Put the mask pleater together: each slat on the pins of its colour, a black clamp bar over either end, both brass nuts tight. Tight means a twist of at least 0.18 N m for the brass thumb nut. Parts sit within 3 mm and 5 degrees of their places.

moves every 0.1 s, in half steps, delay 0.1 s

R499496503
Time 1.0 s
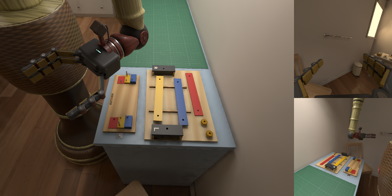C551 R446563306436508424424481562132e464457371

hold
Re501504502
Re497506503
R497494503e493506505
Re491506505
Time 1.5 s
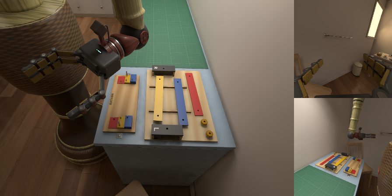C551 R446563306436508424424481562132e463457372

Re489508506
Re490512508
Re488512508
Re488512508
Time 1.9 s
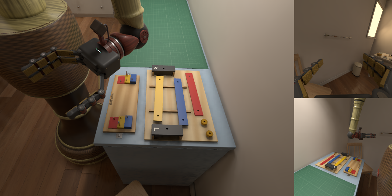C551 R446563306436508424424481562132e461458373

Re490512508
Re492510507
Re493510505
Re495510504
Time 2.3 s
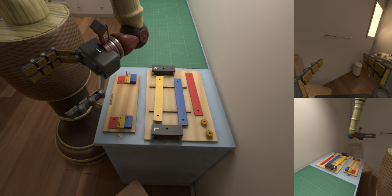C551 R446563306436508424424481562132e457459375

Re495510504
Re495510504
Re495510504
Re497510503
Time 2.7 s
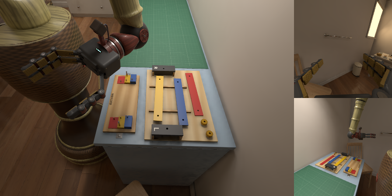C551 R446563306436508424424481562132e455460376

Re497510503
Re497510503
Re497510503
Re499508503
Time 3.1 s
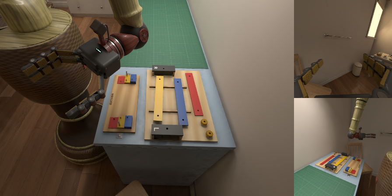C551 R446563306436508424424481562132e454461377

Re501508502
Re501508502
Re501508502
Re501508502
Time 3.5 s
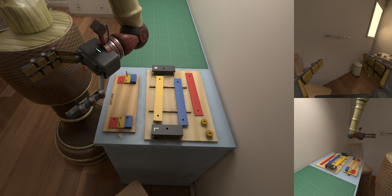C551 R446563306436508424424481562132e452462377

Re501508502
R496498501e501508502
Re501508502
Re501508502
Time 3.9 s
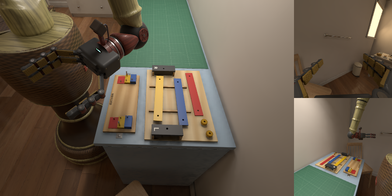C551 R446563306436508424424481562132e451462378

Re501508502
Re501508502
Re501508502
Re501508502
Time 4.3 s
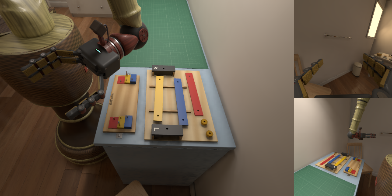C551 R446563306436508424424481562132e450463378

Re501508502
Re503508501
Re503508501
Re503508501
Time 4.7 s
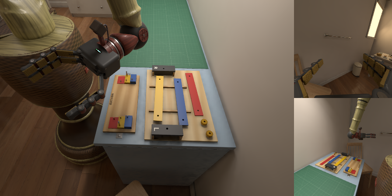C551 R446563306436508424424481562132e450463378

Re503508501
Re503506501
hold
R499498504500500500460
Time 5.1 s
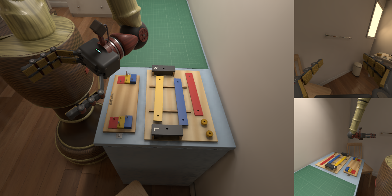C551 R446563306436508424424481562132e449464379

R520508514508500497460
R548522528518502496460
R574532542528502494500
R587538548532502495500
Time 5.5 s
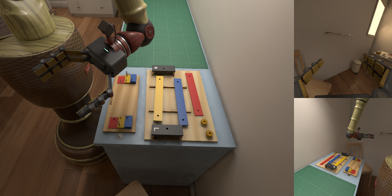C551 R454567311435517426425476561127e452464382

R590540551535500492460
R590540551537502491460
R588540551539502490460
R590540551538500489460
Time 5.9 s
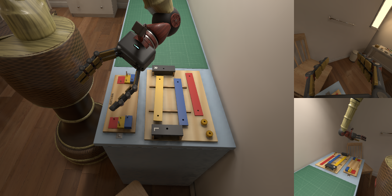C551 R471575320435535432424466556097e456466386

R589540549538500487460
R590540551540498486467
R589542549539498484500
R589540549538498482500
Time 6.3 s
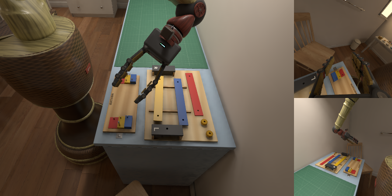C551 R489584330439556444421458545060e461468388

R589540549536496481500
R589540549535494479500
R589540549535494479500
R589538549534494477500
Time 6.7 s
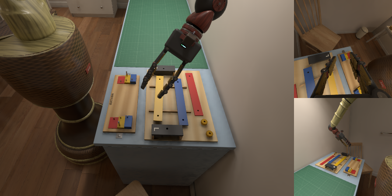C551 R510594342449577461414459531050e467473389

R589540549534492475500
R589538549531490474500
R589538549530490472500
R589538549528488471500
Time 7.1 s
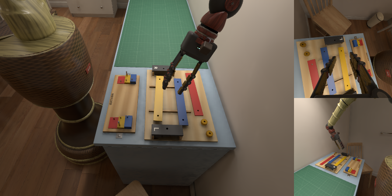C551 R526601350462589475408466519050e470476389

R589538547527488469500
R589538547525488468500
R589540547522488467500
R584544546520486467500
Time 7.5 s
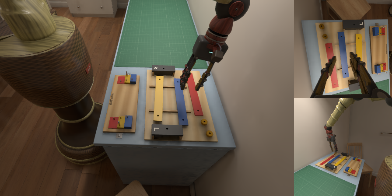C551 R545610360482598489402483507050e473481388

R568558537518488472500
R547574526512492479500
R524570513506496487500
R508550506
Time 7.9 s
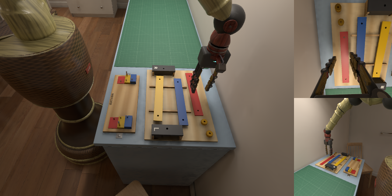C551 R558623367498600499400498499050e477488388

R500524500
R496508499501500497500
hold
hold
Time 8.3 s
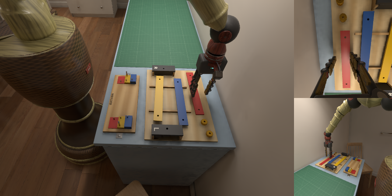C551 R558628368500600500400500499050e479492388

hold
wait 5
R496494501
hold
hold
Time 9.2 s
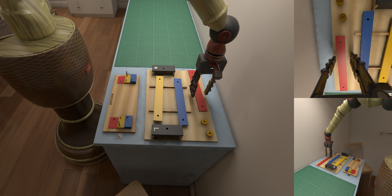C551 R558628368500600500400500499050e478492387

hold
R499478526
R502464554
R505470585500498500500
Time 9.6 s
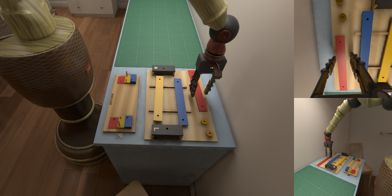C551 R558627369500600500400500499050e478491388

R502498595501498502500
R503518573
R503524539
R500516511
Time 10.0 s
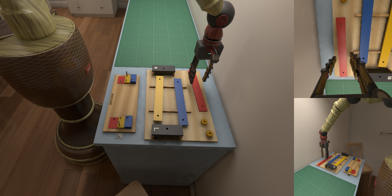C551 R559626387499600499400499498050e479490398

R497506499
R497498497
hold
hold
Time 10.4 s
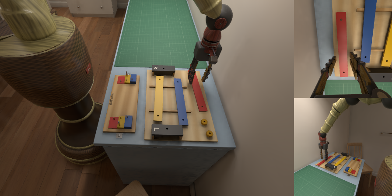C551 R559628387500600500400500498050e479491398

hold
hold
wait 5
R497512497
R498526494502500499500
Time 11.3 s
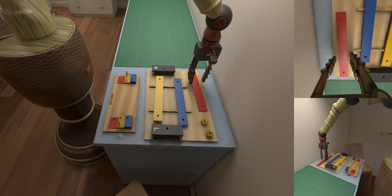C551 R559628387500600500400500498050e479491398

R496528495
R499516498
R498506501
hold
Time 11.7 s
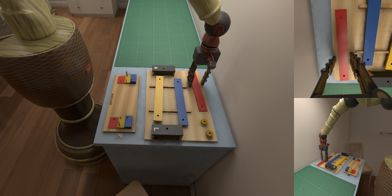C551 R560633387500600501400500498050e481494397

R496498499
hold
hold
hold
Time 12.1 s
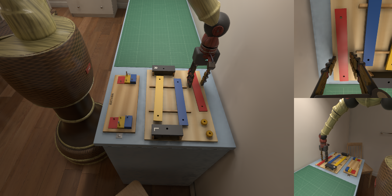C551 R559634387500600501400500498050e481494397

R497498499500500500460
R497498499500500500460
R497498499500500500460
hold
R497498499502500499460
R497498499502500499460
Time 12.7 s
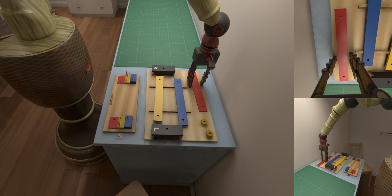C551 R559634387500600501400500498044e481494397

R499498498500500500464
hold
hold
hold
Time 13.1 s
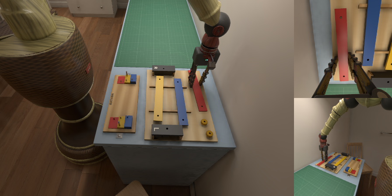C551 R559634387499600501400499498035e481495397

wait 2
R497468499
R491438499
R465420491
R431432484
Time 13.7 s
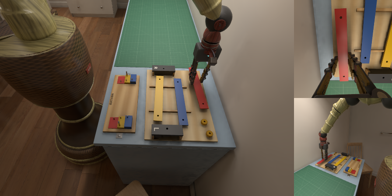C551 R559627387500600501400500498035e479490397

R403456479
R394476476501502502500
R389492476
R391494475501502502500
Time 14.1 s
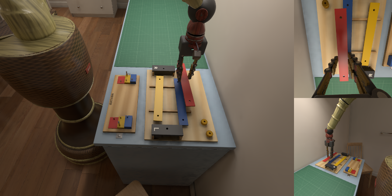C551 R537619382500600501400500499035e466473395

R391494475
R389492476501502502500
R389492476
R389492476
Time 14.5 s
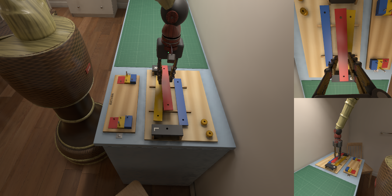C551 R515618377500600502400500500035e455464391

R389492476499502503500
R388492476
R389492476500502500500
R389494476500502500500
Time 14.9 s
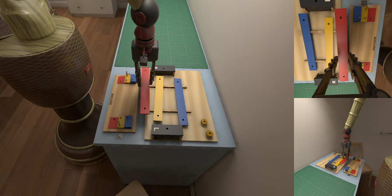C551 R495617372500600501400500501035e447458389

R392500477
R399510479499502503500
R427528486
R459542491
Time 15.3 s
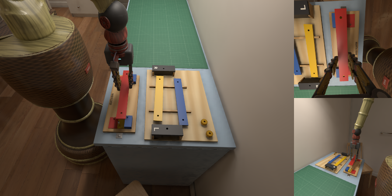C551 R473620367501600502400500503035e436454384

R482540498
R496526499
R496512501
hold
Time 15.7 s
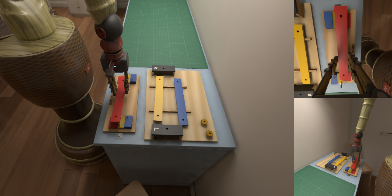C551 R471625366500600500400500502036e439458382

R496506501
hold
hold
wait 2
R490492508
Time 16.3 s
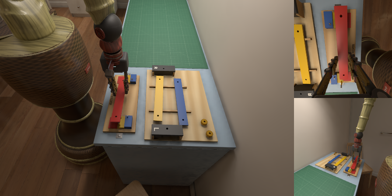C551 R471625366500600501400500502035e439458382

R481484513
R480488516507502502500
R482502515511502502500
R490512508511500500500
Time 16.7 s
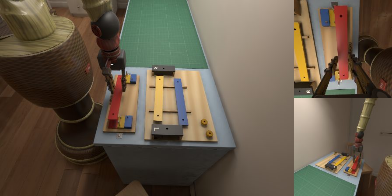C551 R468624369499600504400499503035e437457383

R495510504508500499500
hold
Re513502489
R498496501500500500500
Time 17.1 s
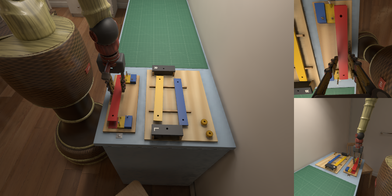C551 R467626369499600509400498503035e438459380

hold
hold
hold
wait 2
R499498503
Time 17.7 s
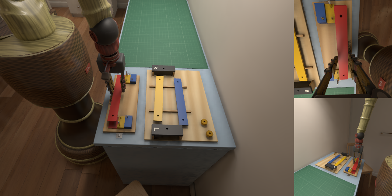C551 R467626369499600509400498503035e438458380

R497498503
hold
hold
hold
R498506501501500502500
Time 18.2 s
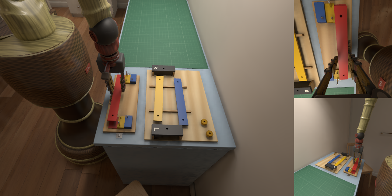C551 R467626370499600509400498503035e438458380

R500514500503498503500
R500518500
R498516501
R496514501
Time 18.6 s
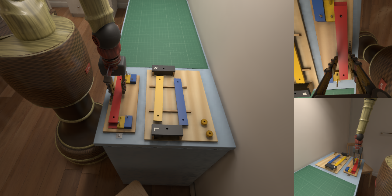C551 R467630370497599510400496502035e441462378

R498512501
R498508501
R499504503
hold
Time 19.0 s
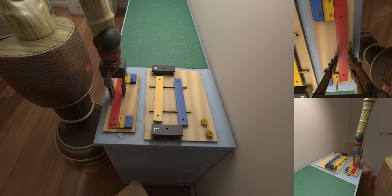C551 R467632370497599510400497502035e442463377

hold
R498500501500500500515
hold
hold
hold
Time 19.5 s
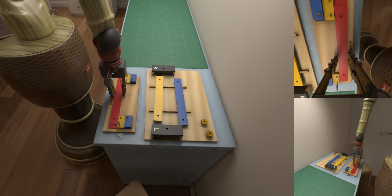C551 R467632370497599510400497502040e442464377

hold
hold
hold
hold
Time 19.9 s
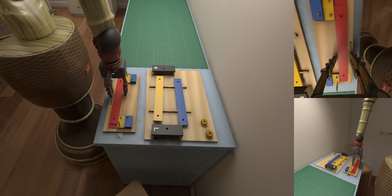C551 R467632370497599510400497502050e442464377

R513472500
R534450499497502499500
R566448494496502499500
R587466495496504499500
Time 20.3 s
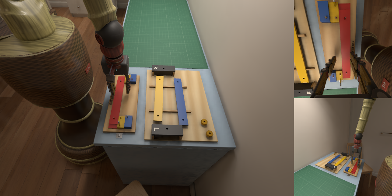C551 R474626369498600509400497503051e441459381

R605480490494504500500
R607488492493504498500
R605490490495504498500
R601490492494504496500
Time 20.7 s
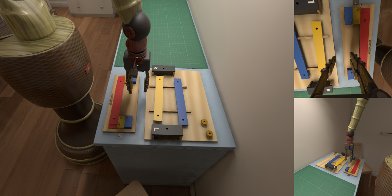C551 R493623368498600505400497506050e447461383

R595500492494504496500
R585512493495504498500
R556522495
R527522497
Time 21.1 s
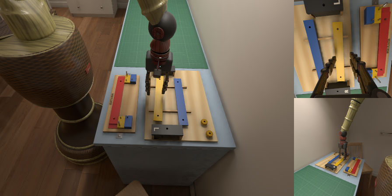C551 R512625366499600501400498509050e456468384

R502516499
hold
R496498501499500498500
hold
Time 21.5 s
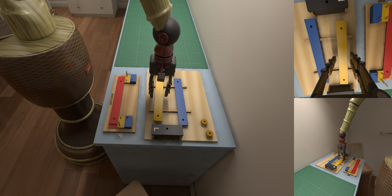C551 R513628366499600501400499509050e459471384

hold
hold
hold
hold
R498506501
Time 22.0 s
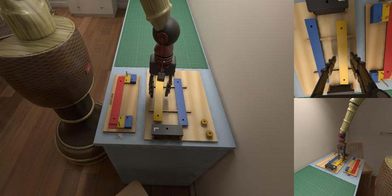C551 R513628366499600501400499509050e459471384

R498512501
R498516501
R500510500499500498500
hold
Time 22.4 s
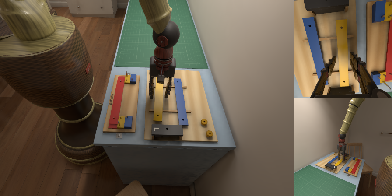C551 R514631366499600501400499509050e460473384

hold
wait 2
R498498501500500500460
R498498501500500500460
R498496501500500500460
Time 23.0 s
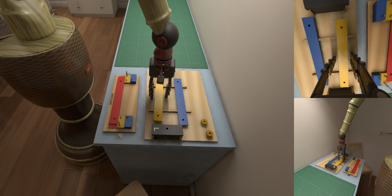C551 R514631366500600501400500509050e461473384

hold
R498496501500500500460
R498498501500500500460
hold
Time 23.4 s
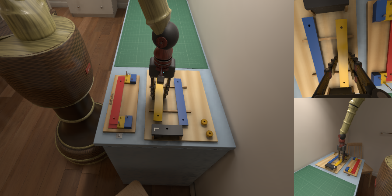C551 R514631366500600501400500509036e461473384

hold
hold
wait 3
R485472501
R468450499500498500500
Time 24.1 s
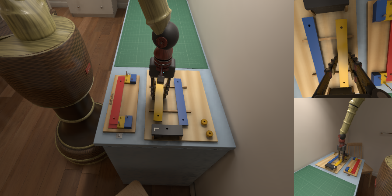C551 R513631366500600501400500509035e460472384

R439444496
R411460495500496500500
R396474494
R395482493501496502500
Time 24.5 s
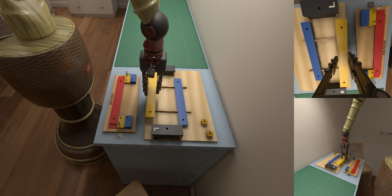C551 R500622365501600501400501507035e448462384

R396488494501496502500
R401492495501496502500
R418504497
R442516497499498503500
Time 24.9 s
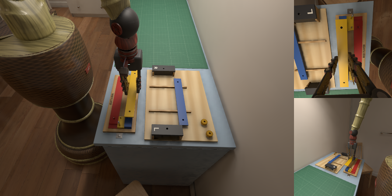C551 R482620364501600501400501504035e440457383

R468522499
R487518498
R496510499
hold
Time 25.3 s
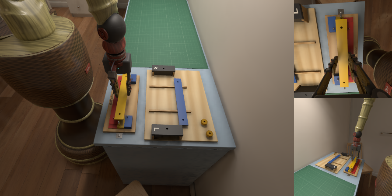C551 R474624363500600501400500504035e439458381

hold
hold
R499498503
hold
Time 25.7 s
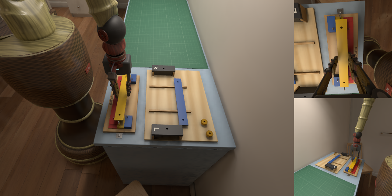C551 R474625363500600501400500504035e440459380

hold
hold
hold
R497504499500498500500
R497510499
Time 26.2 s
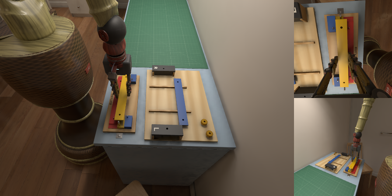C551 R474625363500600501400500504035e440459380

R497514499
R500514500
R500514500
R498512501
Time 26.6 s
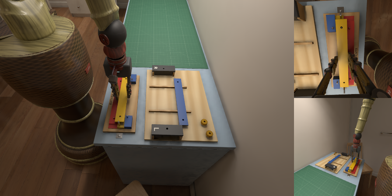C551 R474628363499600501400499503035e442461379

R498508501
hold
hold
R499500503502500499515
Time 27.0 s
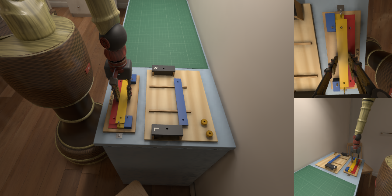C551 R474630363499600501400499503035e443463378

hold
hold
hold
hold
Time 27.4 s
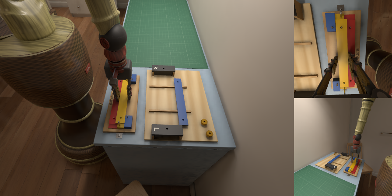C551 R474631363500600502400500503038e443463378

R498496501
hold
hold
hold
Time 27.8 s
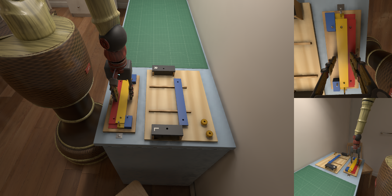C551 R474631363500600502400500503050e443463378

hold
R511466500
R530440500
R567440497497500499500
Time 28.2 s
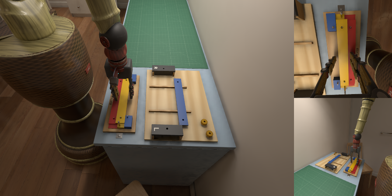C551 R476627363500600502400500503050e442462379

R595468498
R618488496
R619496496
R618496496
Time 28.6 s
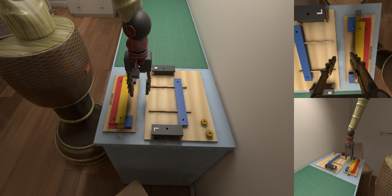C551 R495622362499600501400499503050e446461382

R613496496
R613496496
R614498498
R609508497
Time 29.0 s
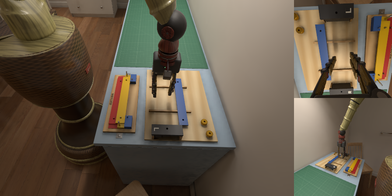C551 R519622361499600501400499503050e457469383

R597518498
R565526498
R532526499
R506516500
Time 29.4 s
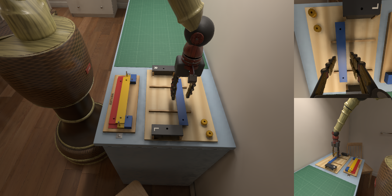C551 R537626361499600501400499503050e467480383

hold
hold
R498498501
R498500501
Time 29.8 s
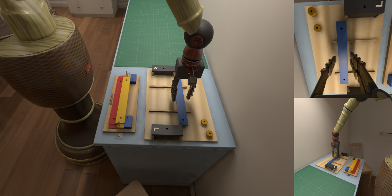C551 R537628361500600501400500503050e469481383

hold
hold
hold
R498504501498498501500
R498512501
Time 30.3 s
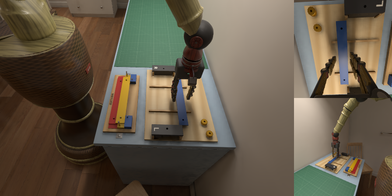C551 R537628361500600501400500503050e469482383

R499516503
R498510501
R498502501
hold
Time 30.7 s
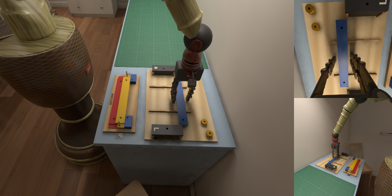C551 R537631361499600500400499502050e470484383

hold
hold
hold
R498498501500500500460
R498498501500500500460
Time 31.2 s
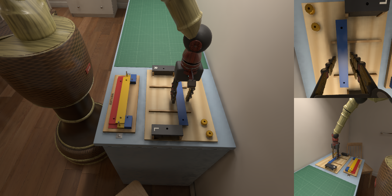C551 R537631361499600500400499502050e470484383

R498496501500500500460
hold
R498496501500500500460
R498496501500500500461
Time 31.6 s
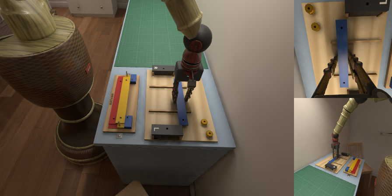C551 R537631361499600500400499502036e470484383

hold
hold
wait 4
R484472502
R463448503
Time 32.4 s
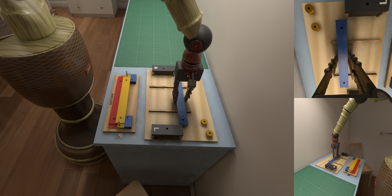C551 R537631361499600500400499502035e470484383

R431442503
R402458505
R387474504
R387480504
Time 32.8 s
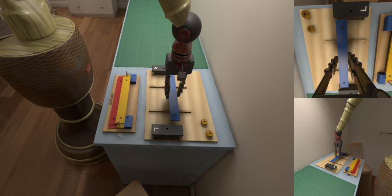C551 R522622361500600500400500502035e458469384

R387484504
R387484504
R385484505
R389488503
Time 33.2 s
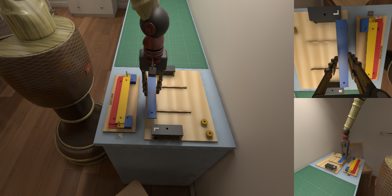C551 R502619362500600500400500502035e449462384

R408500503
R431514503
R460522501
R483520500
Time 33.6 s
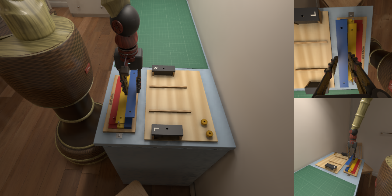C551 R483619362500600500400500502035e440457383

R496510501
R497504503
hold
hold
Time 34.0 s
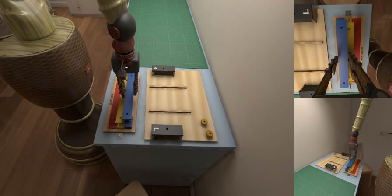C551 R481623362499600500400499502035e441459382

hold
hold
hold
R500504500500502500500
R500512500
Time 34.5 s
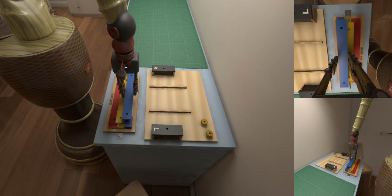C551 R481623362499600500400499502035e441459382

R500518500
R500516500499500498500
R498514501
R498512501
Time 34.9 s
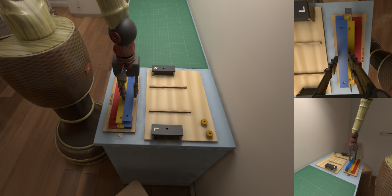C551 R481627362499600500400499503035e443462381

R498508501
hold
hold
R498500501500500500515
hold
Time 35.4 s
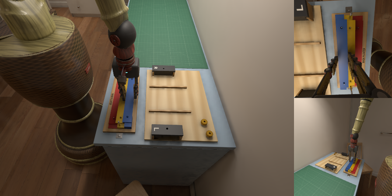C551 R481628362499600500400499503035e445463380

hold
hold
hold
hold
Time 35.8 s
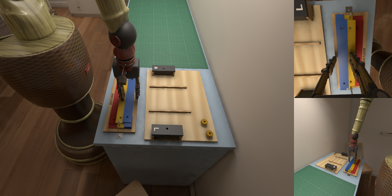C551 R481629362499600500400499503050e445463380

hold
hold
R502468495497494497500
R510444486492484494507
R520444472483466489500
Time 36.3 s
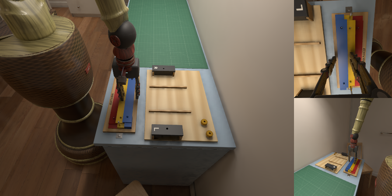C551 R482625361501600499400501500050e441459382

R526470461478452485500
R534486452474444482500e493500498
R538488446474442480500
R538488446474442480500
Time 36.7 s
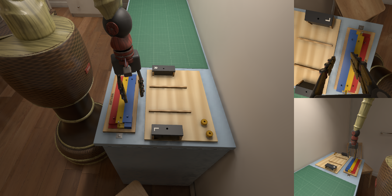C551 R487620354512599488404508472057e438457383

R539486444474442480500
R539484442476442481500
R542486438477440483500
R545488435479438484500
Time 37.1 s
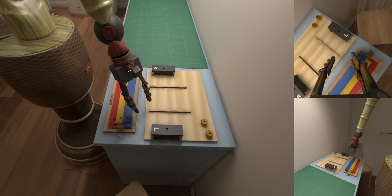C551 R496618342534592481429512430057e431462380

R545488435481438488500
R543486436484436491500
R542488438486436496500
R536500445487442500500
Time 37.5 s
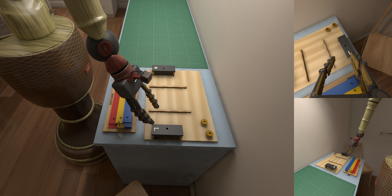C551 R505616331548587487462507408057e433464370

R528512454491450503500
R517522475494468502500
R507522489496486501500
R499514503
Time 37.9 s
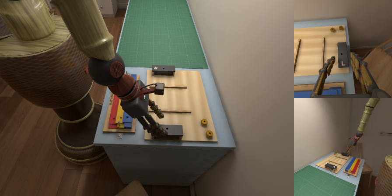C551 R511618321549587499496501400058e439467357

hold
R499496503
hold
R498500501
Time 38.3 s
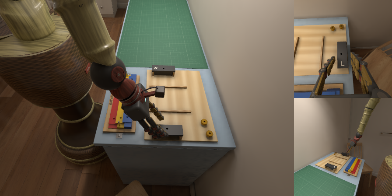C551 R511621321549587499497500400057e440469357

hold
hold
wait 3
R499496504
hold
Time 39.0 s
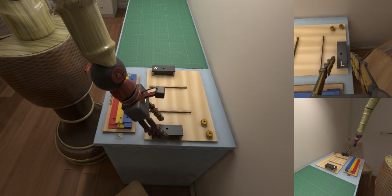C551 R511621321549587499497500400057e440469357

hold
R497498503
hold
hold
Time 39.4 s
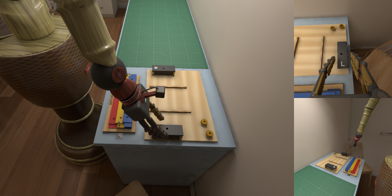C551 R511621321549587499497500400057e440469357

R500508506
R501520508501500497500
R501526508
R499520504499500498500
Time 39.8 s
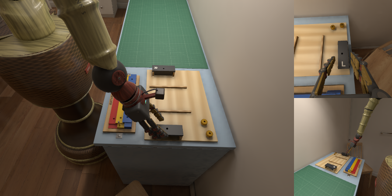C551 R512624322549587500497501400057e441471356

R497514503
R497510503
R498504501
hold
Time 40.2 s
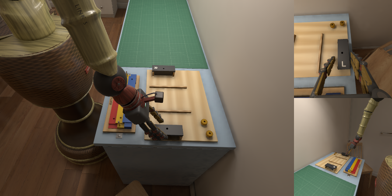C551 R512628322550587499497501400057e441474356

hold
hold
R499496503500500500460
R499496503500500500460
R499496503500500500460
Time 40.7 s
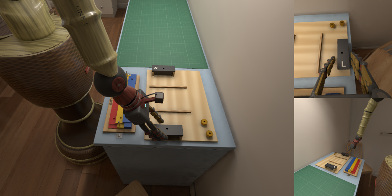C551 R512628322550587499497501400057e442475356

hold
R497496503500500500460
R497496503500500500460
R499496503500500500490
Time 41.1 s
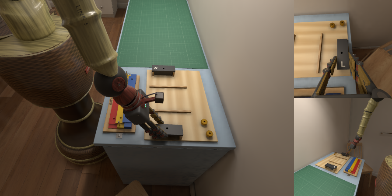C551 R512628322549587500497501400042e442475356

R498496501500500500490
R498496501500500500490
hold
hold
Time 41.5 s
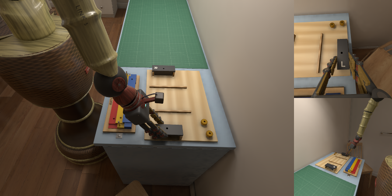C551 R512628322549587500497501400041e442475355

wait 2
R498470505
R493446511
R480432535
R461444565
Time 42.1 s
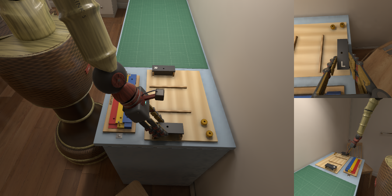C551 R511621323549587499497501400041e439468359

R450460588
R445478596
R442490599
R442492599
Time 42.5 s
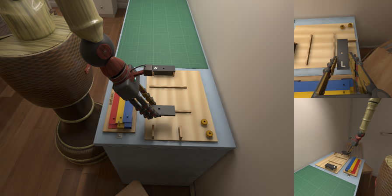C551 R503615338550587499497500400041e432461369

R442492601
R442492601
R442490601500498500500
R442490601
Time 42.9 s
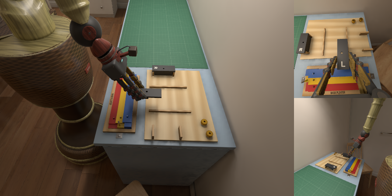C551 R490613360549587499497500400041e419457387

R442490601
R442490599503498501500
R444490598
R445494596
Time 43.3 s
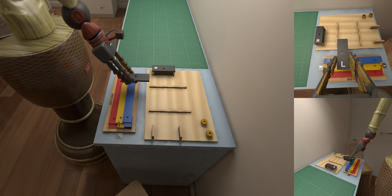C551 R479612377549587498497500400041e408456398

R452506585
R459520570
R475530543
R488534521
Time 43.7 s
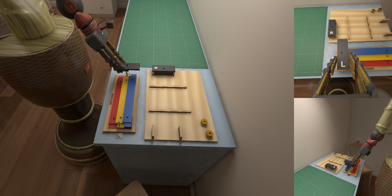C551 R469614394549587499498500400041e393459408

R498530505
R498522501
R497508499
R497500499
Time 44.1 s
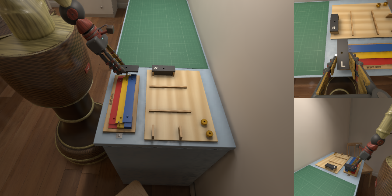C551 R468621397549587500498501400041e392465409

hold
hold
hold
R497498499
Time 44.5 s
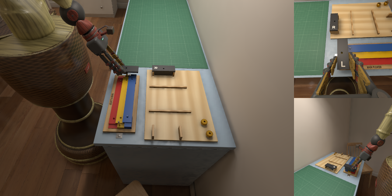C551 R468621397549587500498501400041e392466409

hold
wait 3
R499498496
R498498494
hold
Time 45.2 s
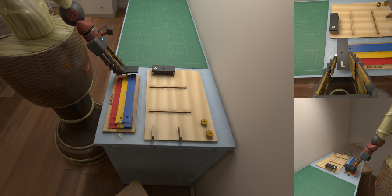C551 R468621397549587500498501400041e392466409

hold
hold
R499502496501500502500
R498510494
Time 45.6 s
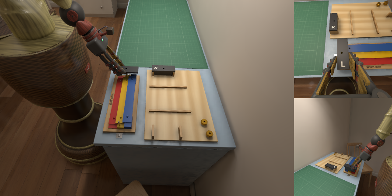C551 R468621397549587500498501400041e393466408

R501516496501500502500
R499520496
R497516497
R497512497
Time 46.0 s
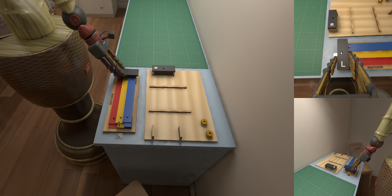C551 R468625396548588500498501400041e396468408

R496506499
R494502502
R492504503
R493504505e506502500
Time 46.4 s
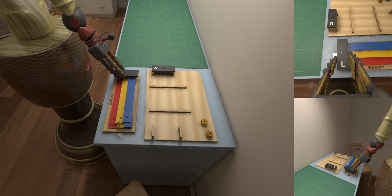C551 R468626396548588500498501400041e395470408

R496504501
R499504498
R499504496
R499502498
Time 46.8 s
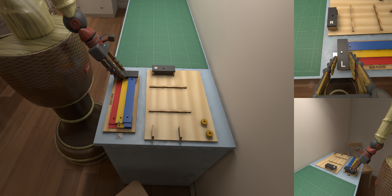C551 R468628396548588500498501400041e396471408

R499500498
hold
hold
R499498498501500502513
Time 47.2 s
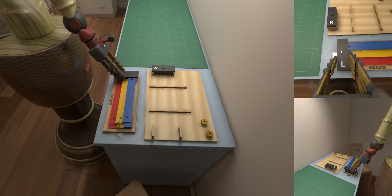C551 R468628396548588500498501400041e396471407

hold
hold
hold
hold
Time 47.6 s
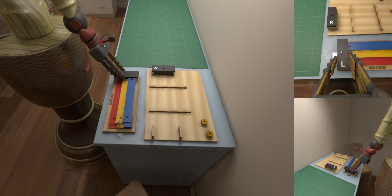C551 R468628396548588500498501400044e397471407

hold
R498498501
hold
hold
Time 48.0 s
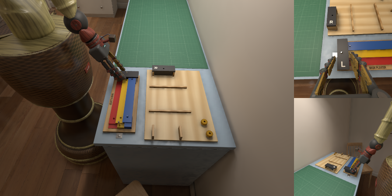C551 R468628396547588500498501400055e397471407

hold
R516470503
R536446506500500500503
R570442513
R592464520499500503500
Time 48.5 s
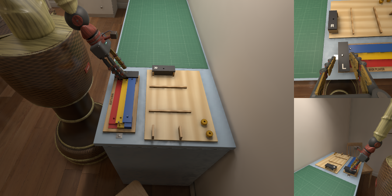C551 R471623397548588500498501400055e397467408

R610478523
R610482523501500502500
R610482523
R607482521500500500500
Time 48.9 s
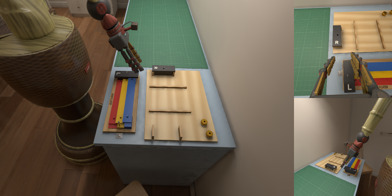C551 R492618401546589499498500400058e410465408

R603492521500502500500
R591502519
R562516512502500499500
R529520505
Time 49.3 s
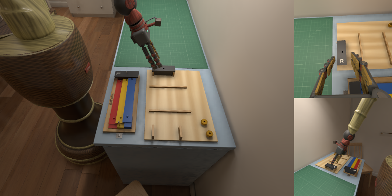C551 R515618406544590499497500400058e430467410

R506516498
R497504497
hold
R497498499
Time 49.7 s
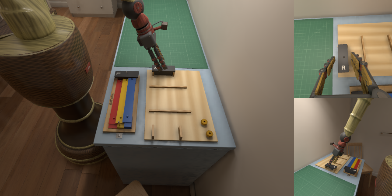C551 R517621407545589499497500400058e431470409

hold
hold
hold
hold
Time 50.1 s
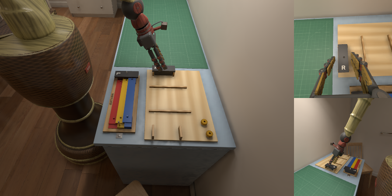C551 R517621407545589499497500400058e431470409

hold
R496514499
R494530500
R494532500
R497520499
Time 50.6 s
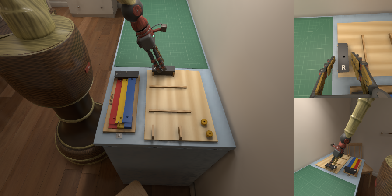C551 R517625407545589499497500400058e431475410

hold
hold
hold
R497498499
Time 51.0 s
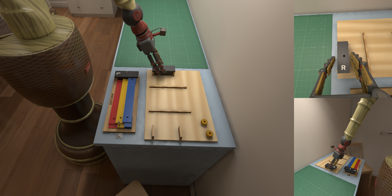C551 R517627407545589499497500400058e430476409

hold
R497498499500502500460
R499496498500502500460
R497496499500500500460
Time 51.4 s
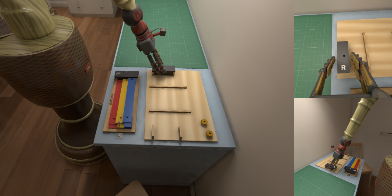C551 R517627407545589499497500400057e430477410

R497496499
R497498499500500500460
R499496498499500498460
R497496499499500498490
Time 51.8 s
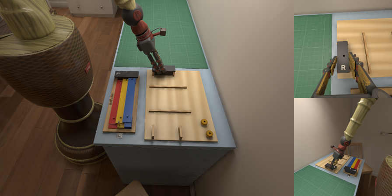C551 R517627407545589499497500400042e430477410

R497496499500500500490
R497498499500500500490
hold
hold
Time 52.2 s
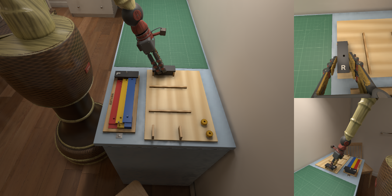C551 R517627407545589499497500400041e430477410

hold
hold
hold
R497468499
R495442493
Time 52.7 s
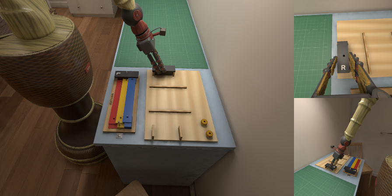C551 R517627407545589499497500400041e429476410

R483424470
R463436443
R448456419
R438478403
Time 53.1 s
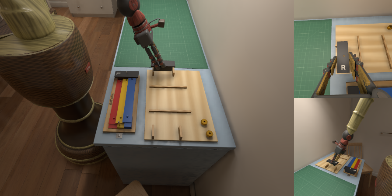C551 R513615402546589499497500400041e428464407

R435492396
R435494396
R434494396
R434492396
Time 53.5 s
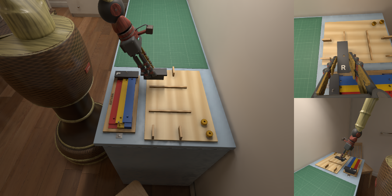C551 R501613382545589500497501400041e427457396

R434492398
R436494397
R434494398
R436494397
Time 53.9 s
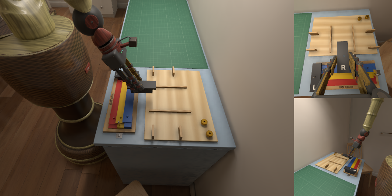C551 R488612362546589500497501400041e424454384

R434494398
R435496400
R441506411
R451520426
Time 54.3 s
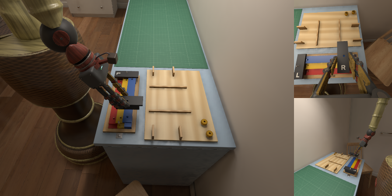C551 R474611339546589500497501400041e417453367

R469532454
R486536478
R494530496
R498520501
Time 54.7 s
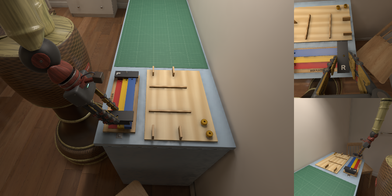C551 R469617330546589500497501400041e417458360

R498510501499500498500
hold
hold
hold
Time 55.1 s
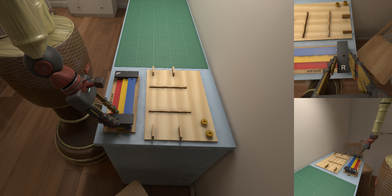C551 R469621330546589500497501400041e418461359

hold
R499498503
hold
hold
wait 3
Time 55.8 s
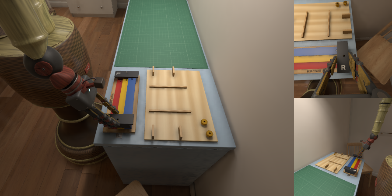C551 R469621330546589499497501400041e418461359

R498496505
hold
R499496504
hold
R499496503
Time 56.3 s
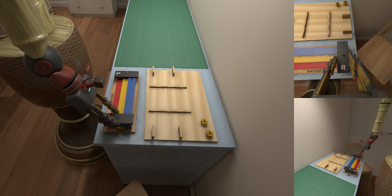C551 R469621330546589499497501400041e418461359

hold
R498496501
R499496498
R501496497501500502500
R500500500
R499508503
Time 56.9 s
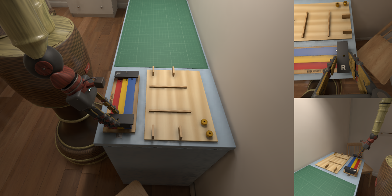C551 R470621330545589500497501400041e418461358

R497516503
R499518503
R499516503
R497508503
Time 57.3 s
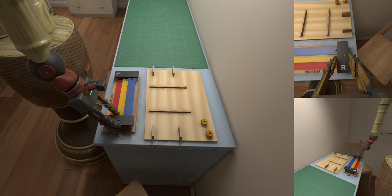C551 R469625330545589500497501400041e419464357

R494502500
R493502498
R495504498
R496502499
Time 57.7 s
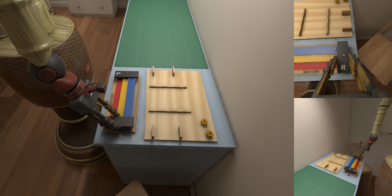C551 R469626329546589500497501400041e419465356

R497504503498502501500
R499504503
R499502504
hold
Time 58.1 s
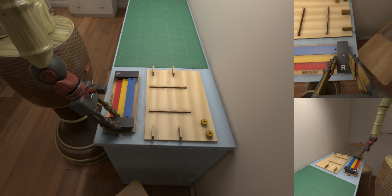C551 R469627329546589499497501400041e419466356

hold
hold
R499498503500500500513
hold
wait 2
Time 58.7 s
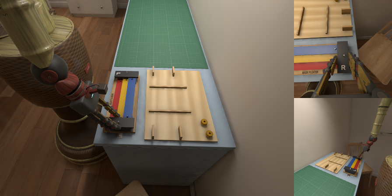C551 R469627330545589499497501400041e420466356

hold
Re509500484
hold
R498498501
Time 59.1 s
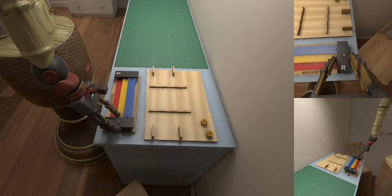C551 R469627330545589499497501400055e420466356

hold
hold
hold
R507464502496500501500
R523436498492502503489
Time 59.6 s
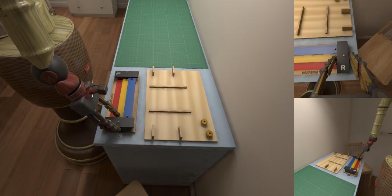C551 R469627329545589499497501400055e420465357

R559440492482506509500
R588472490473512514500
R610492488471520514500
R615498489474526511500
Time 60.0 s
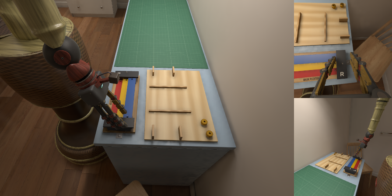C551 R479619328540591487493489401050e424460367

R612498488480532509500e548558557
R610496487487536507500
R609496485493540505500e586540510
R608498487499540504500e588542503
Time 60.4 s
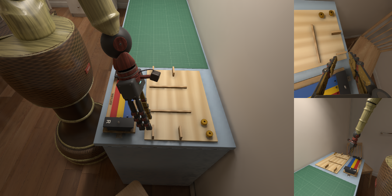C551 R502619325527591468474475407044e434470378

R600502490506540504500
R595500492510540503500
R587500493514540504500
R585498493518538502500
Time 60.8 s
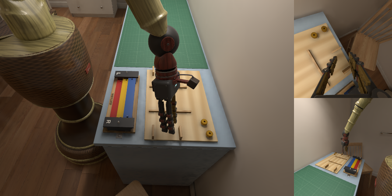C551 R523620322513593465449476417044e452477377

R582498492522534501500
R580500493525532500500
R578500493528532501500
R578502493528530501500
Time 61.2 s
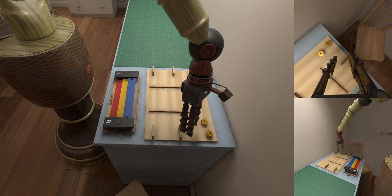C551 R541621321503597477430485430044e464487372

R575510495529526498500
R566518496527524499500
R542526498518516498500
R520528502508506497500
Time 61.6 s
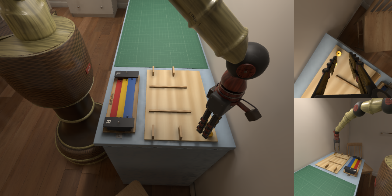C551 R557623320499600497418497443044e474505365

R501516502501502497500
R498502501
R498496501499500498500
hold
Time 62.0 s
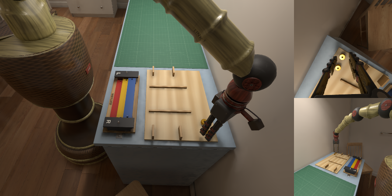C551 R560627319499600500416500446044e476511363

R498498501
hold
hold
R497496503
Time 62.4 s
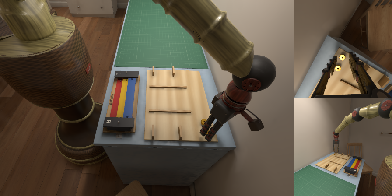C551 R560628319500600500416500446044e476511363

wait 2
R499504504502498499500
R501512508
R498516507503498501500
R499508504
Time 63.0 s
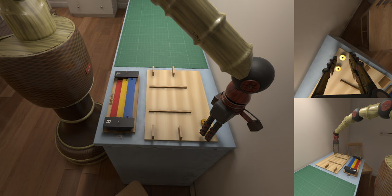C551 R560630320500600501416500445044e476514362

R498502501
hold
hold
hold
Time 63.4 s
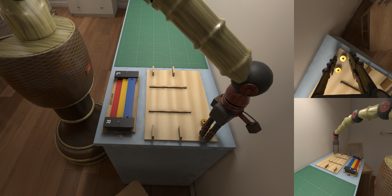C551 R560631320499600502417500445044e476515362

R497496503500500500460
R497496503500500500460
R499496503499500498460
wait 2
R496496501498500501460
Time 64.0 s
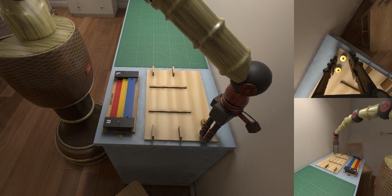C551 R560631320500600502417501445038e476514362

hold
R497496503500500500500
hold
hold
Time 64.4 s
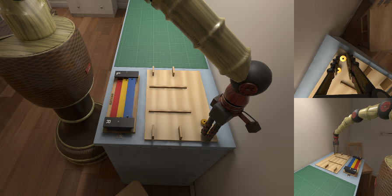C551 R560632320500600502417501445024e476514362

hold
hold
R489472504
R476452504500502500500
R451438505500504500500
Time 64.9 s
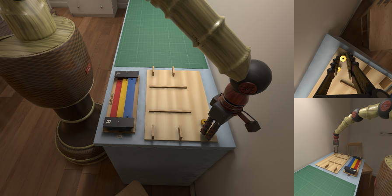C551 R559629320500600501417501445024e476513363

R420450509501506502500
R402460511500508500500
R394468512500508500500
R392472513501508502500
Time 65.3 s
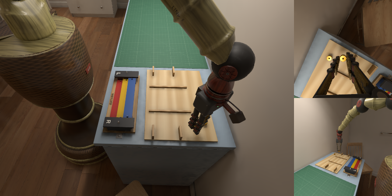C551 R540620322501600501414501450024e464490364

R392474513501508502500
R392474513501508502500
R390474512499508503500
R390472512499510503500
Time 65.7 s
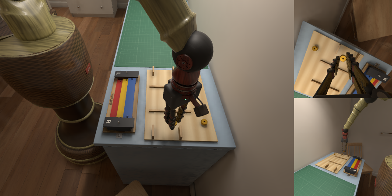C551 R521616324501600501411501454024e455479366

R390472513501510502500
R390472513501508502500
R391472511501508502500
R394474512501508502500
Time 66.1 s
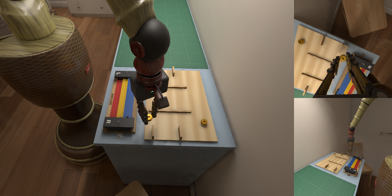C551 R496610326501600501408501460024e438464369

R400474510501508502500
R410482511501506502500
R426490507501506502500
R445506507
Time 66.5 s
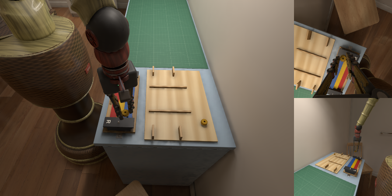C551 R480607328501600501407501464024e429458371

R465514504499504503500
R480516503
R492512503
R495508504
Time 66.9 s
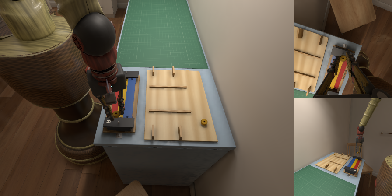C551 R473610328500600501406500467024e426458371

hold
hold
hold
hold
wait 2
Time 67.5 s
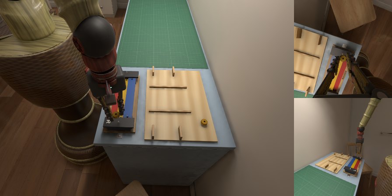C551 R473611328500600501406500467024e426458371

hold
R499498503
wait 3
R501512502500498500500
R501528502
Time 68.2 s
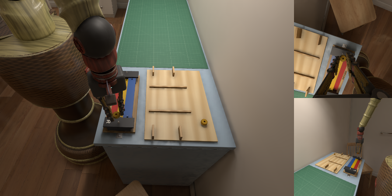C551 R473611328500600501406500467024e427458371

R501538502
R501530502500500500500
R499520503
R499512503
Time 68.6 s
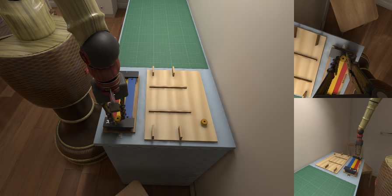C551 R474619328499600501406500466024e430463367

R499510503
R497510503
R499510503
R498506501
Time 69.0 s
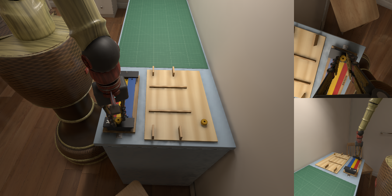C551 R474621328499600501406500466024e431464366

hold
hold
hold
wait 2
R501502502500544500500
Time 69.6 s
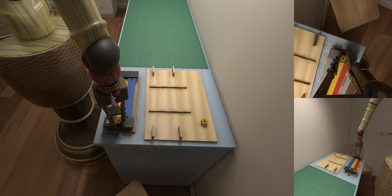C551 R474622328499600501406500466024e432465366

R500502500500588500500
R500502500500612500500
R498500501498614501500
R499500503498614501500
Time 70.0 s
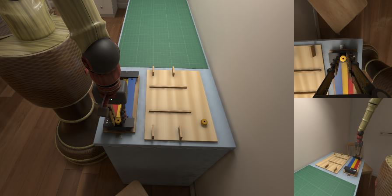C551 R474622328499600502403499523024e432465366

R499500503498614501500
R499500503500616500500
R499500503500616500500
R499500503500614500500
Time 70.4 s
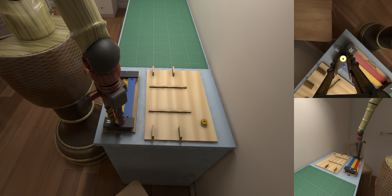C551 R474622328499600501448499585024e432465366

R499500503500614500500
R499500503500614500500
R499500503500616500500
R499500503500616500500
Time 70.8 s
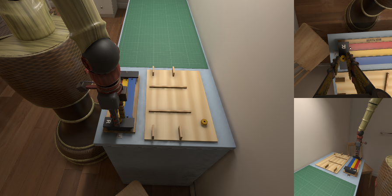C551 R474622328499600501514499599024e432465366

R499500503500614500500
R499500503500614500500
R499500503500614500500
R499500503498614501500
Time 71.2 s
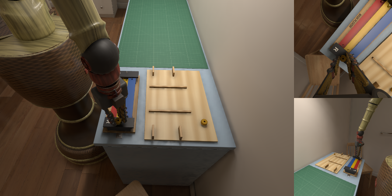C551 R473622328500600501586500551024e432465366

R499500504498614501500
R499500504500616500500
R499500503500616500500
R501500502500614500500
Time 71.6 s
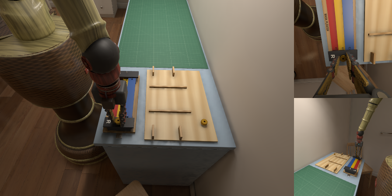C551 R473622328499600501599501484024e432465366

R501500502500614500500
R501500502500616500500
R501500502500616500500
R501500502500614500500
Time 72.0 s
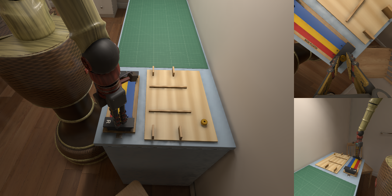C551 R473622328499600501558501418024e432465366

R501500502500614500500
R501500502498614501500
R501500502498608501511
R501500502500576500500
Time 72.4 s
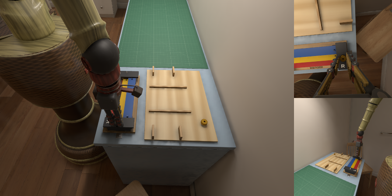C551 R473622328499600501473501404024e432465366

hold
R499500503500470500500
R499496503499416498500
R497494503499386498500
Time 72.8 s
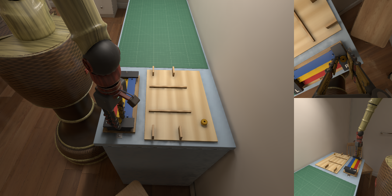C551 R474623328499600502458501409035e432465365

R496496501499382498500
R496498501500382500500
R498498501500382500500
R501496502500380500500
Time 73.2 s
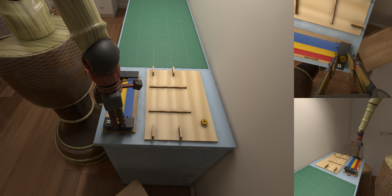C551 R473623328499600501546501411035e432465365

R499496503502380499500
R499496503502382499500
R496496501501382497500
R498496501499382498500
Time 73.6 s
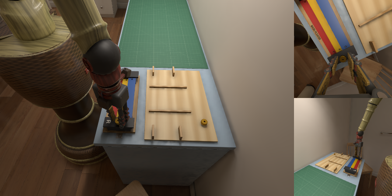C551 R474623328499600501597501475035e432465365

R498496501499382498500
R499496503500382500500
R499496503500382500500
R499496503500382500500
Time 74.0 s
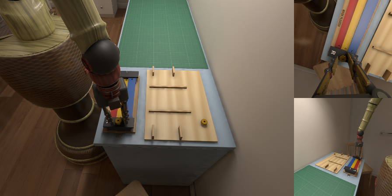C551 R474622328500600501589500545035e432465365

R498496501499382498500
R498496501499380498500
R497498503500380500500
R499498503500382500500
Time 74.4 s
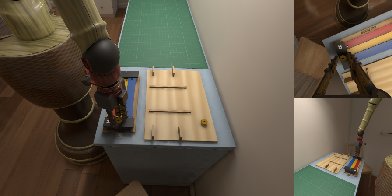C551 R474622328500600501516499599035e432465365

R499496503500382500500
R498496501499382498500
R497496503500382500500
R497496503500382500500
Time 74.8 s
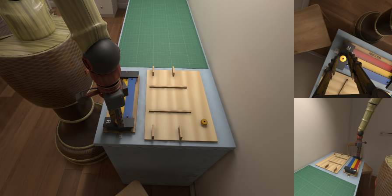C551 R474622328500600501447499585035e432465366

R499496503502382499500
R498498501501382497500
R498498501499382498500
R498496501499380498500
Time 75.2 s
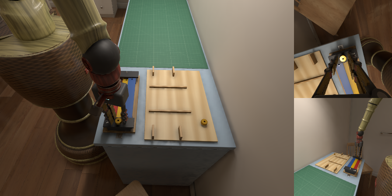C551 R474623328500600501400500508035e432465365

R499496503500388500465
R499496503500422500500
R499496503500460500500
R499496503500486500500
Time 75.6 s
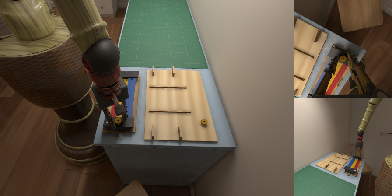C551 R474622328499600501416500446035e432465365

hold
hold
hold
hold
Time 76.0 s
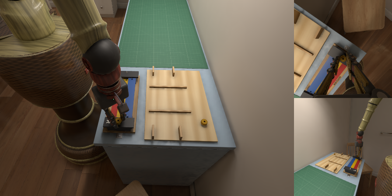C551 R474622328499600501418500443024e432465365

hold
R498496501500546500500
R498496501500592500500
R499496503498616501500
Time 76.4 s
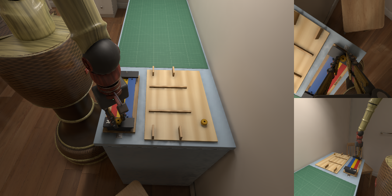C551 R474622328499600501413500451024e432465365

R499496503498618501500
R499496503500618500500
R499496503500620500500
R499496503500620500500
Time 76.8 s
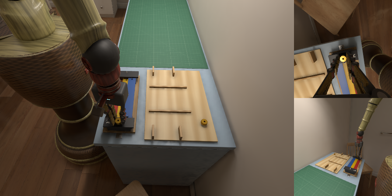C551 R474622328500600501408499540024e432465365

R499496503500618500500
R499496503501618502500
R499496503501618502500
R499496503500620500500
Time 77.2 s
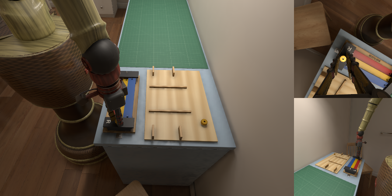C551 R474622328499600501468499595024e432465365

R499496503500620500500
R499496503500618500500
R499496503500618500500
R499496503500618500500
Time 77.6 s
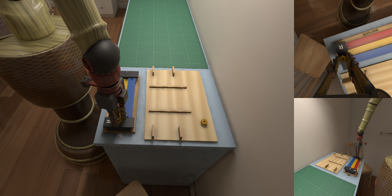C551 R473622328499600501539499592024e432465365

R499496503500620500500
R501496502498620501500
R501496502498618501500
R501496502498618501500
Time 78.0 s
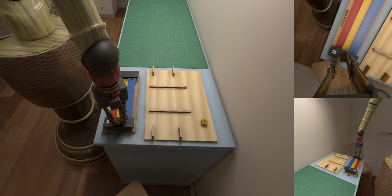C551 R473623328499600501597501523024e433465365

R501496502500620500500
R501496502500620500500
R501496502500618500500
R501496502500618500500
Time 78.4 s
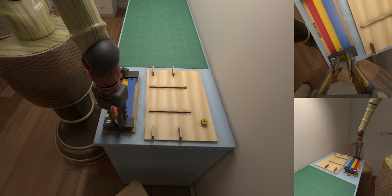C551 R473623328499600501588501452024e432465365

R501496502500618500500
R501496502498618501500
R501496502498618501500
R501496502500620500500
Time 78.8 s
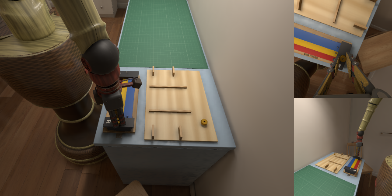C551 R473623328499600501515501401024e433465365

R501496502500614500511
R500496500500578500500
hold
R498496501499468498500
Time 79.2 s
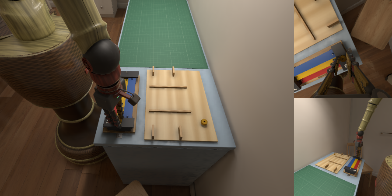C551 R474623328499600501451501413027e433465365

R497496503499416498500
R497496503500386500500
R499496503500380500500
R500498500500382500500
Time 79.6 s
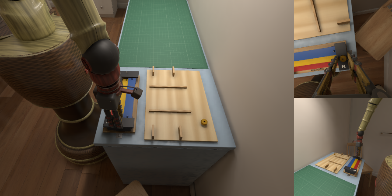C551 R473623328500600501496501400035e432465365

R498498501500382500500
R499496503502382499500
R499496503501382497500
R498496501501382497500
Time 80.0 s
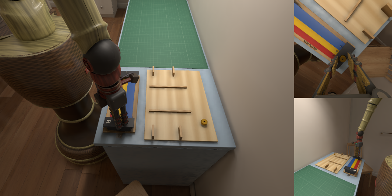C551 R474623328499600501578502437035e433465365

R496496501499380498500
R499496503500380500500
R499496503500382500500
R499498503500382500500
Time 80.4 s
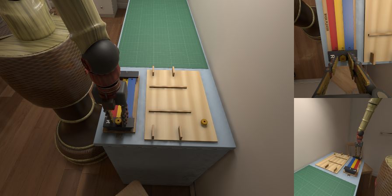C551 R474623328499600501599500516035e433465365

R498496501499382498500
R499496503499382498500
R498496501500382500500
R497498503500382500500
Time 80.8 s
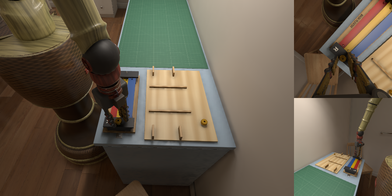C551 R474623328500600501564499577035e432465365

R499498503500382500500
R499496503499382498500
R498496501499380498500
R498496501500380500500
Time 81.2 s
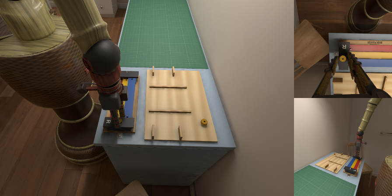C551 R474623328500600501476499597035e432465365

R498496501500382500500
R499496503500382500500
R499496503502382499500
R499496503500382500500
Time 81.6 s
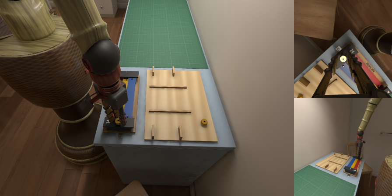C551 R474623328499600501417499556035e433465365

R498496501499382498500
R497498503499382498500
R497496503502388499465
R499496503500422500500
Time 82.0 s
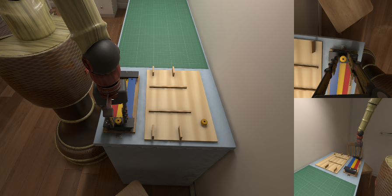C551 R474623328500600501403500477035e433465365

R500496500500460500500
R499498503500486500500
hold
hold
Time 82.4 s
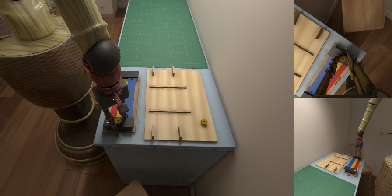C551 R474623328499600501418500443030e433465365

hold
hold
hold
R499496503499546498500
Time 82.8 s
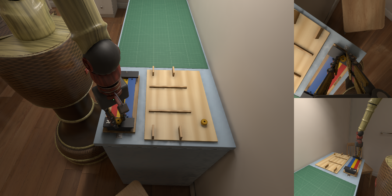C551 R474623328499600501418500443024e433465365

R499496503500592500500
R499496503500616500500
R499496503500618500500
R499496503500618500500
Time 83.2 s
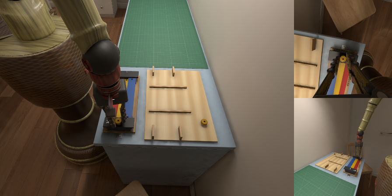C551 R474623328500600501401500490024e433465365

R499496503501620502500
R499496503501620502500
R499496503501618502500
R499496503500618500500
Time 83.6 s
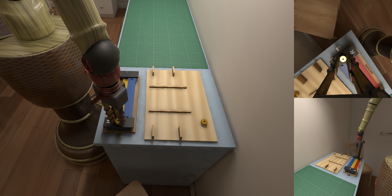C551 R473623328500600501433499574024e433465365

R499496503500618500500
R499496503500618500500
R499496503500618500500
R499496503501620502500
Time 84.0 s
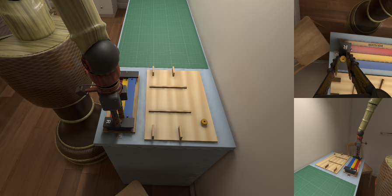C551 R473623328500600501499499600024e433465365

R501496502501620502500
R501496504500618500500
R501496502498618501500
R501496502498618501500
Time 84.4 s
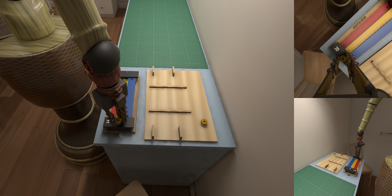C551 R473623328499600501573500568024e433465365

R501496502500618500500
R501496502500618500500
R501496502498620501500
R501496502498620501500
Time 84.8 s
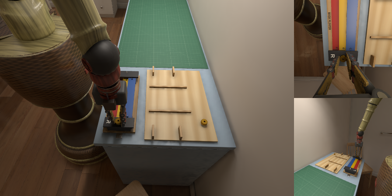C551 R473623328499600502598501482024e433465365

R501496502498618501500
R501496502500618500500
R501496502500618500500
R501496502500620500500
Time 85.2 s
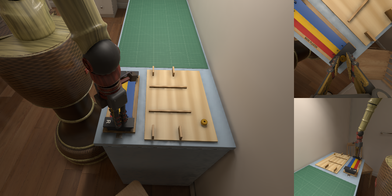C551 R473623328499600501562502421024e433465365

R501496502498620501500
R501496502498618501500
R501496502498612501511
R498496501499578498500
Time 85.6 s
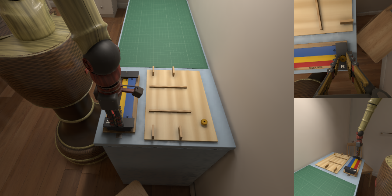C551 R473623328499600501484501401024e433465365

hold
R499496503500468500500
R499498503500416500500
R499498503499386498500
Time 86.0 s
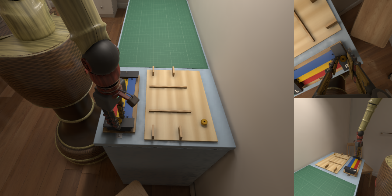C551 R474623328500600501459501409035e433465365

R498496501499382498500
R496496501500382500500
R498496501500380500500
R499498503500380500500
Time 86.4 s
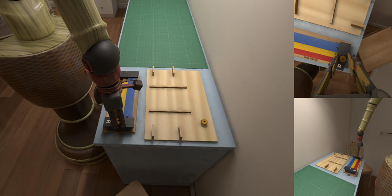C551 R474623328499600501537501407035e433465365

R499496503499382498500
R499496503502382499500
R498496501502382499500
R498496501500382500500
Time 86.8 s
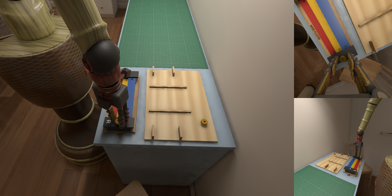C551 R474623328499600501594501465035e433465365

R497498503499382498500
R499496503499382498500
R499496503500382500500
R498496501500380500500
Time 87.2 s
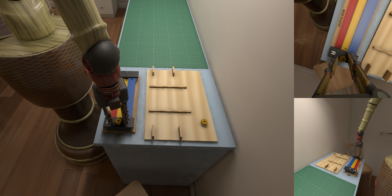C551 R474623328500600501584500554035e433465365

R498498501500380500500
R498496501501382497500
R499496503500382500500
R499496503500382500500
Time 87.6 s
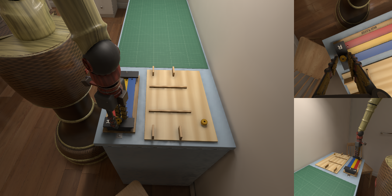C551 R474623328500600501517499599035e433465365

R499496503500382500500
R498496501501382497500
R498496501499382498500
R497498503499382498500
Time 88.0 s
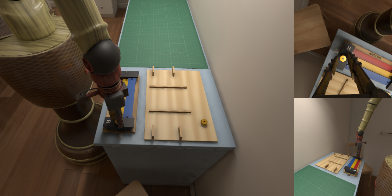C551 R474623328500600501438499579035e433465365

R499498503500380500500
R499496503500380500500
R501496502499382498500
R497496503499382498500
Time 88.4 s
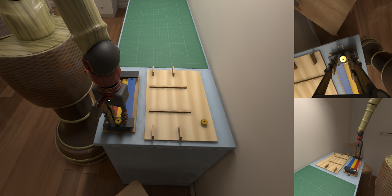C551 R474623328499600501402499517035e433465365

R496496501500388500465
R498496501500422500500
R501496502500460500500
hold
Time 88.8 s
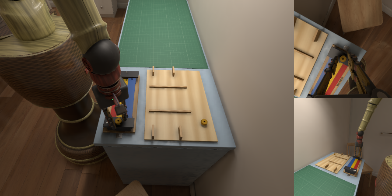C551 R474623328499600501415500448035e433465365

hold
hold
hold
hold
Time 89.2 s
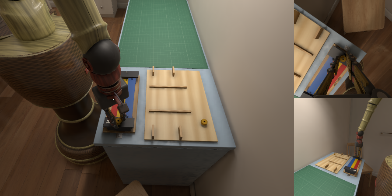C551 R474623328499600501418500443024e433465365

hold
R499498503500546500500
R499498503500592500500
R499498503500616500500
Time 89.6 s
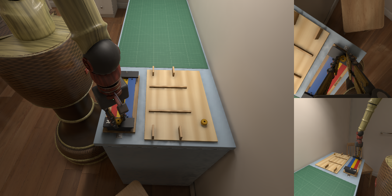C551 R474623328499600501413500451024e433465365

R499498503500618500500
R499498503500620500500
R499498503500620500500
R499498503500620500500
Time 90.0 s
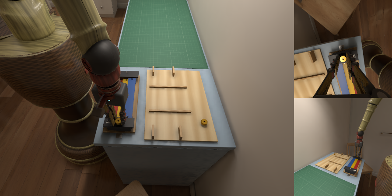C551 R474623328500600501405499530024e433465365

R499498503501620502500
R499498503501620502500
R499498504500618500500
R499498504500618500500
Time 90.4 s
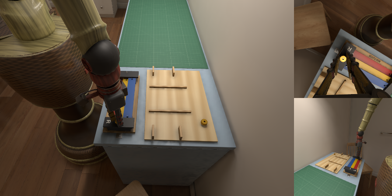C551 R473623328499600501467499595024e433465365

R499498504500620500500
R501498504500620500500
R501498502500620500500
R501498502500620500500
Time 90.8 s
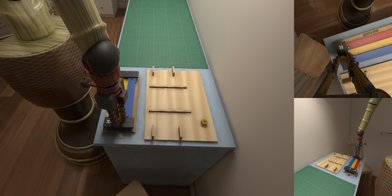C551 R473623328499600501538499592024e433465365

R501496502500620500500
R501496502498620501500
R501498502498620501500
R501496502498618501500
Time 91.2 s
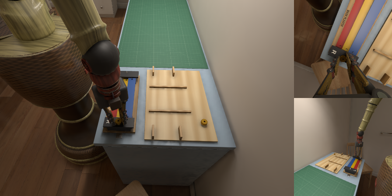C551 R473623328499600501594500534024e433465364

R501496502500618500500
R501496502500620500500
R501496502500620500500
R501496502498620501500
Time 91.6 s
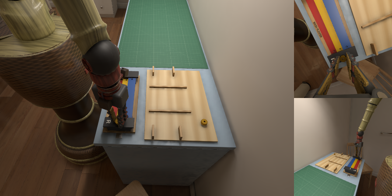C551 R473623328499600501589501454024e433465364

R501496502498620501500
R501496502500620500500
R501496502500620500500
R500496500500620500500
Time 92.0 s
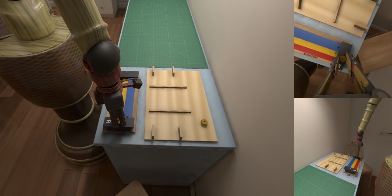C551 R473623328499600501526501403024e433465364

R498496501498612501511
R499496503498578501500
hold
R499496503500468500500
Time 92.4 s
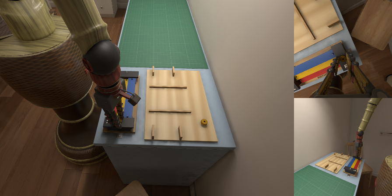C551 R474623328499600501455501411024e433465365

R499496503499414498500
R498498501499386498500
R496498501500382500500
R498498501500382500500
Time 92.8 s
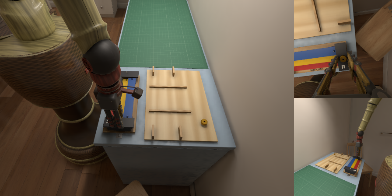C551 R474623328500600501498501400035e433464365

R499496503502382499500
R499496503502382499500
R499496503500382500500
R499496503499382498500
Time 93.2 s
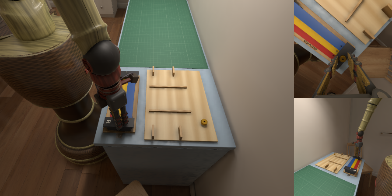C551 R474623328499600501572501431035e433465364

R499496503499380498500
R496496501500380500500
R496498501500382500500
R498498501502382499500
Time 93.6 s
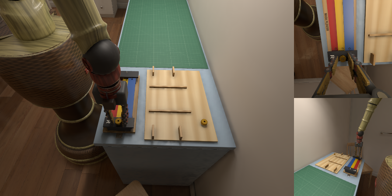C551 R473623328499600501599501517035e433465365

R498496501502382499500
R499496503500382500500
R499496503499382498500
R499496503499382498500
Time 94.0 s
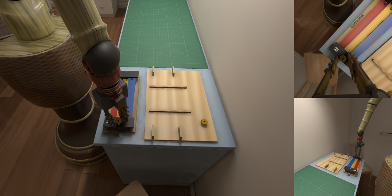C551 R474623328499600501554499584035e433465365

R498496501499382498500
R499498503500380500500
R499498503500380500500
R499496503500382500500
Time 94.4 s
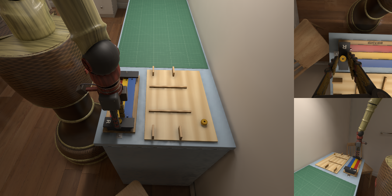C551 R474623328500600501485499599035e433465364

R498496501499382498500
R498496501499382498500
R498496501500382500500
R499496503500382500500
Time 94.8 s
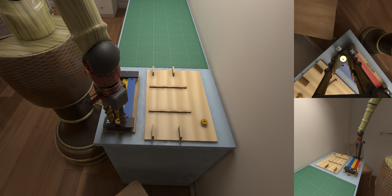C551 R474623328500600501417499555035e433465365

R499498503502382499500
R497498503501382497500
R498496501499388498465
R499496503499420498500
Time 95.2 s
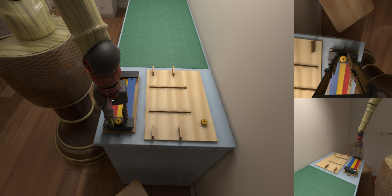C551 R474623328499600502403500476035e433465364

R499496503500460500500
R499496503500486500500
R498496501
hold
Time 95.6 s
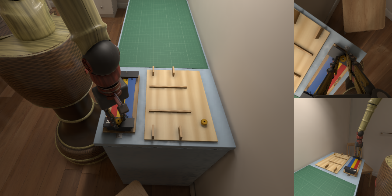C551 R474623328500600501419500442025e433465364

hold
hold
hold
R499496503500542500500
R499496503500584500500
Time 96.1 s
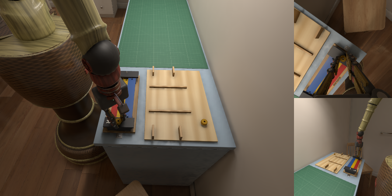C551 R474623328500600501419500442024e433465364

R499496503500606500500
R499496503498606501500
R499496503499606503500
R499496503501606502500
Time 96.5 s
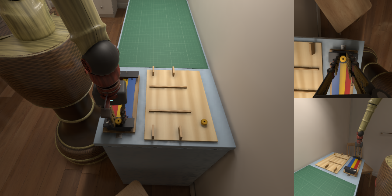C551 R473623328500600501400500502024e433465365

R499496503500608500500
R499496503500608500500
R499496503500606500500
R499496503500606500500
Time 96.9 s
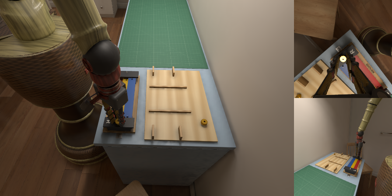C551 R473623328499600501428499570024e433465365

R499496503500608500500
R499496503500606500500
R499496503500594500500
R499496503500582500500
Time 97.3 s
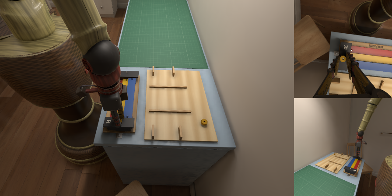C551 R473623328499600501494499600024e433465365

R499496503500576500500
R499496503500574500500
R499496503500574500500
R499496503500574500500
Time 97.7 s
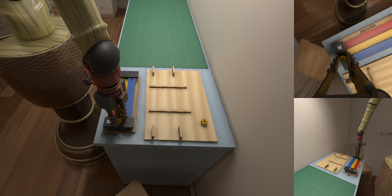C551 R473623328499600501547500588024e433465365

R501496502500574500500
R503496501499570498500
R501496502499548498500
R499496503499524498500
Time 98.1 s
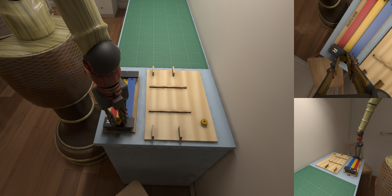C551 R473623328499600501586500550025e433465365

hold
hold
hold
R501496502500526500500
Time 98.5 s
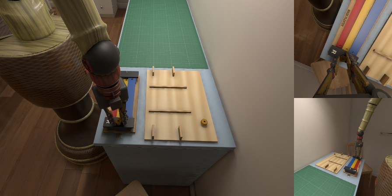C551 R473623328499600501589500545024e433465364

R501496502500550500500
R501496502500544500500
R500496500499522498500
hold
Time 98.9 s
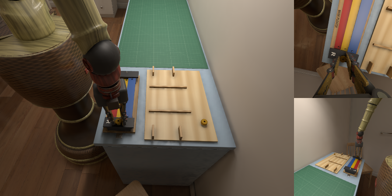C551 R473623328499600501597501524025e433465364

hold
hold
R501496502500500500520
hold
hold
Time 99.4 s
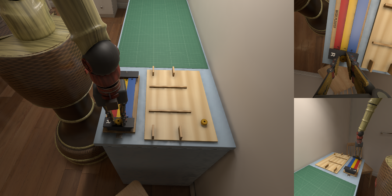C551 R473623328499600501598500520024e433465364

hold
hold
hold
hold
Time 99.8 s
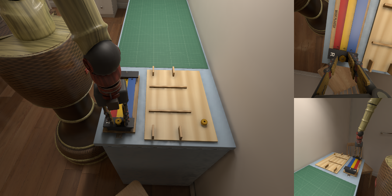C551 R474623328499600501598501520043e433465364

hold
hold
hold
R518472502500492500500
R539452503500482500500
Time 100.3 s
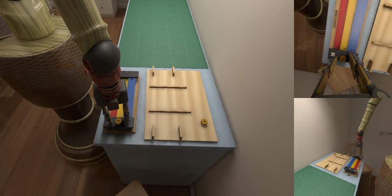C551 R474623328499600501598501521044e433465364

R569456503499470498500
R584480509500462500500
R596498506500458500500
R599502505499456498500
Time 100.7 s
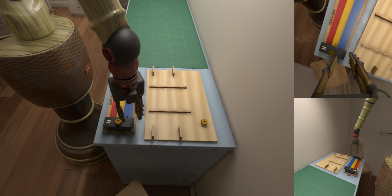C551 R488617329499600501591501542044e437464367

R596504506501456497500
R594500509501458497500
R594502509499458498500
R596502508499458498500
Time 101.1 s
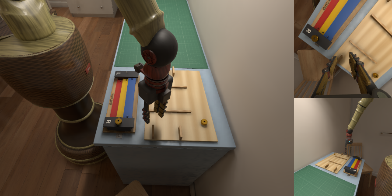C551 R511618330499600501572500570044e450472368

R596504506499458498500
R596502506501458497500
R596502506501456497500
R596502506501458497500
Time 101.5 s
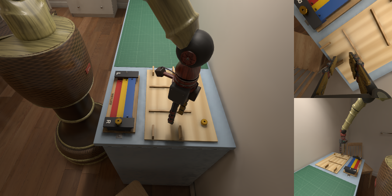C551 R528620331498600502551499586044e458479368

R596504506499458498500
R594506507499458498500
R589514507499458496500
R579522506499464496500
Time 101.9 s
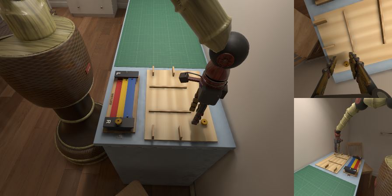C551 R550622332498600502519499598044e471495369

R551528505499476498500
R525526504499488498500
R505516502
hold
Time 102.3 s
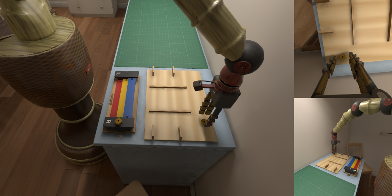C551 R558628333499600501507499600044e476503369

Re502528499
R498496501
hold
hold
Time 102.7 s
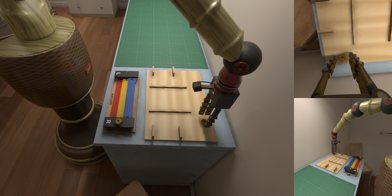C551 R558628333499600501508499600044e475504369

hold
hold
R496506501499500498500
R498514501499498496500
R496518501
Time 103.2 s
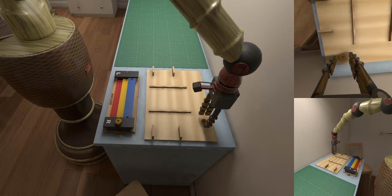C551 R558628333500600501508499600044e475504369

R498512501
hold
hold
hold
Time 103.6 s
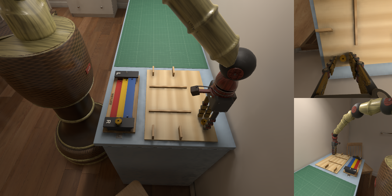C551 R558632333501600501507499600044e476506369

hold
hold
R499496503500500500460
R499496503500500500460
R498496501500500500460
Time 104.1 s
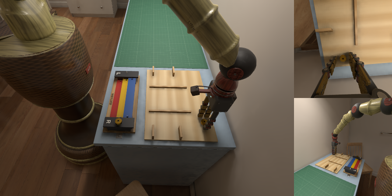C551 R558632333501600501507499600044e476506369

hold
R496496501499500498461
hold
hold
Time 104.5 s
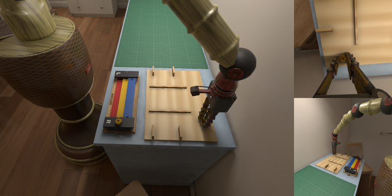C551 R558632333501600501507499600025e475505369

R499496503
hold
hold
hold
hold
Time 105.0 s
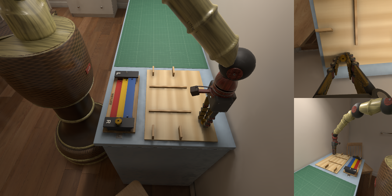C551 R558632333501600501507499600024e475506369

hold
R490472508500494500500
R479450518500486500500
R457440534498472501500
R438452552499458503500
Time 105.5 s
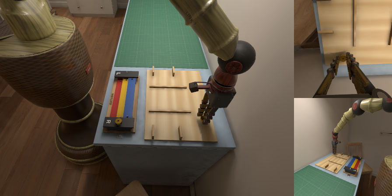C551 R555626335502600501500499600024e474501370

R425468563501448502500
R421474564501446502500
R419480565501444502500
R420478567501442502500
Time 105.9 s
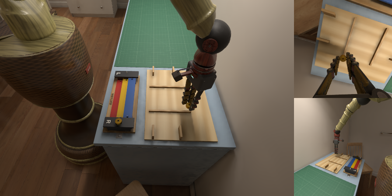C551 R540620346501600500466500594024e466485376

R420478567501442502500
R420478567501444502500
R420478567501444502500
R419478565501444502500
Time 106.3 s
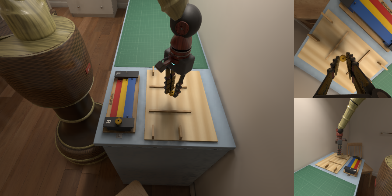C551 R524616360501600501431500573024e456472383

R419478565501444502500
R419478565501442502500
R419480565501442502500
R419478565501444502500
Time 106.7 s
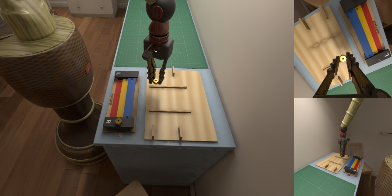C551 R506612374501600501406500535024e443460393

R417480565501444502500
R421478564502444499500
R421480564503444501500
R424480561501446502500
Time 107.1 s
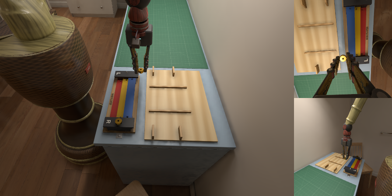C551 R489608387501600501400501496024e431452400

R432486554501452502500
R443494543501460502500
R456506532503472501500
R471514521503480501500
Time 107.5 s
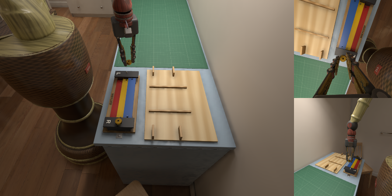C551 R478607396500600500405500469024e425449404

R485518512502488499500
R491516505
R494510502
R497502499
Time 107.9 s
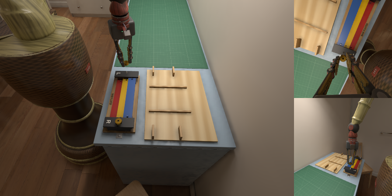C551 R475611398500600501407500462024e426450405

hold
hold
hold
R497498499
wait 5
R499498496
hold
hold
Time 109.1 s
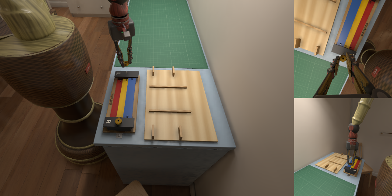C551 R475612398500600501407500463024e426451405

hold
R496512495498500501500
R495528491496498501500
R495536493
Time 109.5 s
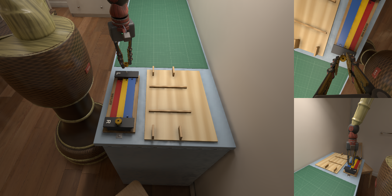C551 R475615397499600500407499462024e428452404

R499530496
R496522499
R497514499
R497510499500500500500
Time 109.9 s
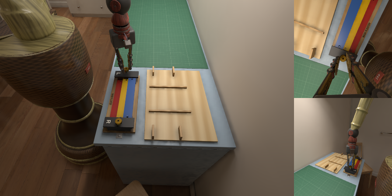C551 R475620397499600500408499462024e432455404

R497512499
R497516499
R498516501
R498512501
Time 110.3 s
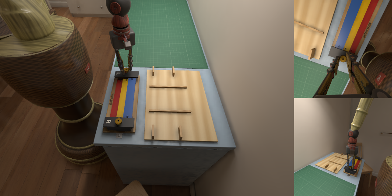C551 R475621397499600500408499462025e434457403

hold
R498508501
hold
hold
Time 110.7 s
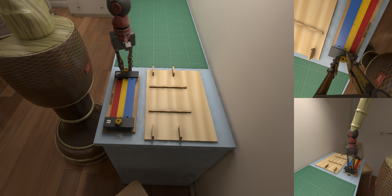C551 R475621397499600500408498462024e434457403

hold
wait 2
R498486501
R498466501
R498452501
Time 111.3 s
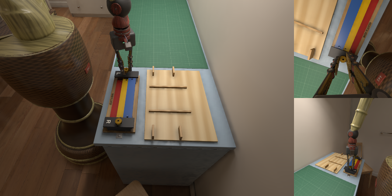C551 R475620397499600500408499462024e432455404

R494452500
R496464499
R497476499
R499486498
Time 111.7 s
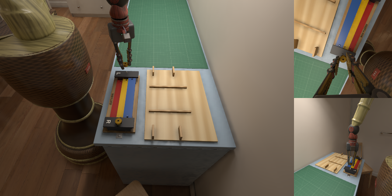C551 R474612397499600500408499462024e426451405

hold
hold
R497498499
hold
hold
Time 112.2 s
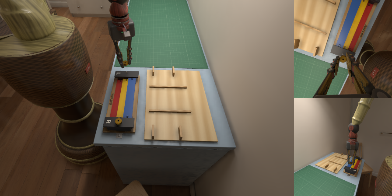C551 R475611397499600500408499462024e426450405

R498520501
R500540500
R498546501
R502534499
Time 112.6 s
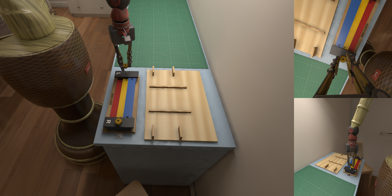C551 R475617397498600500408498462024e430453404

R497522499
R497514499
R497510499
R497510499
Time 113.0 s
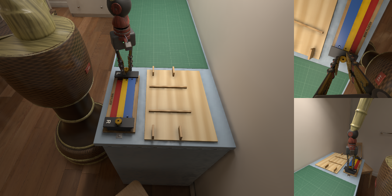C551 R475622397499600500408499462024e434457403

R497510499
R497508499
hold
hold
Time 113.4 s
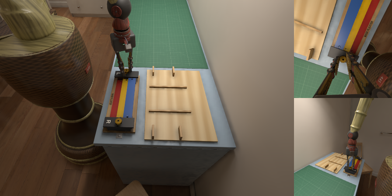C551 R475624397499600500408499462024e436458403

hold
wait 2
R499502498500546500500
R497502499499592498500
R497502499497618499500
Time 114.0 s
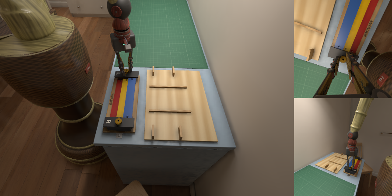C551 R475624397499600500404499471024e436458403

R497502499497620499500
R497502499499620498500
R497502499499620498500
R497502499499620498500
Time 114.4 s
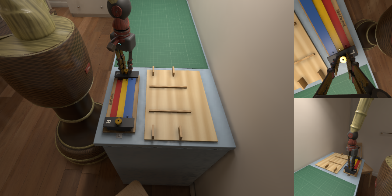C551 R475624397499600499413499550024e435458403

R497502499499620498500
R497502499499622498500
R497502499499622498500
R497502499499620498500
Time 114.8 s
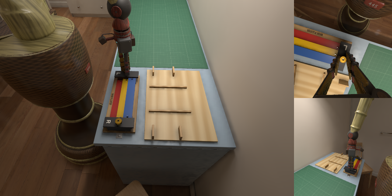C551 R475624397499600500479500598024e435459403

R498502501499620498500
R498502501497620499500
R498502501498620501500
R498502501500620500500
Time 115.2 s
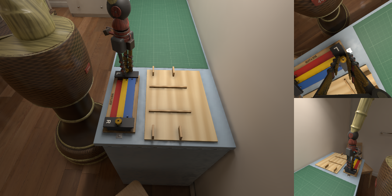C551 R475624397499600499558501581024e435459403

R498502501499620498500
R498502501499620498500
R498502501499620498500
R498502501499622498500
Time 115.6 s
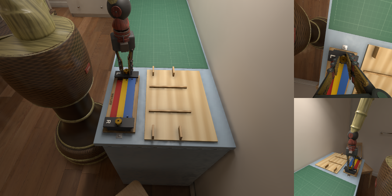C551 R475624397499600499599501512024e435459404

R498502501499620498500
R500500500499620498500
R500500500500620500500
R500500500499620498500
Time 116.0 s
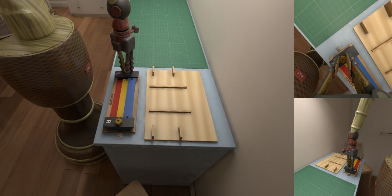C551 R475624397499600500569501427024e434459403

R500500500497614499511
R500500500499580498500
R500500500500534500500
R500500500500470500500
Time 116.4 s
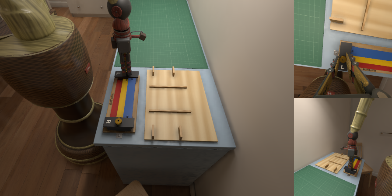C551 R475624397499600499513500401024e434459404

R500500500500416500500
R497498499502388499500
R496496499502382499500
R496494499503382501500
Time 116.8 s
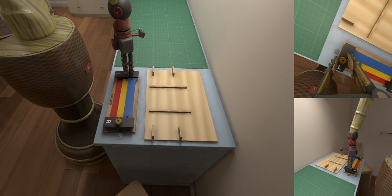C551 R475625397499600499554500416035e435459404

R497496499501380502500
R499496498500382500500
R499496498500382500500
R497496499503382501500
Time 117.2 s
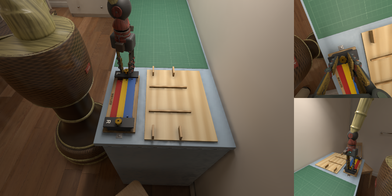C551 R475624397499600499600501493035e435459404

R497496499503382501500
R497498499501382502500
R497496499500380500500
R497496499500380500500
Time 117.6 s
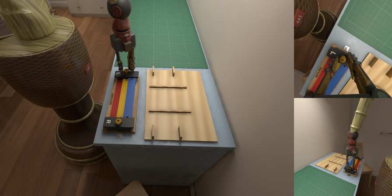C551 R475624397499600499572502569035e435458404

R497496499503382501500
R499496498501382502500
R499498498501382502500
R497498499502382499500
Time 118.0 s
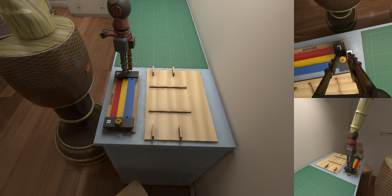C551 R475624397499600500508501600035e436458403

R497496499502382499500
R497494499500382500500
R500496500500380500500
R498498501501382502500
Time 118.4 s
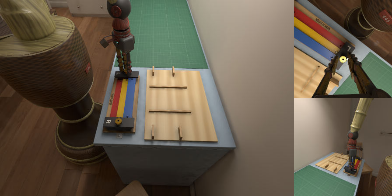C551 R475623397499600499432500573035e436458403

R499496498501382502500
R497496499502382499500
R497496499502382499500
R496496499500382500500
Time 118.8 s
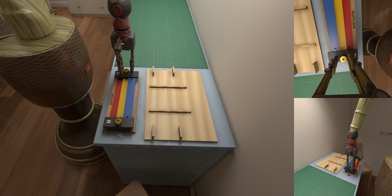C551 R475623397499600499400499499035e436457403

R497496499501380502500
R497498499501380502500
R499498498503388501465
R499496498502422499500
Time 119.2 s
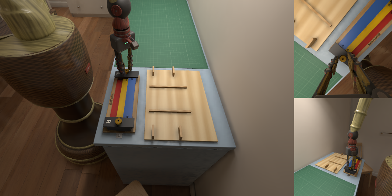C551 R475623397498600499433498425035e437457403

R499496498500460500500
hold
hold
hold
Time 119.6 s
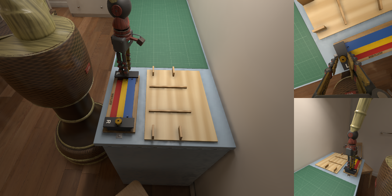C551 R475623397498600499465499406033e437457403

hold
hold
hold
hold
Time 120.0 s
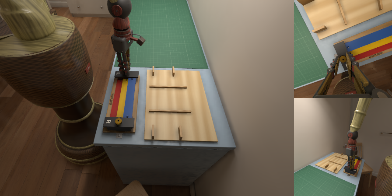C551 R475623397498600499465499406024e437457403

R497498499499546498500
R497498499499592498500
R497498499499616498500
R497498499500616500500
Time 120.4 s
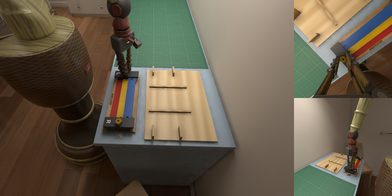C551 R475623397499600499424499435024e437457403

R497498499499618498500
R497498499499618498500
R498498501499618498500
R498498501500618500500
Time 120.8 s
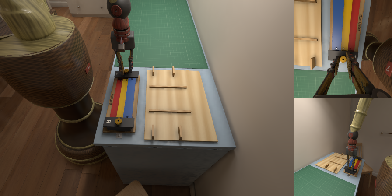C551 R475623397499600499400499501024e436457403

R498498501499618498500
R498498501499618498500
R498498501499618498500
R498498501499618498500
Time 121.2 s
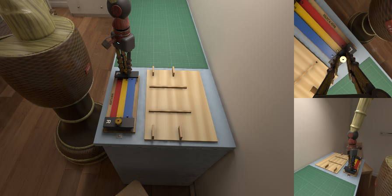C551 R475623397498600499433499574024e436457403

R498498501499618498500
R498498501499618498500
R498498501499618498500
R500498500497618499500
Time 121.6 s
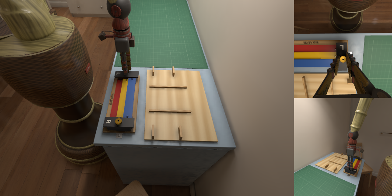C551 R475623397499600500509500600024e436457403

R500498500497618499500
R500498500497618499500
R500498500499618498500
R500498500499618498500
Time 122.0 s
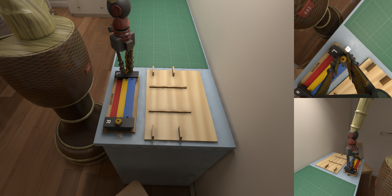C551 R475623397499600499585502552024e436458403

R500498500499618498500
R499496498499618498500
R499496498499618498500
R499496498499618498500
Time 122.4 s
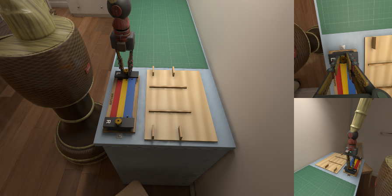C551 R475623397498600500596502473024e435458403

R499498498497618499500
R499498498497618499500
R499496498497618499500
R497496499499612498511
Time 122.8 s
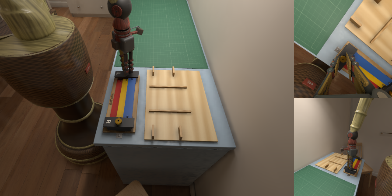C551 R475623397498600500554501416024e435458403

R497496499497578499500
hold
R497496499499468498500
R497496499500414500500
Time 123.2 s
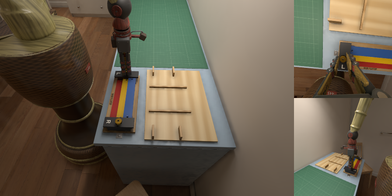C551 R475623397498600500514500401028e435458403

R497498499500386500500
R499498498501382502500
R497498499503382501500
R497498499503382501500
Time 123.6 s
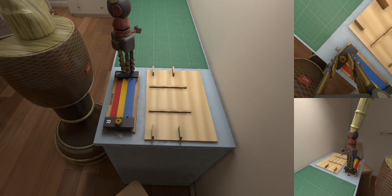C551 R475623397499600499579501438035e435458404

R496498499502382499500
R497498499500382500500
R499496498500382500500
R499498498501380502500
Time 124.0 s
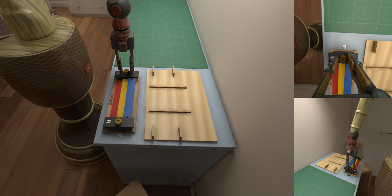C551 R475623397499600499596501527035e436458403

R499498498503382501500
R497498499503382501500
R497496499500382500500
R497496499500380500500
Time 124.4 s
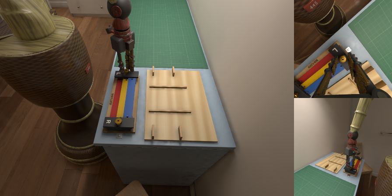C551 R475623397498600500554501584035e436458403

R498496501500382500500
R498498501503382501500
R497498499503382501500
R499498498500382500500
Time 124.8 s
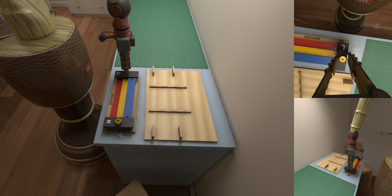C551 R475623397498600500465500594035e437457403

R499496498500382500500
R497496499500380500500
R497498499503382501500
R497498499503382501500
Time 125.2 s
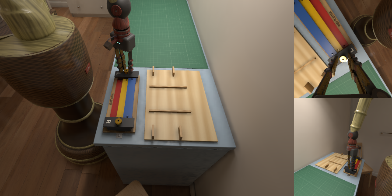C551 R475623397499600500407499537035e437457403

R499498498500382500500
R499496498500380500500
R498496501500380500500
R498496501503382501500
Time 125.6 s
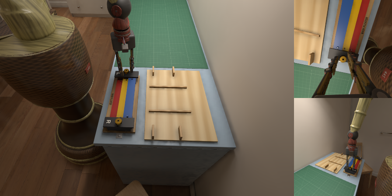C551 R475623397499600499406498466035e437457403

R497498499503382501500
R497498499500388500465
R497498499500422500500
R497496499500460500500
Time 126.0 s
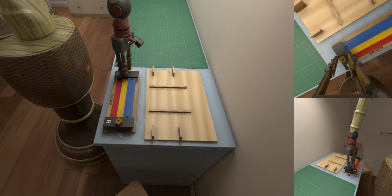C551 R475623397499600499462499407035e438457403

R497496499
hold
hold
R497498499500500500500
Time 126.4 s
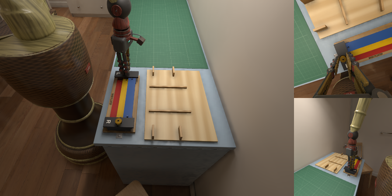C551 R475623397499600499468499405024e438457403

hold
hold
hold
R497498499500546500500
R497498499500592500500
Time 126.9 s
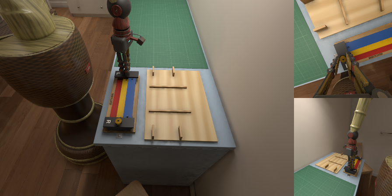C551 R475623397499600499459499409024e438457403

R497498499499616498500
R497498499499618498500
R497498499499620498500
R497498499500620500500
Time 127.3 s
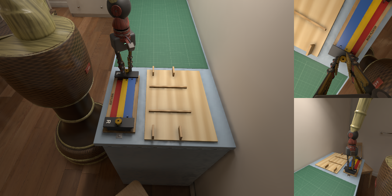C551 R475623397499600499409499459024e437457403

R497498499500618500500
R498498501499618498500
R498498501499618498500
R498498501499618498500
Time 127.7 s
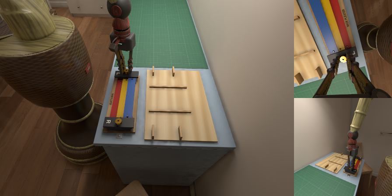C551 R475623397499600499408499540024e437457403

R498498501499620498500
R498498501499620498500
R498498501499618498500
R498498501500618500500
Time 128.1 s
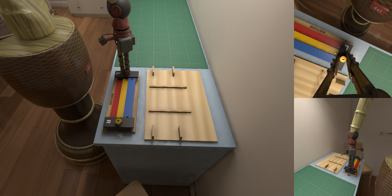C551 R475623397499600500468500595024e437457403

R498498501500618500500
R498498501497618499500
R498498501497618499500
R500498500499618498500
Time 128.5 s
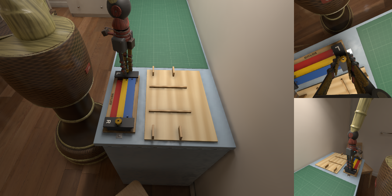C551 R475623397499600499556501583024e437457403

R500498500500620500500
R500498500499620498500
R500498500499618498500
R500498500499618498500
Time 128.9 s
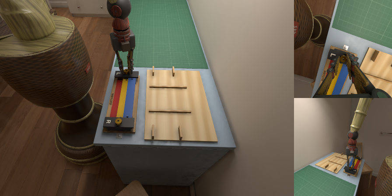C551 R475623397498600500599502514024e437457403

R500498500499620498500
R499498498497620499500
R499498498497618499500
R499498498499618498500
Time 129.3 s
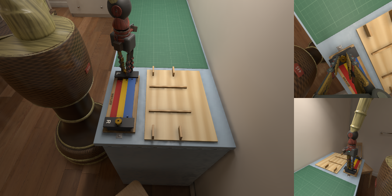C551 R475623397498600500583501444024e436458403

R499498498499618498500
R497498499497612499511
R497498499497578499500
hold
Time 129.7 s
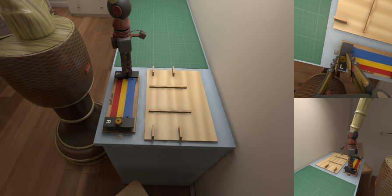C551 R475623397498600500519500402024e436458403

R497498499500468500500
R499498498500414500500
R499496498500386500500
R497496499500382500500
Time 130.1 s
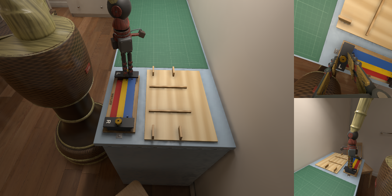C551 R475624397499600499547500412035e436458403

R498496501503382501500
R497498499503382501500
R497498499503382501500
R497498499500382500500
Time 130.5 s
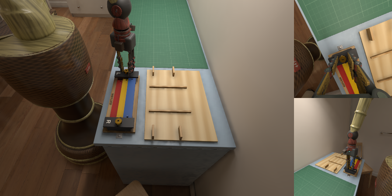C551 R475623397499600500597501475035e437457403

R497498499500382500500
R497498499500382500500
R497498499503382501500
R499496498503380501500
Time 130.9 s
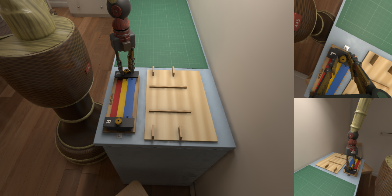C551 R475624397499600499584501555035e437457403

R499496498501380502500
R499498498500382500500
R498498501500382500500
R497498499502382499500
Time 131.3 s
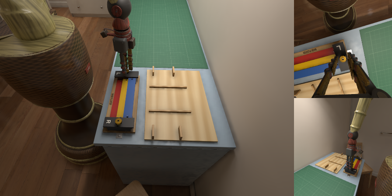C551 R475624397499600499506501600035e438457403

R497496499501382502500
R497498499501382502500
R498496501500380500500
R497498499502382499500
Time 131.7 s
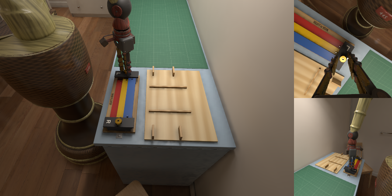C551 R475624397498600499438500578035e438457403

R497496499503382501500
R497498499501382502500
R499498498500380500500
R497498499500382500500
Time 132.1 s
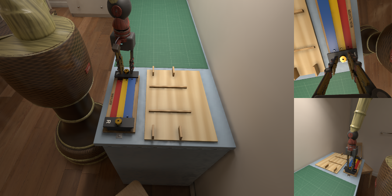C551 R475624397499600499400499496035e438457403

R497496499502382499500
R498496501503382501500
R499498498501382502500
R499498498500388500465
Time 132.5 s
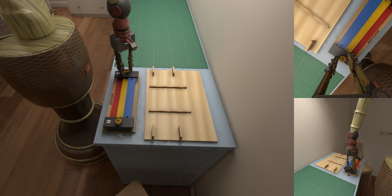C551 R475624397498600500435499424035e439457403

R497496499500422500500
R498496501502460499500
R498496501500486500500
R497498499
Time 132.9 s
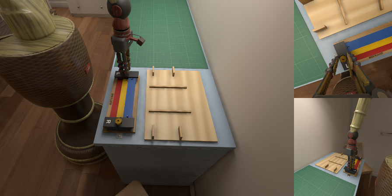C551 R475623397499600500467499406028e439456403

Re498506501
hold
hold
hold
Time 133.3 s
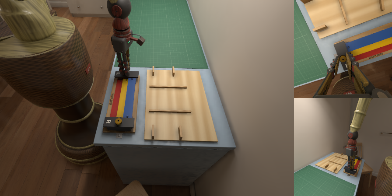C551 R475623397499600499468499405024e438457403

hold
R499498498500546500500
R499498498499592498500
R497498499499618498500
R497498499499618498500
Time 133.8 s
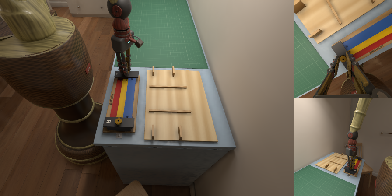C551 R475623397498600499441499419024e438457403

R497498499499618498500
R497498499499618498500
R497498499499618498500
R497498499500618500500
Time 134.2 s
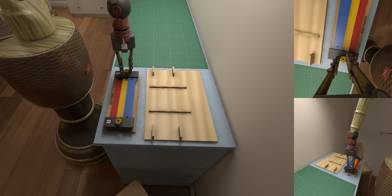C551 R475624397499600499401499489024e438457403

R497498499500620500500
R497498499499620498500
R497498499499618498500
R498498501497618499500
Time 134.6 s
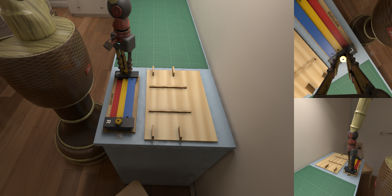C551 R475624397499600500432499573024e437457403

R498498501497618499500
R498498501499618498500
R498498501499618498500
R498498501499618498500
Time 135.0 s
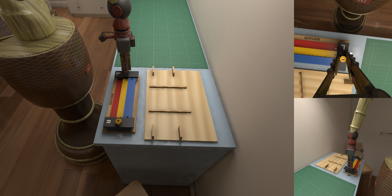C551 R475624397499600499498501600024e437457403

R498498501499618498500
R498498501499620498500
R498498501499620498500
R498498501500618500500
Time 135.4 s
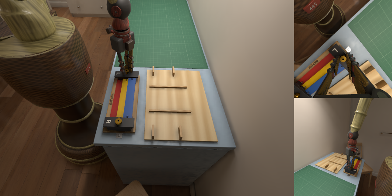C551 R475624397499600500572501569024e437458403

R500498500500618500500
R500498500499618498500
R500498500497618499500
R500498500497618499500
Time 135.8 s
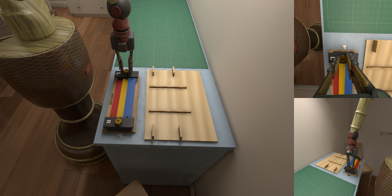C551 R475624397499600500600501494024e436458403

R500498500499620498500
R500498500499620498500
R499498498499618498500
R499498498499612498511
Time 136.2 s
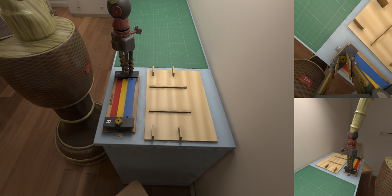C551 R475624397498600500562501422024e436458403

R499498498499578498500
hold
R499498498499468498500
R497498499500416500500
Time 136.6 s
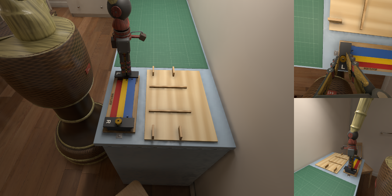C551 R475624397498600500512500401024e436458403

R496498499500386500500
R497496499500382500500
R497496499500382500500
R498496501500382500500
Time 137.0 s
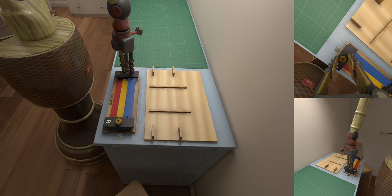C551 R475624397499600499579501438035e436458403

R498498501501382502500
R499498498503382501500
R499498498503382501500
R497498499502382499500
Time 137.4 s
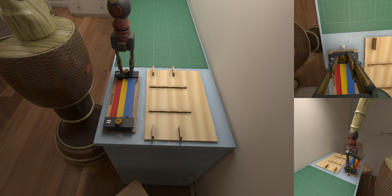C551 R475624397499600499600501506035e437458403

R497496499500382500500
R497496499500382500500
R497498499501382502500
R497498499501382502500
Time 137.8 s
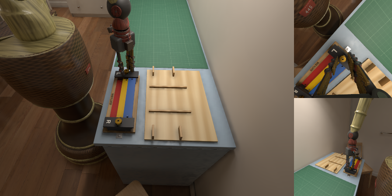C551 R475624397499600499563501577035e437457403

R499498498501382502500
R499496498502382499500
R497498499502382499500
R497496499500382500500
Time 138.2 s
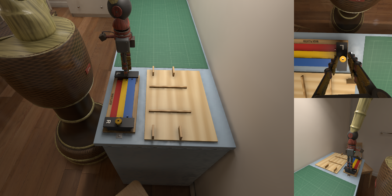C551 R475624397499600499486500599035e437457403

R497498499501382502500
R498496501501382502500
R497498499501384502500
R497498499502382499500
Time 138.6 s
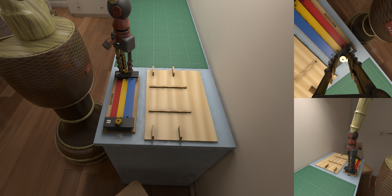C551 R475624397498600500418499557035e438457403

R497498499502382499500
R497496499502388499465
R499496498500422500500
R499498498500460500500
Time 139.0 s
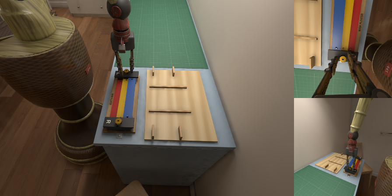C551 R475624397499600500402499479035e438457403

hold
hold
R498496501500500500500
hold
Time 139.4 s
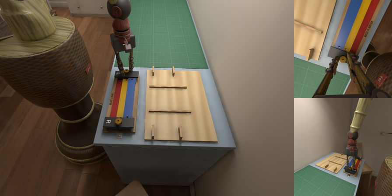C551 R475624397499600500407499462027e438457403

hold
hold
hold
R498496501500544500500
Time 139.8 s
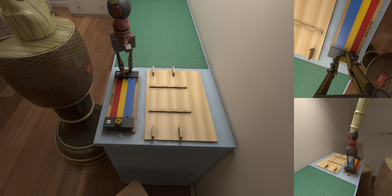C551 R475624397499600499408499462024e438457403

R498496501500590500500
R498496501499614498500
R498496501499616498500
R498496501499616498500
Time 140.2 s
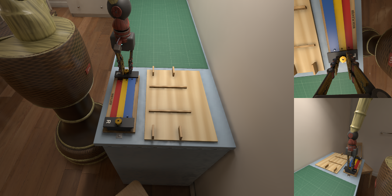C551 R475624397499600499402499520024e438457403

R498496501500618500500
R498496501499618498500
R498496501499616498500
R498496501499616498500
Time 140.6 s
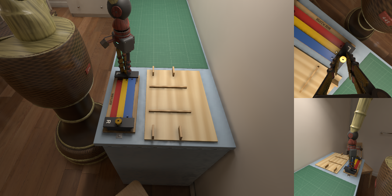C551 R475624397499600499455500590024e438457403

R498496501499616498500
R498496501499616498500
R498496501499616498500
R500496500500616500500
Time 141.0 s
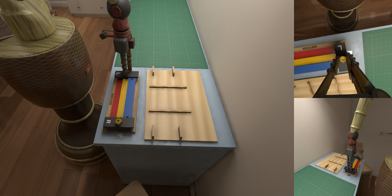C551 R475624397499600500534501594024e437457403

R500496500500612500500
R500496500499600498500
R500496500497584499500
R498496501499576498500
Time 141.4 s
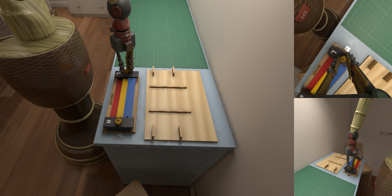C551 R475624397499600499587501550024e437458403

R500496500500576500500
R499496498499576498500
R499496498499574498500
R498496501499574498500
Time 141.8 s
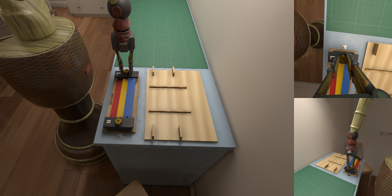C551 R475624397499600499600501501025e437458403

R500498500500570500500
R499498498500548500500
R499498498499522498500
hold
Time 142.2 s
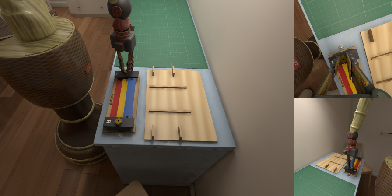C551 R475624397498600500595501468024e437458403

R499496498500502500500
hold
hold
R499496498500528500500
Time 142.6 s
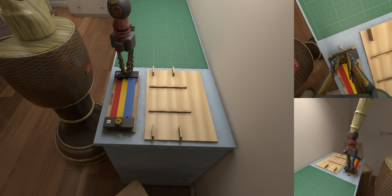C551 R475624397499600499594501467024e437458403

R499496498499552498500
R497496499499544498500
R497498499500522500500
hold
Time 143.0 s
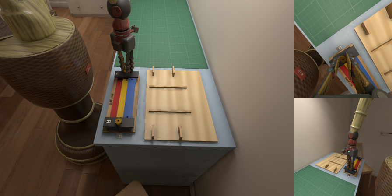C551 R475624397499600499583501445024e437458403

hold
hold
R497498499500500500520
hold
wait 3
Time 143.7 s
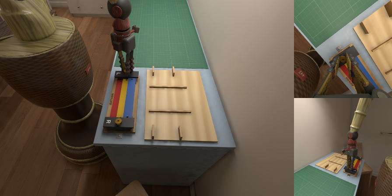C551 R475624397498600499582501443024e437458403

hold
R499496498
hold
hold
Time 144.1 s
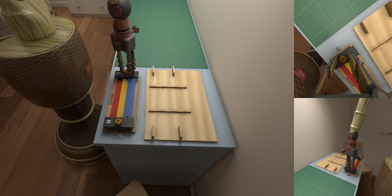C551 R475624397498600499582501443044e437458403

hold
R497466499499500498522
R497432499
R497402499
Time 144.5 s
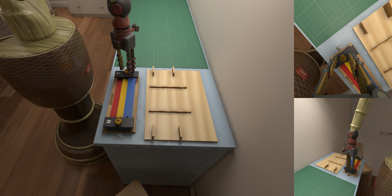C551 R475620397499600499582500443044e435457404

R496398499
R497408499
R499426498
R499450498
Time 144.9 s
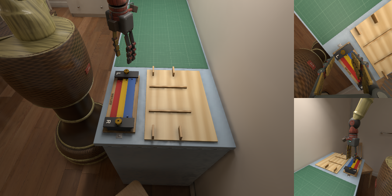C551 R474602397500600499582500443065e420446406

R499468498
R497486499
hold
hold
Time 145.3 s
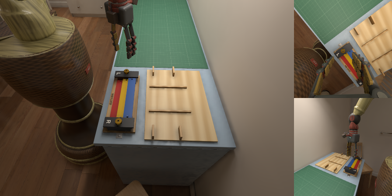C551 R475596397499600499582500443066e414443407

hold
R497496499
hold
hold
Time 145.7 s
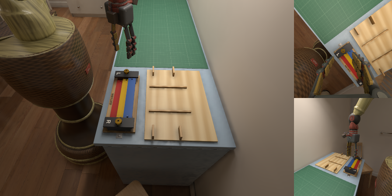C551 R475596397499600499582500443066e415443407

hold
hold
hold
hold
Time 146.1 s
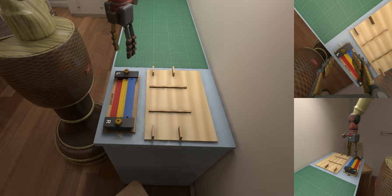C551 R475596397499600499582500443066e414443407

done
